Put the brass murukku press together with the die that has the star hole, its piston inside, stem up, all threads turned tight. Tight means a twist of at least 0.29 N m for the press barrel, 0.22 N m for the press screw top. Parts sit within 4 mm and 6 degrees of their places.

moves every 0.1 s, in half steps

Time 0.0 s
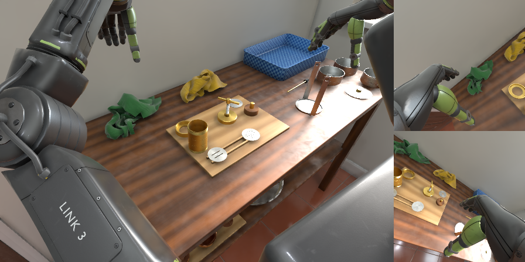C542 R581561394500600500449500586096t515488623i521606624m504606625r487607622l472604602e654556360 L456553389500600499551500414096t515512623i521394624m504394625r487393622l472396602e448544305

R500498497 L500498497
hold
Ri501500500r500489501l500498501
Ri502500500m501500500r500458494l502476507
Rm502500500r502436467l506446496
Rm502500500r503447447l507438468
Ri501500500r502475452l504460454
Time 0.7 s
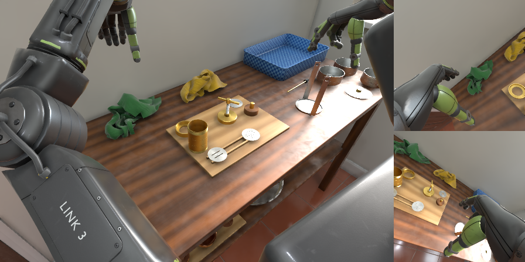C542 R581561394500600500449500586096t515488623i523606624m506606625r489544593l477552599e654556360 L456553389500600499551500414096t515512623i521394624m504394625r487393622l472396602e448544305

Rl502486464
Rr500500493
Rr500500498l501500497
Rl501500498
Rr500500499l501500498 Li501500500r500511501l500502501
Li502500500m501500500r500542494l502524507
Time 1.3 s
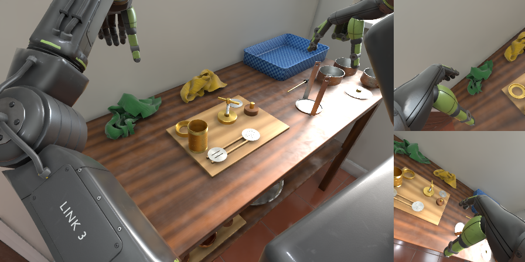C542 R581561394500600500449500586096t515488623i524605624m506606625r490540567l479538562e654556360 L456553389500600499551500414096t515512623i521394624m504394625r488395622l472396602e448544305

Rl500500498 Lm502500500r502564467l506554496
Li502500500r503553448l507562468
Lr502526452l504540454
Rl500501499 Ll502514464
Lr500500492
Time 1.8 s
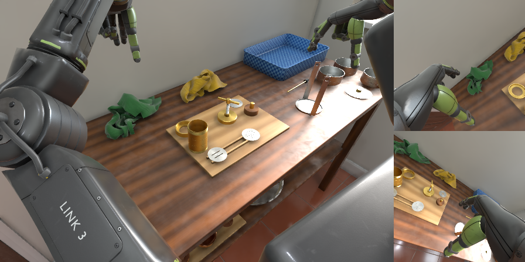C542 R581561394500600500449500586096t515488623i524605624m506606625r490540566l479538560e654556360 L456553389500600499551500414096t515512623i524395624m506394625r490460569l478461566e448544305

Ll501500497
R494498501500502500500 Lr500499499l501500498
R483502517500506500500 Ll501500498
R462510546497514500500
R438522573496524502500 Ll500500498
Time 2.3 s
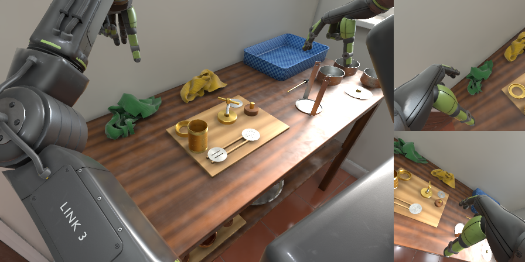C542 R577562399499600499453501588096t515488623i524605624m506606625r490540566l478539560e651554363 L456553389500600499551500414096t515512623i524395624m506394625r490460566l479462562e448544305

R420538592497530500500
R413554597500532500500
R415562588503528500500 Ll500499499
R427560570506522499500
R449544546506516499500
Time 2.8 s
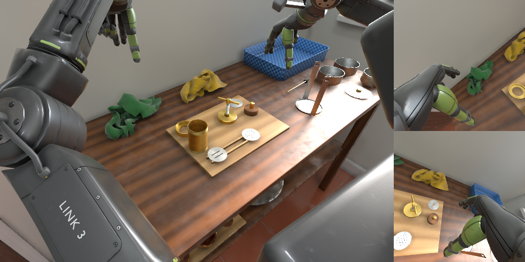C542 R556577423500600498477502597096t515488623i524605624m506606625r490540566l478539560e631550377 L456554389500600499551499414096t515512623i524395624m506394625r490460566l478461560e448544305

R474522522506510499500
R492506504
hold
hold
hold
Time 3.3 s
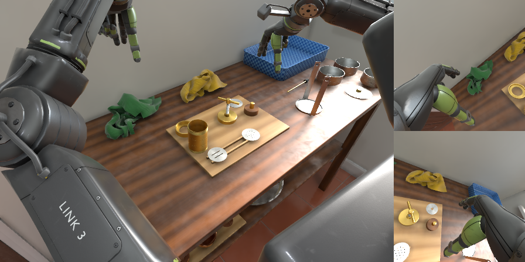C542 R553580426500600500481500598096t515488623i524605624m506606625r490540566l478539560e628550378 L456553389500600499551500414096t515512623i524395624m506394625r490460566l478461560e448544305

hold
hold
R498494496
hold
hold
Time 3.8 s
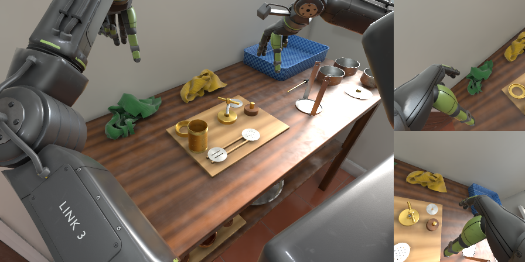C542 R552580426500600500481500598096t515488623i524605624m506606625r490540566l478539560e628550379 L456553389500600499551500414096t515512623i524395624m506394625r490460566l478461560e448544305

hold
R488510508t500510501i500486501m500489500 L492510494504502495500t500490501i500508501m500511500
R474526522t500512501i500485501m500488500 L484526492506504489500t500489501
R453552544t500512501i500487500m500488500 L466554491511506480500t500492501i500507501m500505500
R438572563t500512500i500496500m500488500 L456574490514508473500i500501500m501500500
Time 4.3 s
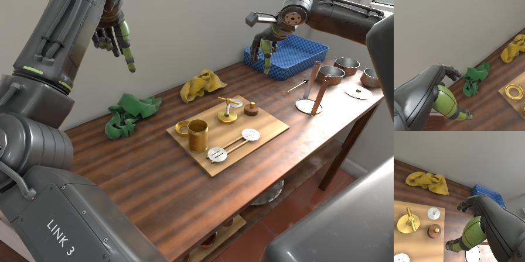C542 R546588434500600500481500598077t515500624i524590625m506594625r490540566l478539560e622552381 L452562388510599505548500412084t515502624i524403626m506403625r490460566l478461560e442551301

R434584570500498500500t500506500i500495500m500495500e429524527 L449586487517508467500t500493501i500504500m500503500r500500499l501500499
R438588566t500505500m500495500e430528523 L450588485518508466500t500499500i500502500m500503500
R456588547t500503500i500498500e445534517 L453590485519510467500m500502500
R477588525t501515500i500494500m500493499r500501498l501500498e468538510 L455590486519510467500
R492582509t500505500i500497500m500498500r500500499l500500499 L455588486518510468500r500500501
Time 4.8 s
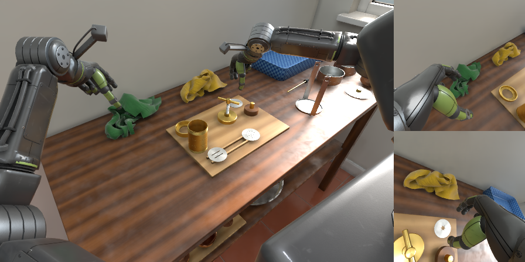C542 R534613447501600499480501598057t515512625i524584625m506585625r490540565l479539559e607560387 L440586386542589519540501408081t515501624i524405626m506405625r490460566l479461559e430575286

R499570502t500514499i500492500m500492499r500500498l500500498 L458580489517508470500l500500501
R501546498t499494500i500502500m500501501r500500501l500500501 L468560492513506477500
R501522498m500501500 L479538493507504485500
R501506498t500491500 L491516495
L500504497501500498500
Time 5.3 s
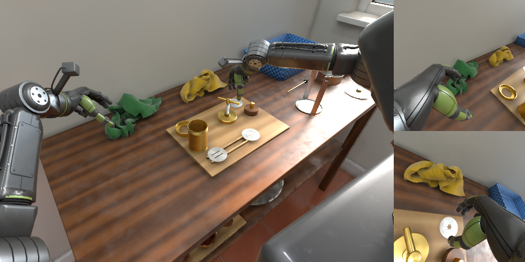C542 R533622447500600500480500598060t515509624i524585625m506585625r490540566l478539560e606565387 L434598384555580524536502407081t515501624i524405626m506405625r490460567l479461560e429587280

hold
R501498498
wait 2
R501498498 L503496497
R503498500
L503496497
hold
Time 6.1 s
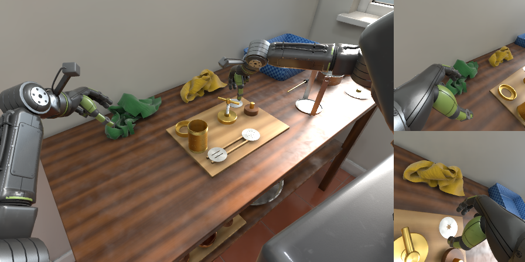C542 R534622447500600500480500598061t515508624i524585625m506585625r490540566l478539560e606565387 L434598384555580524536503407081t515501624i524405626m506405625r490460567l479461560e429587279

hold
hold
R503508500502502501500
R505522504
R506538502
R503544500
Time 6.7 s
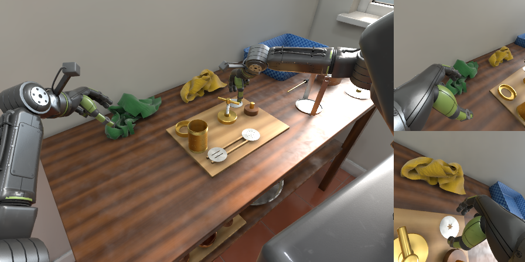C542 R534627448500600500481500598061t515508624i524585625m506585625r490540566l478539560e606568387 L434598384555580524537503407081t515501624i524405626m506405625r490460567l479461560e429587279

R501536498
R500524497
hold
hold
R501500498
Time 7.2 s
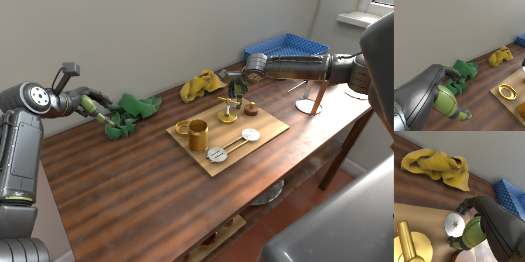C542 R534632448500600501481499598061t515508624i524585625m506585625r490540566l478539560e606570387 L434598384555580524537503407081t515501624i524405626m506405625r490460567l479461560e429587279

Re497494500
Rm501501501
hold
Rt500508501i500494500m501495501
Rt500513500i500488500m500488500
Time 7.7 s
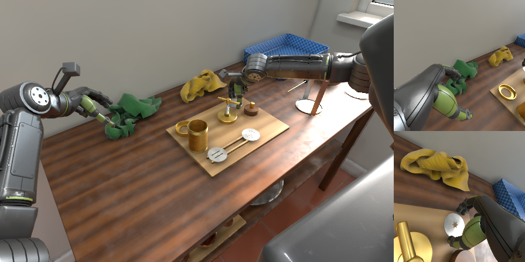C542 R534632448500600501481499598057t515511625i524582626m507584626r490540566l478539560e606569387 L434598384555580524537503407081t515501624i524405626m506405625r490460567l479461560e429588280

Rm500488500
Rt500510500i500488500m500487500
Rt500510500i500494500m500499500
Rt500498500i500494500
Rt500504499i500497499m500497498
Rt501509498i499494498m500493498r500500497l500500497
Rt501515497i499493498m500492498l501500497
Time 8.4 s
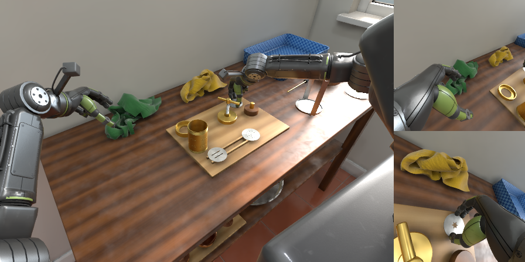C542 R534632448500600501481499598041t515517625i524572626m507575625r490540566l478539559e606569387 L434598384555580524537503407081t515501624i524405626m506405625r490460567l479461560e429588280

Rr500500497
Rr500500497l501501497
hold
Rr500500497
Rr500500497l500500498
R501494498
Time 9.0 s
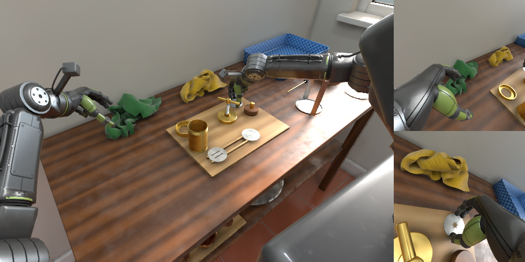C542 R534632448500600501481499598041t514517624i524572625m507575625r490540560l479540554e606569387 L434598384555580524537503407081t515501624i524405626m506405625r490460567l479461560e429588280

R501486498
R501474498r500501498l500501498
R501462496
R495440491
R481422482r500501499l500501499
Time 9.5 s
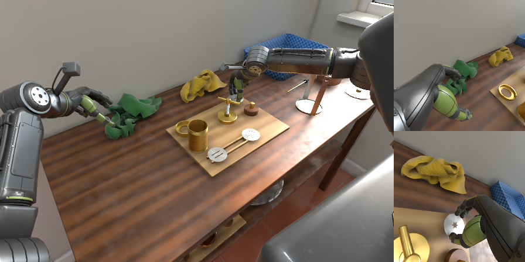C542 R534625447500600500481500598041t514517624i524572625m507575625r490541557l478541552e606566387 L434598384555580524537503407081t515501624i524405626m506405625r490460567l479461560e429588279

R460412464500502500500e477458499
R439418448e455456502
R426440436500504500500r499501499e445470501
R421466430500504500500e435482501 L501498498
R419486428500504500500e429488498
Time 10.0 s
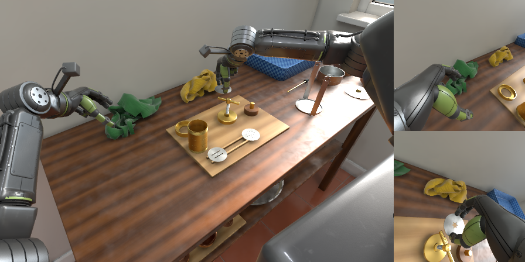C542 R517607434500600500484500599041t514517624i524572625m507575625r490542556l478542551e596557387 L434598384555580524537503407081t515501624i524405626m506405625r490460567l479461560e429587279

R419498428500504500500e424490495
R419520428500504500500
R419538428500504500500
R421560432498504499500
R427568438499504502500
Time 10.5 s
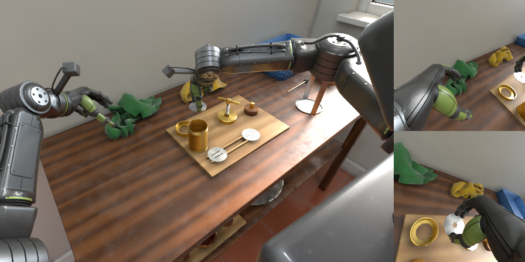C542 R494615415500600500487500599041t514517624i524572625m507575625r490542556l478542551e574560385 L434598384555580524537503407081t515501624i524405626m506405625r490460567l479461560e429587279

R448558452499504502500e439530483
R470536470e459516487
R489514485
R498502496502500501500
R503498500
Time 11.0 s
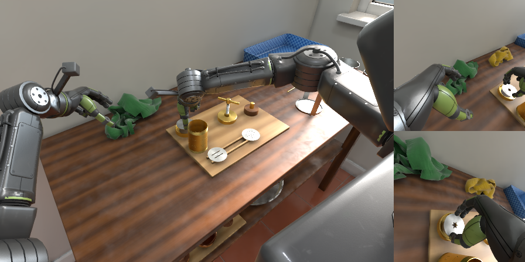C542 R486624408500600500489500599041t514517624i524572625m507575625r490542556l478542551e565564382 L434598384555580524536503407081t515501624i524405626m506405625r490460567l479461560e429587279

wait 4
R504496501
hold
hold
R504498498
hold
R503502500
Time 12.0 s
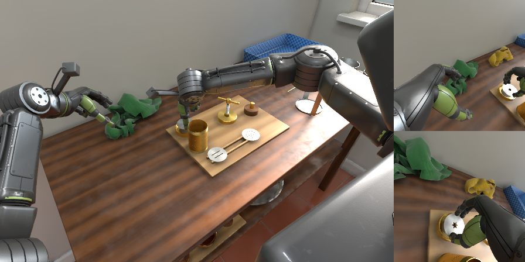C542 R486624408500600500489500599041t514517624i524572625m507575625r490542556l478542551e566564382 L434598384555580524537503407081t515501624i524405626m506405625r490460567l479461560e429587279

R502510501
R502514501
R502516501
R503512500t501513498i499494499m499493498r500501500
Rt501507499i499499500m500497499r501498502l500499501
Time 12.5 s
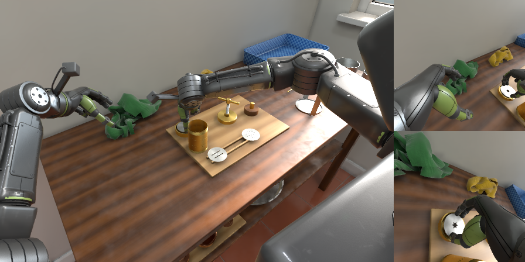C542 R486628408500600500489500599041t514517624i524572625m507575625r490542556l478542551e565566382 L434598384555580524537503407081t515501624i524405626m506405625r490460567l479461560e429587279

Rt501500500i500505500m500502500r500499505l501499504
Rt501497500i500507500m500504500r500498509l501498505
Ri500508500m500504500
Ri500504500
Rm500501500r500500502l500500502
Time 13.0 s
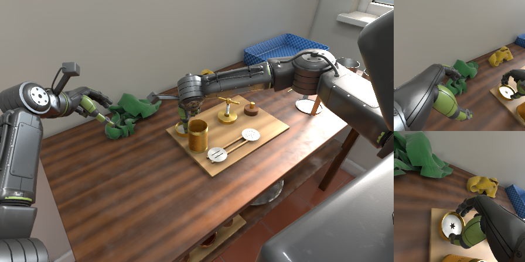C542 R486628408500600500489500599050t515514624i524580626m506580625r490540566l478540557e565567382 L434598384555580524537503407081t515501624i524405626m506405625r490460567l479461560e429587279

Rl500500502
hold
Rl500500502
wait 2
R501482498l501499501
R503462500
R515436504500498500500
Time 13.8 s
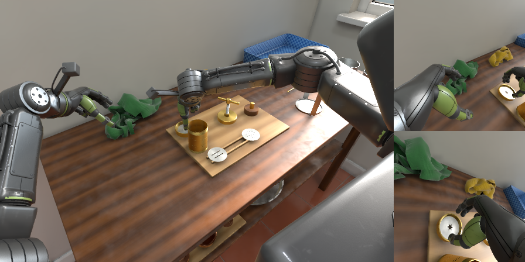C542 R486623408500600500489500599050t515514624i524580626m506580625r490540566l479539560e566565382 L434598384555580524537503407081t515501624i524405626m506405625r490460567l479461560e429587279

R534418509500494500500e536456509
R562416522500488500500e570450516
R587426533500482500500t500505500i500495500m500495500
R600452538500480500500
R605478539498480499500i500495500m500495500
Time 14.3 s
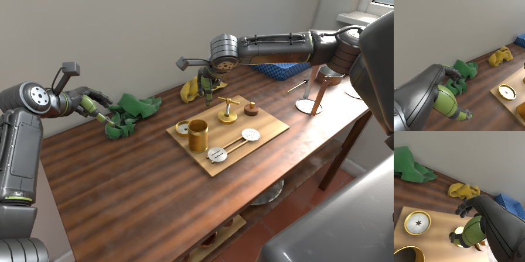C542 R506605416500600501475499597042t515518625i524576626m506575625r490540566l479539560e587555386 L435598384555580524536503407081t515501624i524405626m506405625r490460567l479461560e429587279

R604494541498480499500t500504500i500494500m500495500
R604496541500480500500t500504500m500495500e610508495
R605502539500478500500t500504500e610510486
R605508539500478500500t500503499i500498499l500500499e598516482
R600532538498480499500t500508499i500496499m500496499r500500498l500500498e594528477
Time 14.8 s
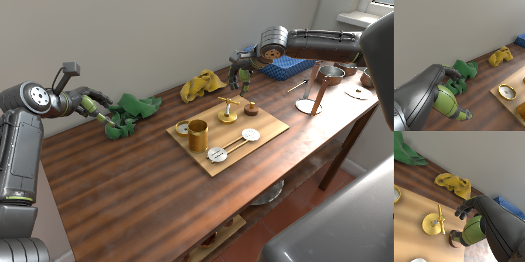C542 R534607427500600500457500590032t516523624i524570625m506570625r490540566l479539560e617558384 L435598384555580524537503407081t515501624i524405626m506405625r490460567l479461560e429587279

R592554536499482502500t499501500i499500500m500501500r500501500l500500499e580532475
R571554527500486500500i500501500m500501500r500500501l500500501
R546538517500492500500i500502501r500500501l500500501
R521520507500496500500
Rt500499500
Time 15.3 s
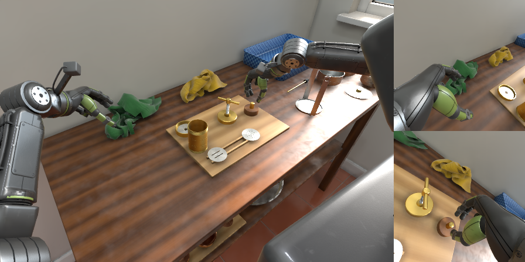C542 R548618433500600500448500586031t515524624i524570626m506570625r490540566l479539560e630564380 L435598384555580524537503407081t515501624i524405626m506405625r490460567l479461560e429587280

R500498497
hold
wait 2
R498498496
hold
hold
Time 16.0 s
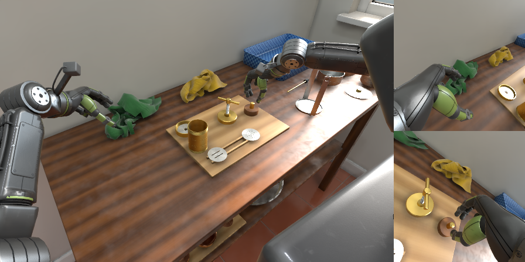C542 R548618433500600500448500586032t515523624i524570626m506570625r490540566l479539560e630564380 L435598384555580524536503407081t515501624i524405626m506405625r490460567l479461560e429587280

hold
R498516499
R498532499
R500534500
R501524498
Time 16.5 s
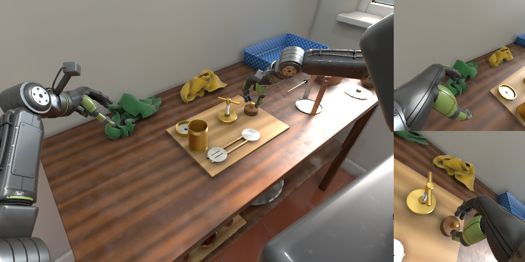C542 R547624433500600500448500586032t515523624i524570626m506570625r490540566l479539560e630566380 L435598384555580524537503407081t515501624i524405626m506405625r490460567l479461560e429587280

R500512497
hold
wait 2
R501498498t500505500i500494500m500495500
hold
Rt500505500i500493500m500495500
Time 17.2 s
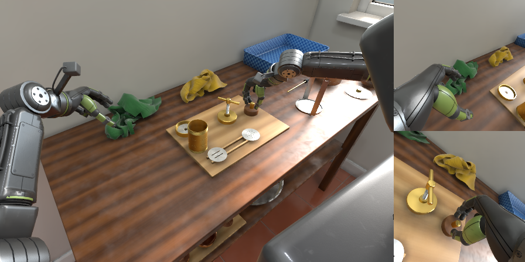C542 R547625433500600500448500586025t515526624i524566626m506567625r490540566l479539560e629567380 L435598384555580524537503407081t515501624i524405626m506405625r490460567l479461560e429587280

Rt500504500i500493499m500495500
Rt500504500i500493499m500495500
Rt500504500i500494500m500495500
Rt500504500i500496500m500495500
Rt500504500i500495500m500495500
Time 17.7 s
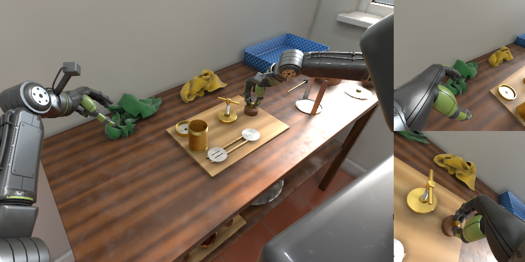C542 R547625433500600500448500586012t515532624i524558626m506560625r490540566l479539560e630567380 L435598384555580524537503407081t515501624i524405626m506405625r490460567l479461560e429587280

Rt500499500i500499500m500495500
Rt500499500m500495500
Rt501506499i499498499m500499499
Rt501512497i499495498m500498498r500500497l500500498
Rt501510498i499496499m500500499l501500497
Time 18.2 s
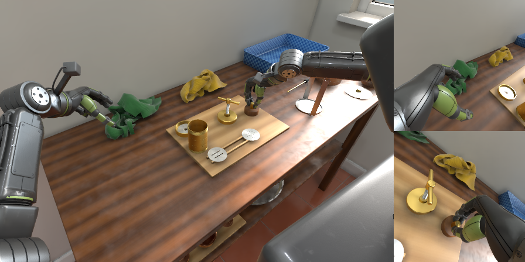C542 R547625433500600500448500586009t515533625i524556626m507557625r490540566l479539559e630567380 L435598384555580524537503407081t515501624i524405626m506405625r490460567l479461560e429587280

Rm500497499r500500497
R500490497t501508497i499495498m499497498r500500497l501501497
R500478497m499496498r500500497
R497456497t501509497l500500498
R494432495501498498500r500500497l500500498
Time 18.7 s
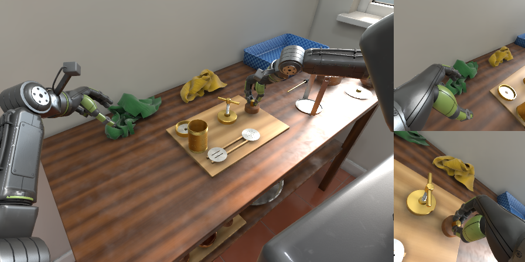C542 R547621433500600500448500586008t515533624i524556625m506557625r490540561l479540555e630566380 L435598384555580524537503407081t515501624i524405626m506405625r490460567l479461560e429587280

R479418488501496498500l500500498
R455412479500492500500t501510497i499495498m500496498r500501497l500501498e467464512
R432416470500488500500t501511497i499494498m500495498l500501498e450460516
R415424464500486500500r500501498e435462519
R409442459500486500500r500501499l500501499e428470518
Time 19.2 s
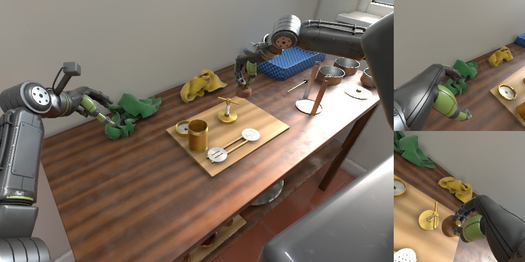C542 R533600427500600500441500581007t515534624i524556625m506557625r490541557l478541552e620557383 L435598384555580524537503407081t515501624i524405626m506405625r490460567l479461560e429587280

R408464458500486500500e428476516
R408492458500484500500
R406512459500484500500i498494498r499501499l500501499
R406536459500484500500
R406558459502484501500
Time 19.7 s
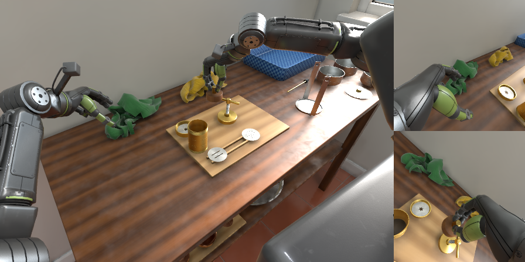C542 R507599416501600500430501572007t515534624i524556625m506557625r490542556l478542551e600555387 L435598384555580524537503407081t515501624i524405626m506405625r490460567l479461560e429587279

R412570462502486501500e424530505
R417572463499486502500e425532500
R430560469499488502500e436526496
R454542478502492501500e454522496
R477520487
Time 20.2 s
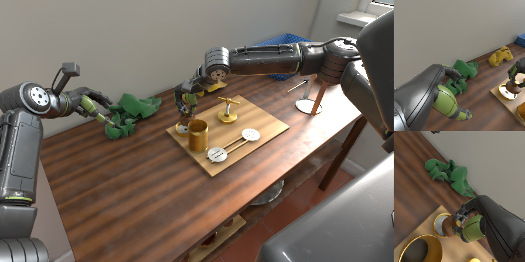C542 R487617408501600500422501563007t515534624i524556625m506557625r490542556l478542551e582562387 L434598384555580524537503407081t515501624i524405626m506405625r490460567l479461560e429587279

R494506495
hold
hold
hold
hold
hold
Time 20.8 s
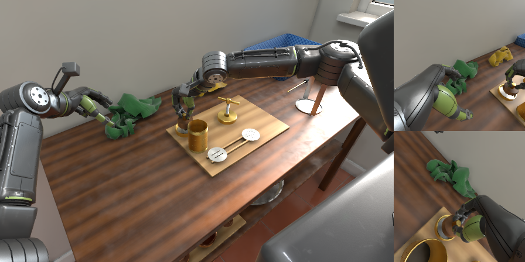C542 R486618407500600500422500563007t515534624i524556625m506557625r490542556l478542551e581563387 L434598384555580524537503407081t515501624i524405626m506405625r490460567l479461560e429587279

R506496499
hold
hold
hold
R498502499
R496508499
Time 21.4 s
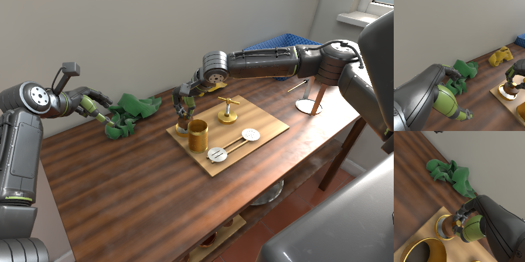C542 R486618408500600500422500563007t515534624i524556625m506557625r490542556l478542551e581563387 L434598384555580524537503407081t515501624i524405626m506405625r490460567l479461560e429587279

R498518499
R501524498
R503522500
R503516500t501508498i499495498m500496498r500501500
Rt500503499i500498499m500499499
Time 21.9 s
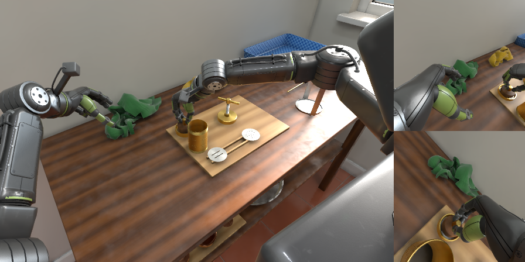C542 R485624408500600500422500563007t515534624i524556625m506557625r490542556l478542551e580566387 L434598384555580524537503407081t515501624i524405626m506405625r490460567l479461560e429587279

Rt500499500i500501500m500501500r500499500
Rt500497500i500504500m500504500r500499500
Rt500495500i500505500m500505500
Rt500492500i500512500m500510500r500499504l501498503
Rt500495500i500509500m500507500l501497505
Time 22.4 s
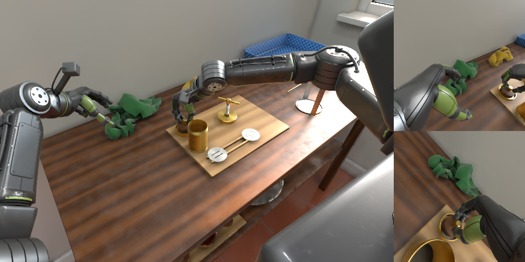C542 R485624407500600500422500563019t514528624i524562625m506563625r490541557l478542551e580566387 L434598384555580524537503407081t515501624i524405626m506405625r490460567l479461560e429587279

Rr500499507l501498506
hold
Rr500500504l500500504
Rl500500502
Rr500500502l500500502
Rr500500502
hold
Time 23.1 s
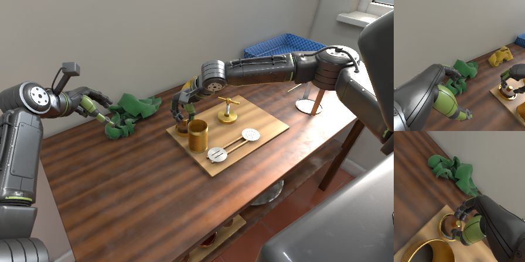C542 R485624407500600500422500563027t514526624i524568625m506567625r490540566l478540559e580566387 L434598384555580524537503407081t515501624i524405626m506405625r490460567l479461560e429587279

hold
R503484500
R503468500
R504444498
R504428495t501494500i500506500m500507500e503462497
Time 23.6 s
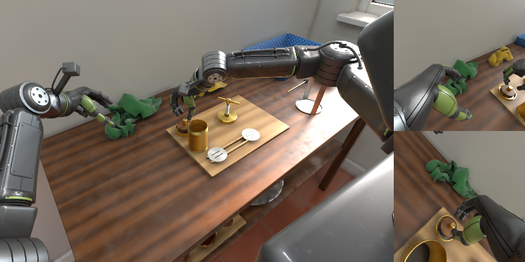C542 R485615407500600500422500563027t514526624i524568625m506568625r490540566l478540559e581564387 L434598384555580524536503407081t515501624i524405626m506405625r490460567l479461560e429587279

R511430483t501482500i500518500m500519500
R521444465t500477500i500523500m500523500
R536468444t500482500
R545486426
R543496429e533486501
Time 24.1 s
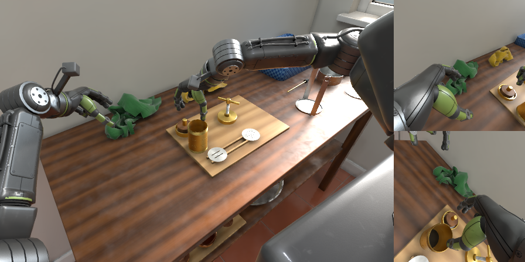C542 R493605394500600501422500563073t515503624i524591625m506591625r490540566l478540559e588556387 L434598384555580524537503407081t515501624i524405626m506405625r490460567l479461560e429587279

R535496441
R524498465
R511500483
hold
hold
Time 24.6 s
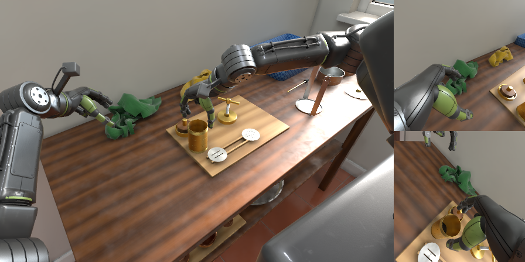C542 R497606388500600500422500563074t515502624i524591625m506591625r490540566l478540559e592555387 L434598384555580524537503407081t515501624i524405626m506405625r490460567l479461560e429587280

hold
hold
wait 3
R500508500500498500500
R497520500
R497534500
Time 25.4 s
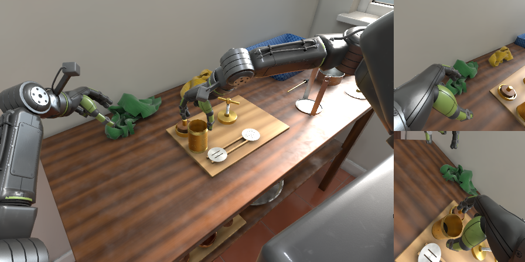C542 R496609388500600500422500562074t515502624i524591625m506591625r490540566l478540559e591556387 L434598384555580524537503407081t515501624i524405626m506405625r490460567l479461560e429587279

R500542500
R503534500
R503520500
hold
R503500497
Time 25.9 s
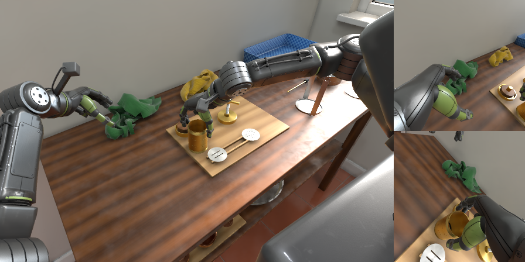C542 R496615388500600500422500562074t515502624i524591625m506591625r490540566l478540559e591560387 L434598384555580524537503407081t515501624i524405626m506405625r490460567l479461560e429587279

hold
hold
Rt500505500i500494500m500495500
hold
Rt500505500i500494500m500495500
Rt500505500i500494500m500495500
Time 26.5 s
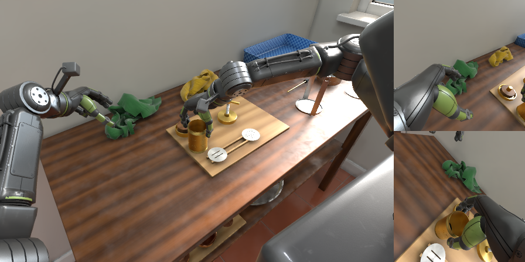C542 R496615388500600500422500562065t515506624i524586625m506587625r490540566l478540559e591560387 L434598384555580524537503407081t515501624i524405626m506405625r490460567l479461560e429587279

Rt500505500i500494500m500495500
Ri500495500m500495500
Rt500499500i500495500m500495500
Ri499500500m500495500
Rt500504500i499498500m500499500
Rt501514500i499496500m500497500r500500498l501500499
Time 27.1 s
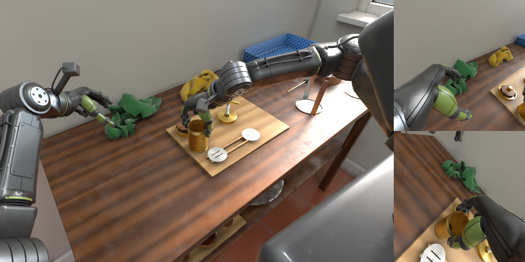C542 R496615388500600500422500562058t515508624i523581625m506580625r490540566l478540559e591560387 L434598384555580524537503407081t515501624i524405626m506405625r490460567l479461560e429587279

Rt501522498i499491499m500494499r500500497l501500497
Rt501523497i499490499m500492498
R502496501i499488499m500490498r500500497
R502486501r500500497l500500498
R500472500l500500498
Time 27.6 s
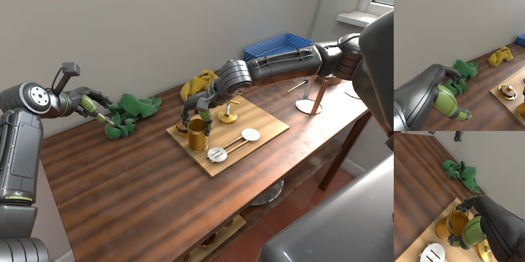C542 R496614388500600500422500562055t515511624i524581626m506581625r490540562l479540556e591560387 L434598384555580524537503407081t515501624i524405626m506405625r490460567l479461560e429587279

R496448507r500500497l500500498
R492426516l501501498e497464495
R481420536r500501497l501501498e485464493
R470430556e472474493
R464452569r500501498l500500498e464490494
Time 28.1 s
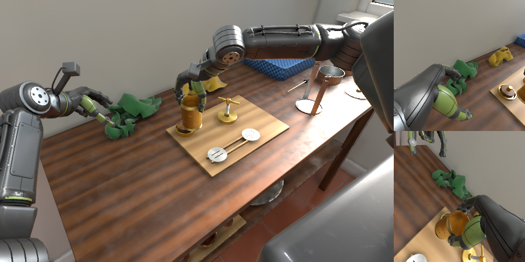C542 R491597398500600500422500562055t515511624i524580626m506580625r490541558l479541553e587552386 L434598384555580524537503407081t515501624i524405626m506405625r490460567l479461560e429587279

R465478567e460504495
R474506551e468512497
R486526530r500501499l500501499e482518500
R495522512e492516501
Re497506500
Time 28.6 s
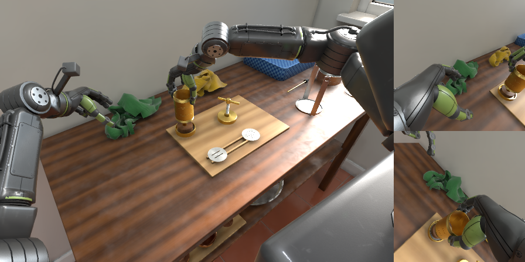C542 R485601408501600500422500562055t515511624i524581626m506580625r490542557l478541551e581555385 L434598384555580524537503407081t515501624i524405626m506405625r490460567l479461560e429587279

Rr499501499
hold
R503498500
R501504498499500502500
R501510498
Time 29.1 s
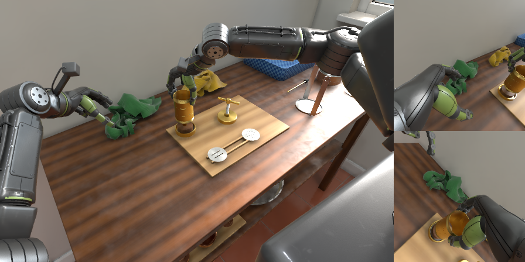C542 R485602408500600500422500562055t515511624i524581626m506580625r490543556l478542551e581555386 L434598384555580524537503407081t515501624i524405626m506405625r490460567l479461560e429587279

R503520497
R503526497
R504528498
R503526500
R503522500
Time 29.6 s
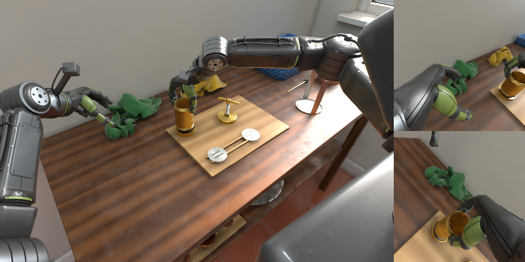C542 R485610408500600500422500562055t515511624i524581626m506580625r490543556l478542551e581559386 L434598384555580524537503407081t515501624i524405626m506405625r490460567l479461560e429587279

R504518498
R504512498
R503508500
R503504500500504500500
R503500500500512500500
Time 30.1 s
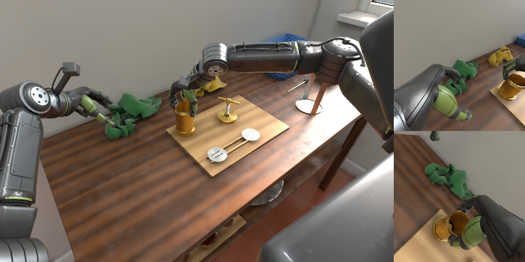C542 R485613408500600500423500564055t515510624i524580626m506580625r490543556l478542551e581561386 L434598384555580524537503407081t515501624i524405626m506405625r490460567l479461560e429587279

R503502500500534500500e481486495
R503502500500558500500
R503502500501572498500
R504502501500578497500
R504500501498582499500
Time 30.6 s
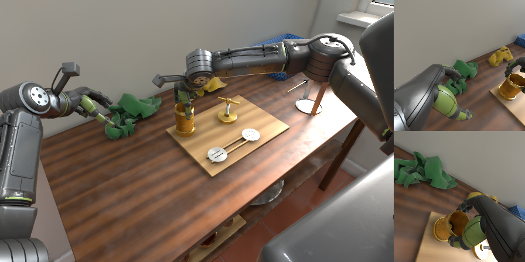C542 R485613408500600500471500596055t514510624i524580626m506580625r490543556l478542551e572558384 L434598384555580524537503407081t515501624i524405626m506405625r490460567l479461560e429587280

R504500501500580500500e429494473
R503500500501564498500
R504500498501546498500t503522497
R504500498500524500500
hold
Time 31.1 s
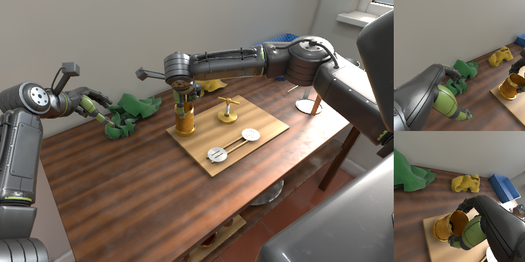C542 R485613408500600500515500599055t515510624i524580626m506580625r490543556l478542551e559558379 L434598384555580524536503407081t515501624i524405626m506405625r490460567l479461560e429587280

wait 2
R503502500t501517499i499492499m500493499
Rt500506500i500497500m500498500
Rt500499500i500501500m500501500
Rt500497500i500503500m500503500
Rt500495500i500505500m500505500
Rt500493500i500510500m500509500r500500503l500500503
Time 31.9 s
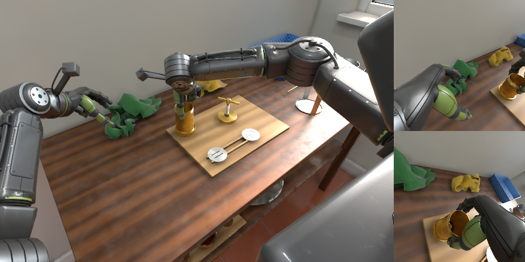C542 R486613408500600500515500599061t515507624i524583626m506583625r490543556l478542551e559558379 L434598384555580524537503407081t515501624i524405626m506405625r490460567l479461560e429587280

R503498500500500500500t500496500i500507500m500507500r500499504l500499503
Rt500499500r500498507l501498506
R503494497r500499504l500499504
R504480498t500502500r500501503l500500503
R507464501500502500500t500501500r500500502l500500502
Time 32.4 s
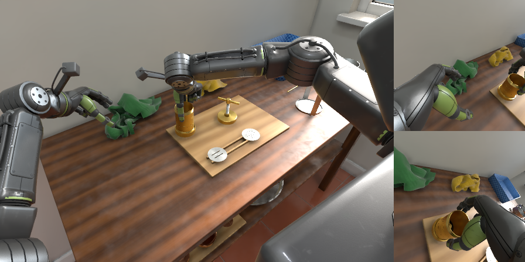C542 R486612408500600500515500599071t515503624i524590626m506590625r490541563l478540557e559557378 L434598384555580524537503407081t515501624i524405626m506405625r490460567l479461560e429587279

R526448509500506500500r500500502
R550442518500512500500t500506500i500495500m500494500r500498503l501499502
R577456529500518500500t500512500i500489500m500488500r500499502
R596480537500524500500t500512500i500489500m500488500e565486522
R604494541500526500500t500511500i500489500m500488500e570492521
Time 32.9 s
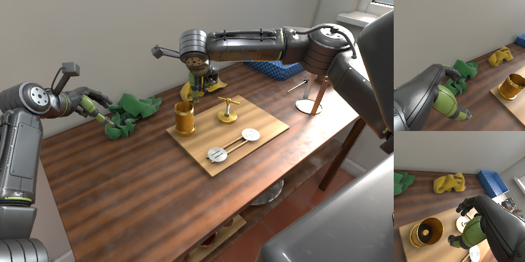C542 R501601414500600500528500596052t515513624i524581626m506580625r490540566l479539559e571552382 L434598384555580524537503407081t515501624i524405626m506405625r490460567l479461560e429587279

R604498541500526500500t500510500m500495500e570498519
R593498538500524500500t500502500i500494500m500495500e564502514
R578502531500520500500t500502500i500495500m500497500e552502509
R552518519500514500500i500498500m500499500e531510507
R526532509t500508499i500496499m500496499r500500499l500500499
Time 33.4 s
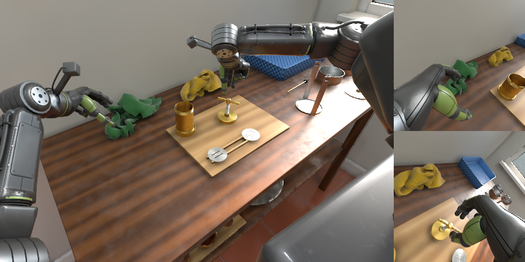C542 R523603423499600501546500589037t515520624i524572626m506572625r490540566l479539559e587552386 L435598384555580524537503407081t515501624i524405626m506405625r490460567l479461560e429587279

R510524500500502500500t500502500i500498500m500498500r501500500l501500500
R503506500t501509499i499495499m500495499r500500498l500500499
Rt500499500i500501500m500501500r500500501l500500501
hold
hold
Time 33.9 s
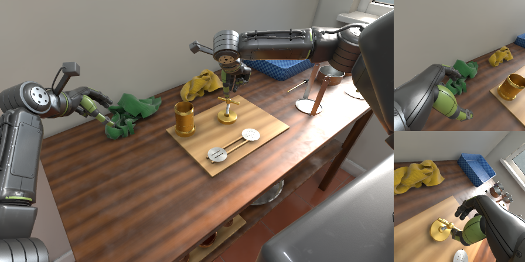C542 R524606424499600501547500588030t515525624i524570625m506570625r490540566l478539559e588554386 L434598384555580524536503407081t515501624i524405626m506405625r490460567l479461560e429587279

hold
R501508498498502499500
R500518497
R500528497500502500500
R501534498
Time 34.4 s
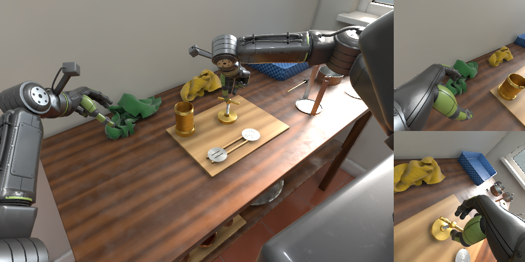C542 R523610423500600500548500588032t515523624i524571625m506571625r490540566l478539560e586556386 L434598384555580524537503407081t515501624i524405626m506405625r490460567l479461560e429587279

R503528497
R503514500
hold
hold
hold
Rt500504500i500496500m500496500
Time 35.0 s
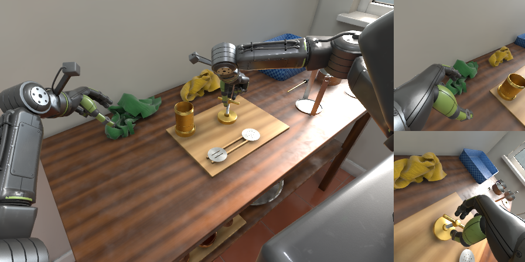C542 R523614423500600500548500587032t515523624i524571625m506571625r490540566l478539560e586558387 L434598384555580524536503407081t515501624i524405626m506405625r490460567l479461560e429587279

hold
Ri500496500m500496500
Rt500503500i500496500m500496500
Rt500503500i500496500m500496500
Ri500496500m500496500
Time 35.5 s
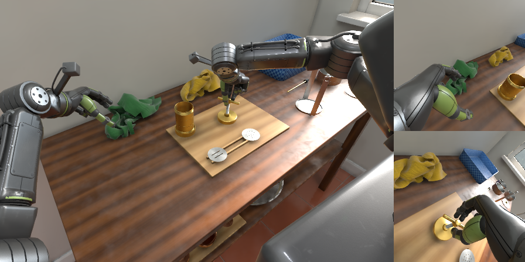C542 R523614423500600500548500587020t515529624i524564625m506564625r490540566l478539560e586558387 L434598384555580524537503407081t515501624i524405626m506405625r490460567l479461560e429587279

Rt500503500i500496500m500496500
Rt500503500i500496500m500496500
Rt500503500i500496500m500496500
Rt500503500i500495500m500496500
Rt500503500i500495500m500496500
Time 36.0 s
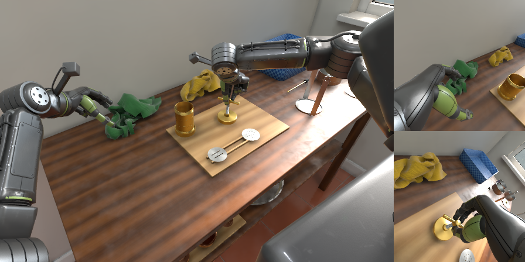C542 R523614423500600500548500587011t515532624i524559626m506559625r490540566l478539560e586558387 L434598384555580524537503407081t515501624i524405626m506405625r490460567l479461560e429587279

Rt500504500i500499500m500496500
Rt500501500i500499500m501500500
Rt500508497i499496498m500497498r500500498l501500499
Rt501515495i498492497m500494497r500500497l501500497
Rt501513495
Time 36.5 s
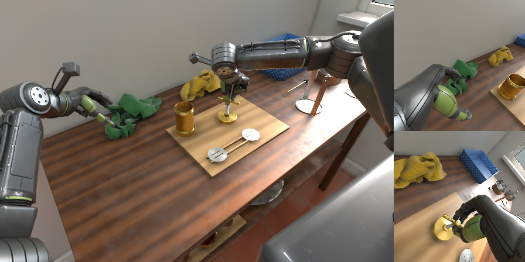C542 R523614423500600500548500587008t515534624i524557625m506557625r490540564l479539558e586558387 L434598384555580524537503407081t515501624i524405626m506405625r490460567l479461560e429587279

R503490497t501513496r500500497 L507504501
R503476497r500500497l501500497 L517516504
R500450497500498500500t501513496i499492497m499494497 L535538514
R495424496500494500500t502515495i498491497m499493496r500500497 L553560523e512528510
R478408489500480500500t502517494i498490497m499492496r500500497l500500498 L567576529e517534514
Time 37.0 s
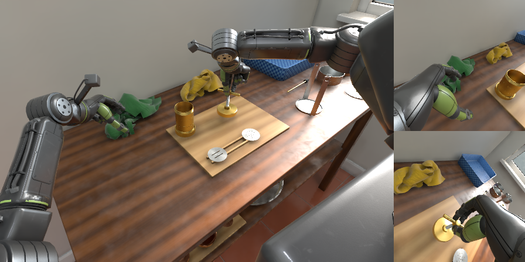C542 R522603423500600500545500589008t515534624i524557625m506557625r490540560l479539555e587554386 L443608388555580524536502407081t515501624i524405626m506405625r490460567l479461560e431591280

R457404480500462500500t502518493l500500498 L574582530
R434408470500442500500i498490496r500501497l500501498e483456486 L576574531
R420414462500430500500t502518494e481460485 L576554534
R414432460502424501500e479474488 L576532534
R412458459502422501500r499501499l500501499e477492494 L576512531
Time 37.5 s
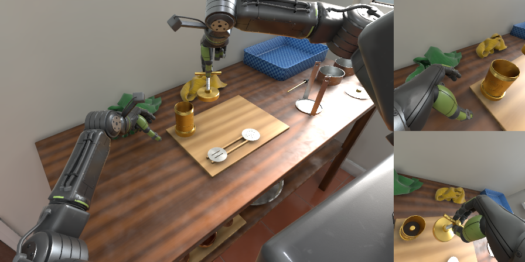C542 R502582414500600500487500599007t515535624i523557625m506557625r490541557l479540552e582543383 L463624397556580524536503407081t515501624i524405626m506405625r490460567l479461560e437600287

R415482461500424500500e474508497 L574502530
R423496465499430502500e474516500 L570496531
R439512473499446502500m500492496r500501499l500501499e479522501 L559498525
R464526484500468503500e486522504 L541496516
R485528490499484502500 L523498506
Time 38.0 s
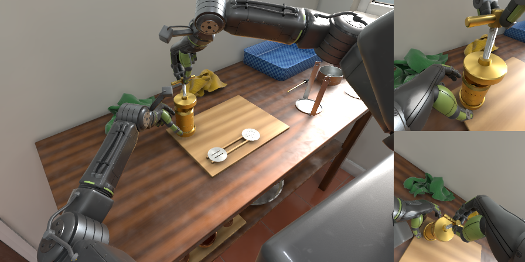C542 R486585408500600500442500582007t515535624i523557625m506557625r490542556l478542551e576547383 L478624404556580524537502407081t515501624i524405626m506405625r490460567l479461560e443601295

R497512495 L510494503
hold
hold
L500498497
hold
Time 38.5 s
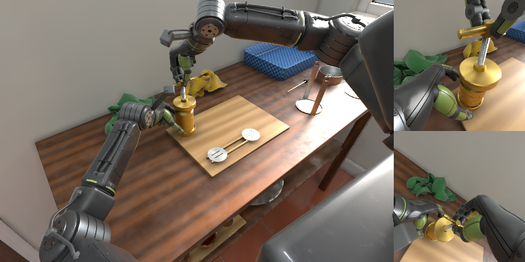C542 R486586407500600500441500581007t515535624i523557625m506557625r490542556l478542551e576548383 L479624405555580524537503407081t515501624i524405626m506405625r490460567l479461560e444601296

hold
L500498497
hold
L500498497
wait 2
R499496502
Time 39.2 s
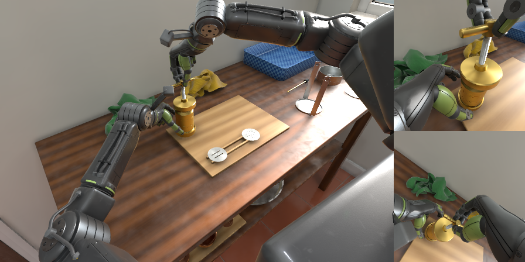C542 R486586408500600500441500581007t515535624i523557625m506557625r490542556l478542551e576548383 L478624404555580524537503407081t515501624i524405626m506405625r490460567l479461560e444601296

R496498505
R496504502
R498508499
R503510497
R504510498
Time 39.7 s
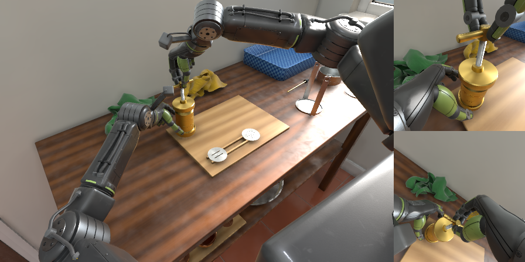C542 R485588408500600500441500581007t515535624i523557625m506557625r490542556l478542551e576549383 L478624404555580524537503407081t515501624i524405626m506405625r490460567l479461560e444601296

R505508497
R505508497
R505504497502504501500
R503502497500514500500
R501502498500536497500
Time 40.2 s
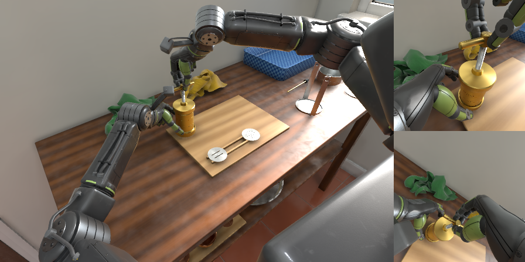C542 R485590408499600500445500583007t515535624i523557625m506557625r490542556l478542551e576550383 L478624404555580524537503407081t515501624i524405626m506405625r490460567l479461560e444601296

R501504498500558497500
R503504500500574500500e442484476
R503502500500580500500
R503502500501582498500
R503502500501580498500
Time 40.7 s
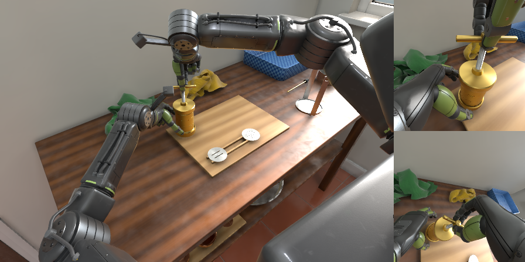C542 R485590408500600500506500600007t514534624i523556625m506557625r490542556l478542551e561547377 L478624404555580524537503407081t515501624i524405626m506405625r490460567l479461560e444601296

R503502500500564500500
R504502498500544500500i499492497r500501500
R504502498500524500500
hold
hold
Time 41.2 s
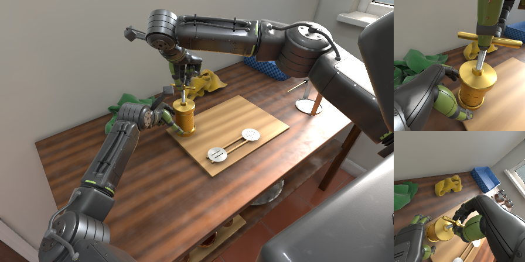C542 R485590408500600500540500592007t514534624i524556625m506557625r490543556l478542551e551548371 L478624404556580524537503407081t515501624i524405626m506405625r490460567l479461560e444601296

R503504500t503514495i499494498m499493497 L507502501
Rt501505498i499498499m500498499 L512508502
R503502500t500499500i500501500m500501500 L520516504
R503498500t500497500i500504500m500503500 L525520507
R504484498t500495500i500505500m500505500 L525520507t500494501i500502500m500503500r500500499l500500499
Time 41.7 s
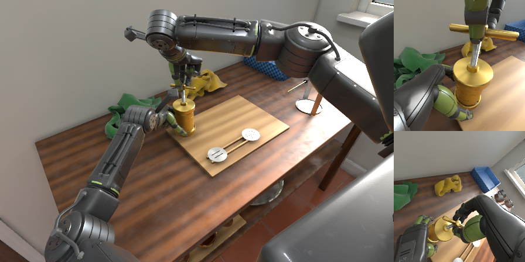C542 R485590408500600500540500592011t514532624i524557625m506559625r490543556l478542551e551548371 L482627405555580524537503407081t515501624i524405626m506405625r490460567l479461560e446603297

R503472497t501483500i500518500m500518500r500499502l500498504 L522518505499502502500t500498500m500502500
R500470497500498500500t501472500i500524501m500527501r500498506l500499503 L514516501t500492501i500503501m500504500
R497478497500490500500t501473500i500529500r500499504l501498506 L508514499t500502500i500499500m500501500
R491486498500470500500t500483500m500518500r500499503l500499503e513488506 L503510500t500502500i500500499
R484494500500448500500r500500502l500500503e530490517 L503508500i500500499m500499500
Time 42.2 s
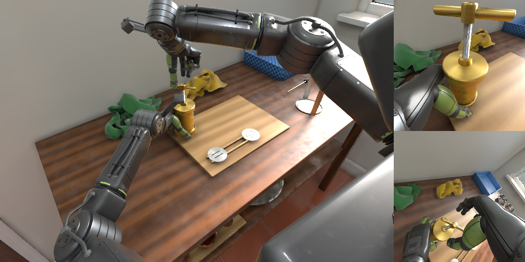C542 R484585408500600500530500595070t515503624i524588625m506587626r490541561l478540556e552545371 L485631406555580523536503407075t515498625i524406626m507408625r490460566l478461559e448605298

R476498501500428500500l500500502e539498525
R470500502500416500500r500500502e541510529 Lt500498499i500506500m499505500
R467500502500410500500r500500502l501500502e540514527
R466498501499408502500r500500502e535520524 L503506497498500499500t500497499i500506500
R466496501499408502500r500500502e523526519 Lt500495500i500506500m499505501
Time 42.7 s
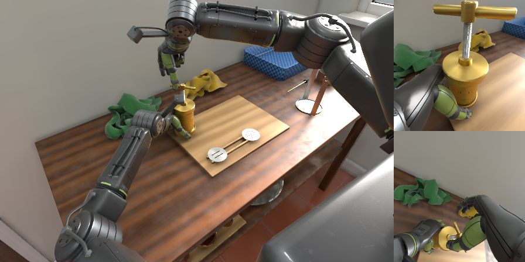C542 R475585408501600500455500590076t514501624i524591625m507592625r490541564l479540559e562547377 L485631407555580524536504407071t515497624i524412625m507410625r490460566l478461559e448605298

R467498499499410502500l500499501e510532513 Lt500494500i500501500m499505501
R469498500500414503500r500499501e495530506 Lt500499500
R472498500500422503500r500499501 Lt500492500i500505500m499503500
R480498499500442503500 L503506497t501478499i499512500m499510499r500500498l501500498
R488500498499466502500 Lt502465496i499518499m499516498r500500497
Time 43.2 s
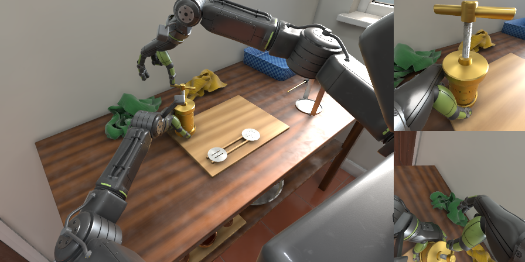C542 R467584409500600500407500537076t514501624i524591625m507592625r490540566l478539560e560554378 L485631407555580525536504407068t515495624i524413625m507411625r490460565l479461559e448605298

R496504499500484500500 Lt503463495i498519499m499517498l501500497
R500508500 Lt503462494i498522498m499516498r500500497
R503518500 Lt503463493r500500497l501500498
R503524500 Ll500500498
R503522500 Lr500500497l500500498
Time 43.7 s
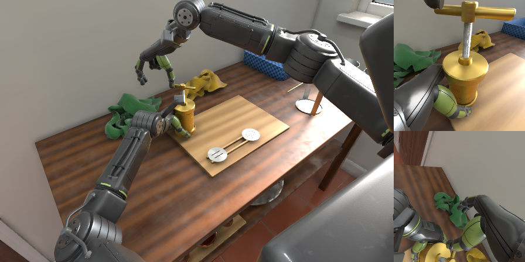C542 R467588409500600500405500530076t514501624i524591625m507592625r490540566l478539560e559557378 L485631406555580524536504407064t515493624i524413625m507413625r490460561l479461555e448605298

R503514500
Lr500499497l500499498
hold
hold
R500498513 Lr500499498l500499498
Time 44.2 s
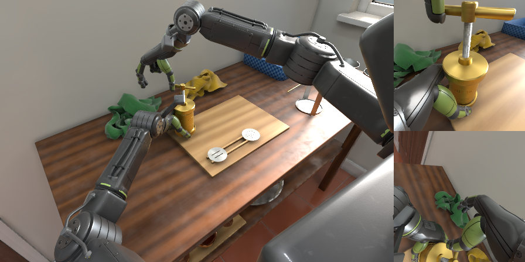C542 R467590409500600500405500531076t514501624i524591625m507592625r490540566l478539560e560558379 L485631406555580524536504407064t515493624i524413625m507413625r490459558l478460553e448605298

R499500530
R510500544
R529500553t499501500 Lr499498499l500499500
R554498542
R570498519
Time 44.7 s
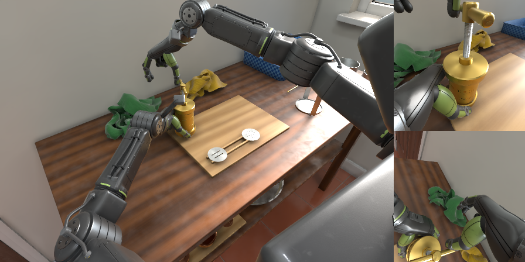C542 R472591419500600500405500531074t517503625i524591625m507592625r490540566l478539560e560559379 L485631406556579524536504407064t515493624i524413625m507413625r490457556l478458551e448605298

R571498486t497499499e586502537
R558498457
R531498437t498496499
R502500429
R470500436t501496500
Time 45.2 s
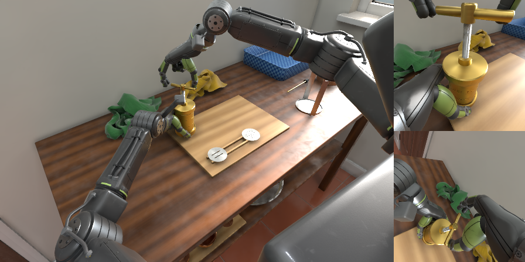C542 R483591409500600501405499531074t512502624i524591625m507592625r490540566l478539560e578559386 L485631407555580524536504407064t514493624i524413625m507413625r489457556l478458551e448605298

R444498454
R431498483t504499501
R433498512
R449498541t504502501
R472498560t502504501
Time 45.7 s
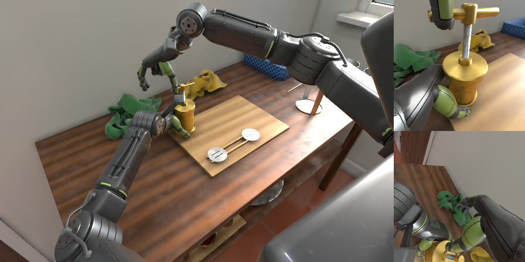C542 R467591407500600500405500530080t516497624i524591625m507592625r490540566l478539560e561559379 L485631407555580524536504407064t514493624i524413625m507413625r489457556l478458551e448605298

R505500566t501505501
R532500562t499505500
R557500544t498505500e542500521 Lt505464493
R570498516t496502500
R571496483t496500500
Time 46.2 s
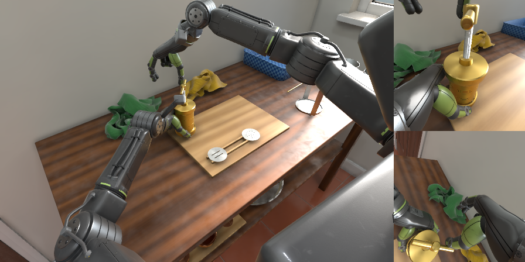C542 R476591420500600500405500531071t518505625i524591625m507592625r490540566l478539560e565559381 L485631407556580524536504407064t515493624i525413625m507413625r489457556l478458551e448605298

R558500457t496497500
R531500437t497495499
R502500429t499494499
R470500436
R446498456t502496500
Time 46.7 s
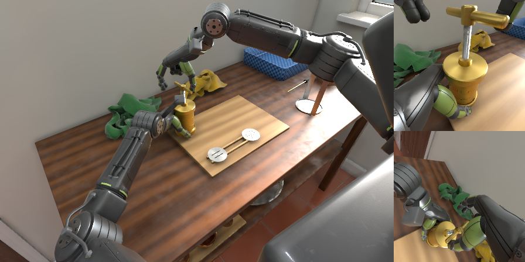C542 R481591406500600500405500531075t511501624i524591625m507592625r490540566l478539560e576560385 L485631407555580525536504407064t515493624i525413625m507413625r489457556l478458551e448605298

R433498484t503498500
R433498512t504500500
R449498541t504503500
R472498560t503504501
R505498566t501504501
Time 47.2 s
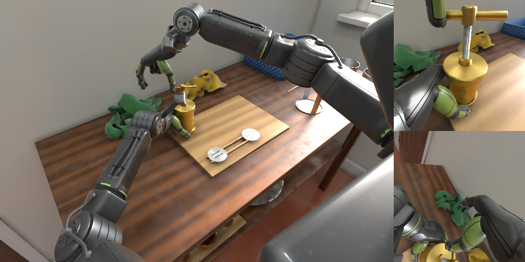C542 R466592411500600500405500531078t517498624i524591625m507592625r490540566l478539560e558559378 L485631407555580525536504407064t516493624i525413625m507413625r489457556l478458551e448605298

R533500561t499504501
R558500543t498504500e543500523
R571500517t496502500
R570498485t495500500
R557500456t496497500
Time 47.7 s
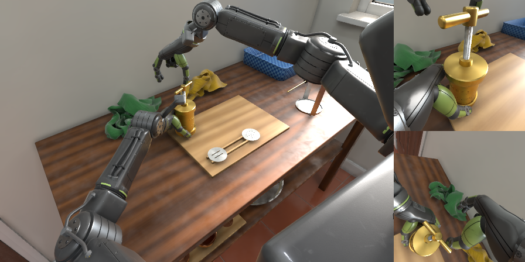C542 R479592419500600500405500531071t516506625i524591625m507592625r490540566l478539560e570560384 L485631407555580525536504407064t516493624i525413625m507413625r489457556l478458551e448605298

R529500436t497496499
R500500428t499495499
R468500438t501495499
R446498456t503496500e452490486
R433498484t504498500e431486477
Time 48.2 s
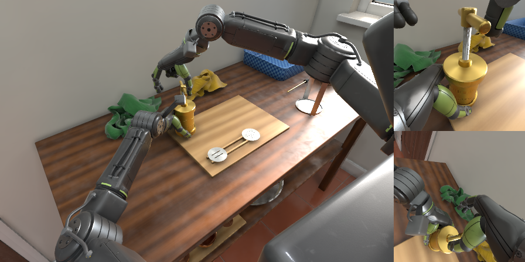C542 R477592404500600500405500531077t511499624i524591625m507592625r490540566l478539560e573560384 L485631407555580525536504407064t516493624i525413625m507413625r489457556l478458551e448605298

R433498512
R450498542t504502501
R472496562t502503501 Lt503464493
R505498566t501504501
R534500559t499505500
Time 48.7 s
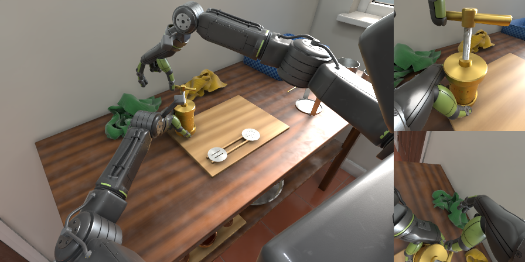C542 R466592414500600500405500530078t518499624i524591625m507592625r490540566l478539560e556559377 L485631407556579524536504407064t516493624i525413625m507413625r489457556l478458551e448605298

R559500541t498504500
R571498517t496502500
R570498485t495500500
R555500455t496498500e582502526
R528500435t497496499
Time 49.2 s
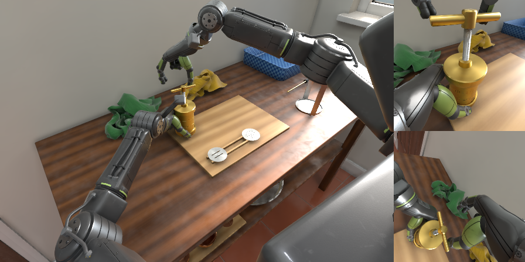C542 R482592416500600501405499531071t514506625i524591625m507592625r490540566l478539560e575561385 L485631407555580525536504407064t515493624i525413625m507413625r489457556l478458551e448605298

R500500428t499495499
R468500438t501495499
R445498457t503496500
R433498487t504498500
R433498515t505500501
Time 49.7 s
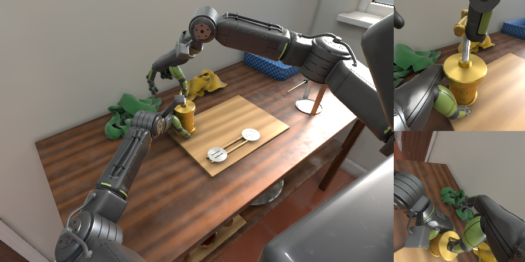C542 R473593404500600500405500530079t513498624i524591625m507592625r490540566l478539560e569560383 L485631407555580525536504407064t515493624i525413625m507413625r489457556l478458551e448605298

R450498542t504502501
R472498560t502503501
R505498566t500505501
R536498560t499505500
R559500541t497505500
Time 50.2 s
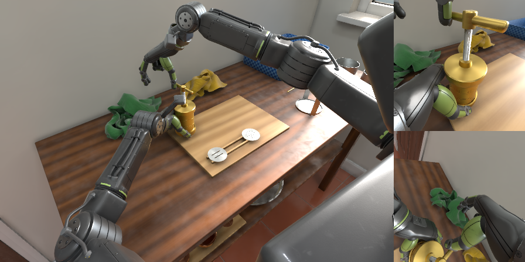C542 R469593418500600500405500531075t519501625i524591625m507592625r490540566l478539560e557560378 L485631407556579524535504407064t516493624i525413625m507413625r489457556l478458551e448605298

R571500514e573504537 Li496523497m500516497
R569498482t495500500e585502536
R555498455t496497500e579504526
R528502435e550506515
R499500429t500495499e517498504
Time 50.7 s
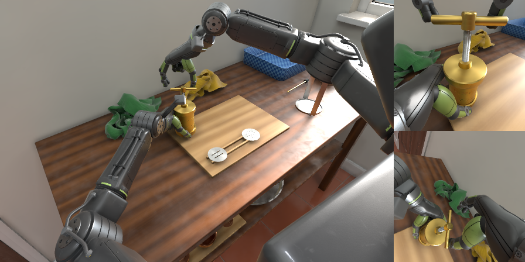C542 R483593412500600501405499531072t512505625i524591625m507592625r490540566l478539560e577561386 L485631407555580524536504407064t515493624i523413625m507414625r489457556l478458551e448605298

R467500436t501495499
R443498456t503496499
R433498487t504498500
R435498516
R450498542t503501501
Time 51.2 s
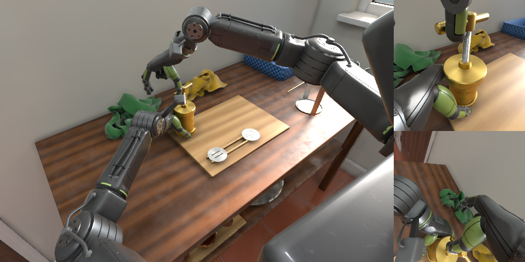C542 R469593405500600500405500531079t515498624i524591625m507592625r490540566l478539560e564560381 L485631407555580524536504407064t515493624i523413625m507414625r489457556l478458551e448605298

R473498561t502503501
R508498566
R536500560t499505500
R558500540t497504500
R571498514t496502500e579508533
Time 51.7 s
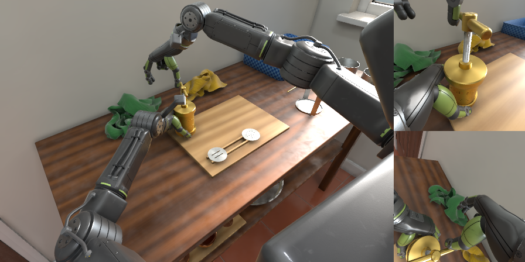C542 R472593420500600500405500531073t519503625i524591625m507592625r490540566l478539560e561561380 L485631407556579524535504407064t516493624i523413625m507414625r489457556l478458551e448605298

R568498481t495499500e586504534
R552498455e576504524
R529500449t497496499
R509500458t499495499 Lt503463493i498522498m499515498
R499498476
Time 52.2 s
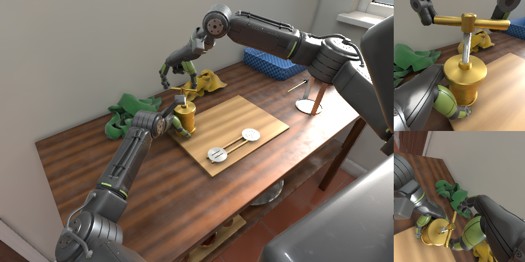C542 R483593411500600501405499531073t512504624i524591625m507592625r490540566l478539560e577561386 L485631407555580524536504407064t515493624i523414625m507414625r489457556l478458551e448605298

Rt502496500
R500498497t503497500
Rt504498500
Rt505499500
hold
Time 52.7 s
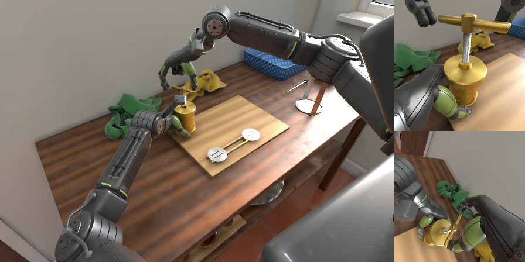C542 R483593410500600500405500531076t513500624i524591625m507592625r490540566l478539560e577561386 L485631407555580524535504407064t515493624i524414625m507414625r489457556l478458551e448605298

R499498494500496500500t504499501
R498498493500488500500t504499501
R499498489500476500500
R498498483500460500500t503500500
R499498476500448500500t503501500
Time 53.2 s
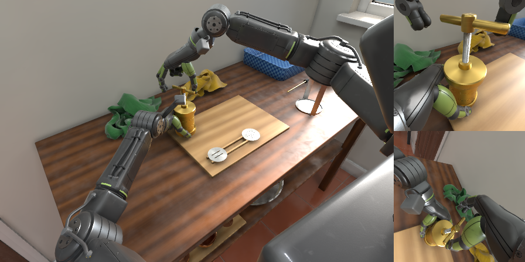C542 R482593408500600500401500512077t516500625i524591625m507592625r490540566l478539560e576563385 L485631407555580524535504407064t515493624i524414625m507414625r489457556l478458551e448605298

R501498477500444500500t502501500
R502498478500452500500t502501500
R501498486500468500500
R502498491500482500500
Rt501501500
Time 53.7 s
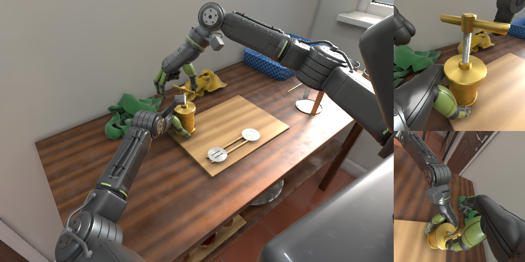C542 R482593404500600500403500476076t516500625i524591625m507592625r490540566l478539560e571565384 L485631407555580524535504407064t515493624i524413625m507414625r489457556l478458551e448605298

Rt501502500
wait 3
Rt500501500
R500498497
hold
hold
Rt500502500
hold
Rt500501500i500492500m500494500
R501498498i500486500m500488500
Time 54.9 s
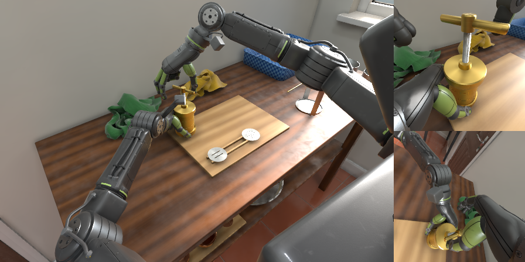C542 R482594404500600500403500475072t515501624i524588625m507589625r490540566l478539560e571565384 L485631407555580524536504407064t515493624i524413625m507414625r489457556l478458551e448605298

R504498501m500488500
R507498504i500494500m500495500
R508498506i500498500m500495500
R508498506t500510500i499497500m500497499r500500499l500500499e502494501
R508498506t500505500i500499500m500497500r500501500l501500500e504492501
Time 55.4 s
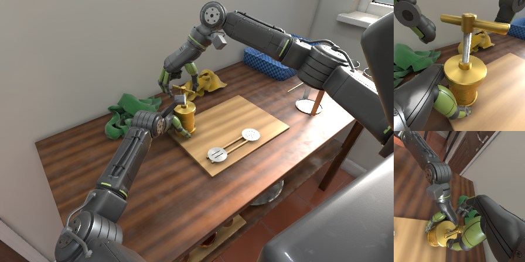C542 R484593405500600500403500475056t515506624i524577625m506578625r490540565l478539559e571565384 L485631407555580524536504407064t515493624i524413625m507414625r489457556l478458551e448605298

R509498505500502500500t500513500
R509498505500506500500t500510500i500496500m500495500l501500500
R505496504500524500500t501522498i499489499m499489498r500500497l500500498
R503498503500546500500t500502500i500499500m500499500r500499500l500501500
R502498501500564500500t500498500i500504500m500504500l500500501
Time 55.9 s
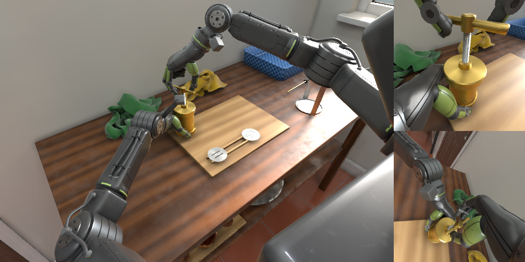C542 R485593407500600500400500500037t514520624i523571625m506572624r490540565l479539559e576564386 L485631407555580524536504407064t515493624i524413625m507414625r489457556l478458551e448605298

R497498497502576501500m500507501r500500502l500500501
R497498497500580500500t501497500m500504500
R497498497500582500500t502498500e498468496
R496498499500582500500
R496498499500582500500
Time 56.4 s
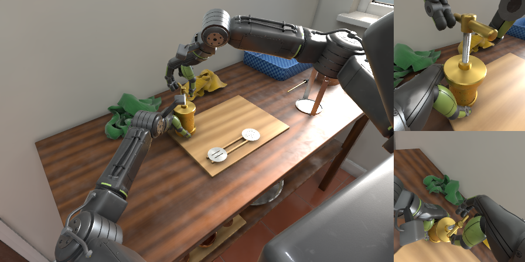C542 R485594407500600500426500567048t513515624i524577625m506578625r490540566l479539560e579558386 L485631407555580524536504407064t515493624i524413625m507414625r489457556l478458551e448605298

R497496500500582500500t503500500
R498496499501582498500t504501501m500499501
R498498499501584498500t505501501e432474473
R498498499501584498500
R500498500501582498500t506502500
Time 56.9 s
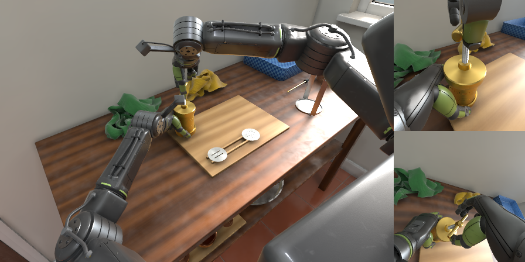C542 R484593408500600500493500600048t512514625i524577625m507579626r490540566l479539560e565552380 L485631406555580524535504407064t514493624i524414625m507413625r489457556l478458551e448605298

R500498500500578500500t507502500m499498499
R500498500500564500500t508503500
R501496498500544497500t509503500m498497499
R503496497500524497500t510503500m498496499
Rt511504500 Lt508463493
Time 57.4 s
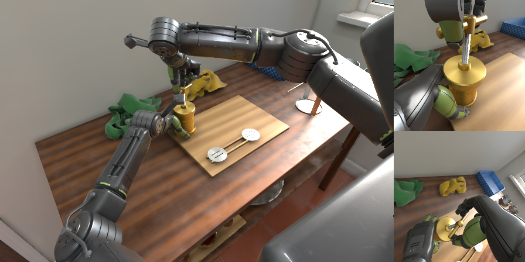C542 R484593408500600500532500595048t511515624i524577625m508580626r490540566l479539560e552552373 L485631406556579523535503406064t512493624i525414625m507413625r489457556l478458551e448605298

Rt512504500
Rt513504500m497495499
R501496498500500500500t513504500m497494499
R501496498500480500500t514504499m497494498
R501496498500462500500t514504500m497493498e533492519 Lt510463493
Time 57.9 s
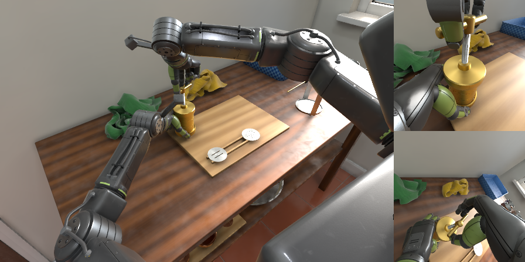C542 R484594408500600500521500598047t515516624i524577625m506579625r490540566l479539560e554552374 L485631406556580523534503406064t513493624i525414625m507413625r489457556l478458551e448605298

R503492497500470500500
R503486497500486500500 Lt507472496i497517498m499513498
R500468497500496500500m499494498 L501504496t502490500i499506500m500504500
R501446498t506497500i500507501m500500499 L503502497t499501500i500499500m500499500
R509432495t505489500i500513501m500509500 L503498497t499503500i500497500m500497500
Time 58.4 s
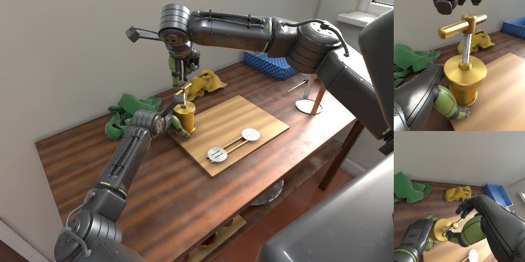C542 R484586408500600500510500600047t525516625i524580626m505575624r490540566l479539560e558548376 L485631406556580524535503406068t514495624i525412625m508412625r489457556l478458551e448605298

R518432494t495487500m501514501 L503494497t499504500i500495500m500495500
R535428492t491490500m501511501 L501492498t500514499i499490500m499486500r500502504l501502503
R549430488500500500500i500502499e539460503 Lt501510500i499489500r500501503l500501503
R557440487t495499499e551454503 L501494498t502506500i499495500m499495500r500502507l500501504
R557452487t498500500m501501500e554452500 Lt501499501m500502500r500500504l500501502
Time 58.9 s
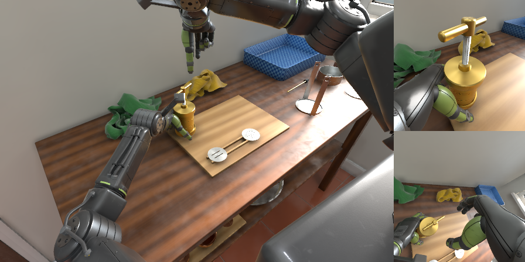C542 R495568405500600500510500599069t516504624i524589625m506589625r490540566l479539560e566538376 L485630406555580523536503407090t514506624i524401625m507399625r490459561l478459555e447605298

R547472490e544464500 L500492497i500503500m500504500r500500504l501502504
R532488493e531480500 L495488496i500501500r500500502
R517496496 L485476493t501499500r500500502l501501503
L476464488r500500502
L469452485r500500502l501500502
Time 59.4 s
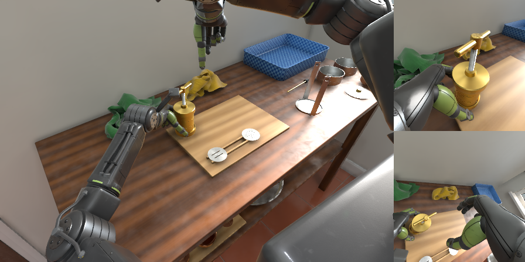C542 R501566404500600500510500599070t516504625i524590625m506589625r490540566l479539560e574532376 L481625405555580523536503407086t515504625i524403625m507402625r490459565l479461559e445603297

L466448482r500501501
L466444482r500501501
L466444482e478468489
L467446483
L469450485
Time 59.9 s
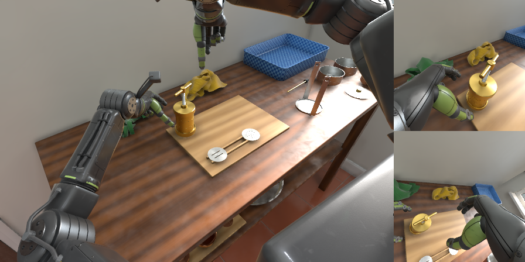C542 R501566404500600500510500599070t516504625i524590625m506589625r490540566l479539560e574532376 L471611400555580524536503407086t515504625i524403625m507402625r490460566l479461560e439595294

L478462489
L488476493
L495488496
L500494497
hold
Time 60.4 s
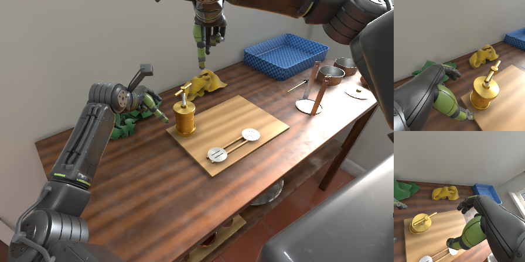C542 R501566404500600500510500599070t516504625i524590625m506589625r490540566l479539560e574532376 L468606399555580523536503407086t515504625i524403625m507402625r490460566l479461560e438593293

hold
L501498498
hold
hold
hold
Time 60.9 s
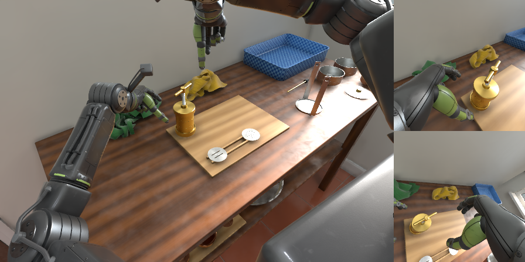C542 R501566404500600500510500599070t516504625i524590625m506589625r490540566l479539560e574532376 L468606399555580523536503407086t515504625i524403625m507402625r490460566l479461560e438593293

done
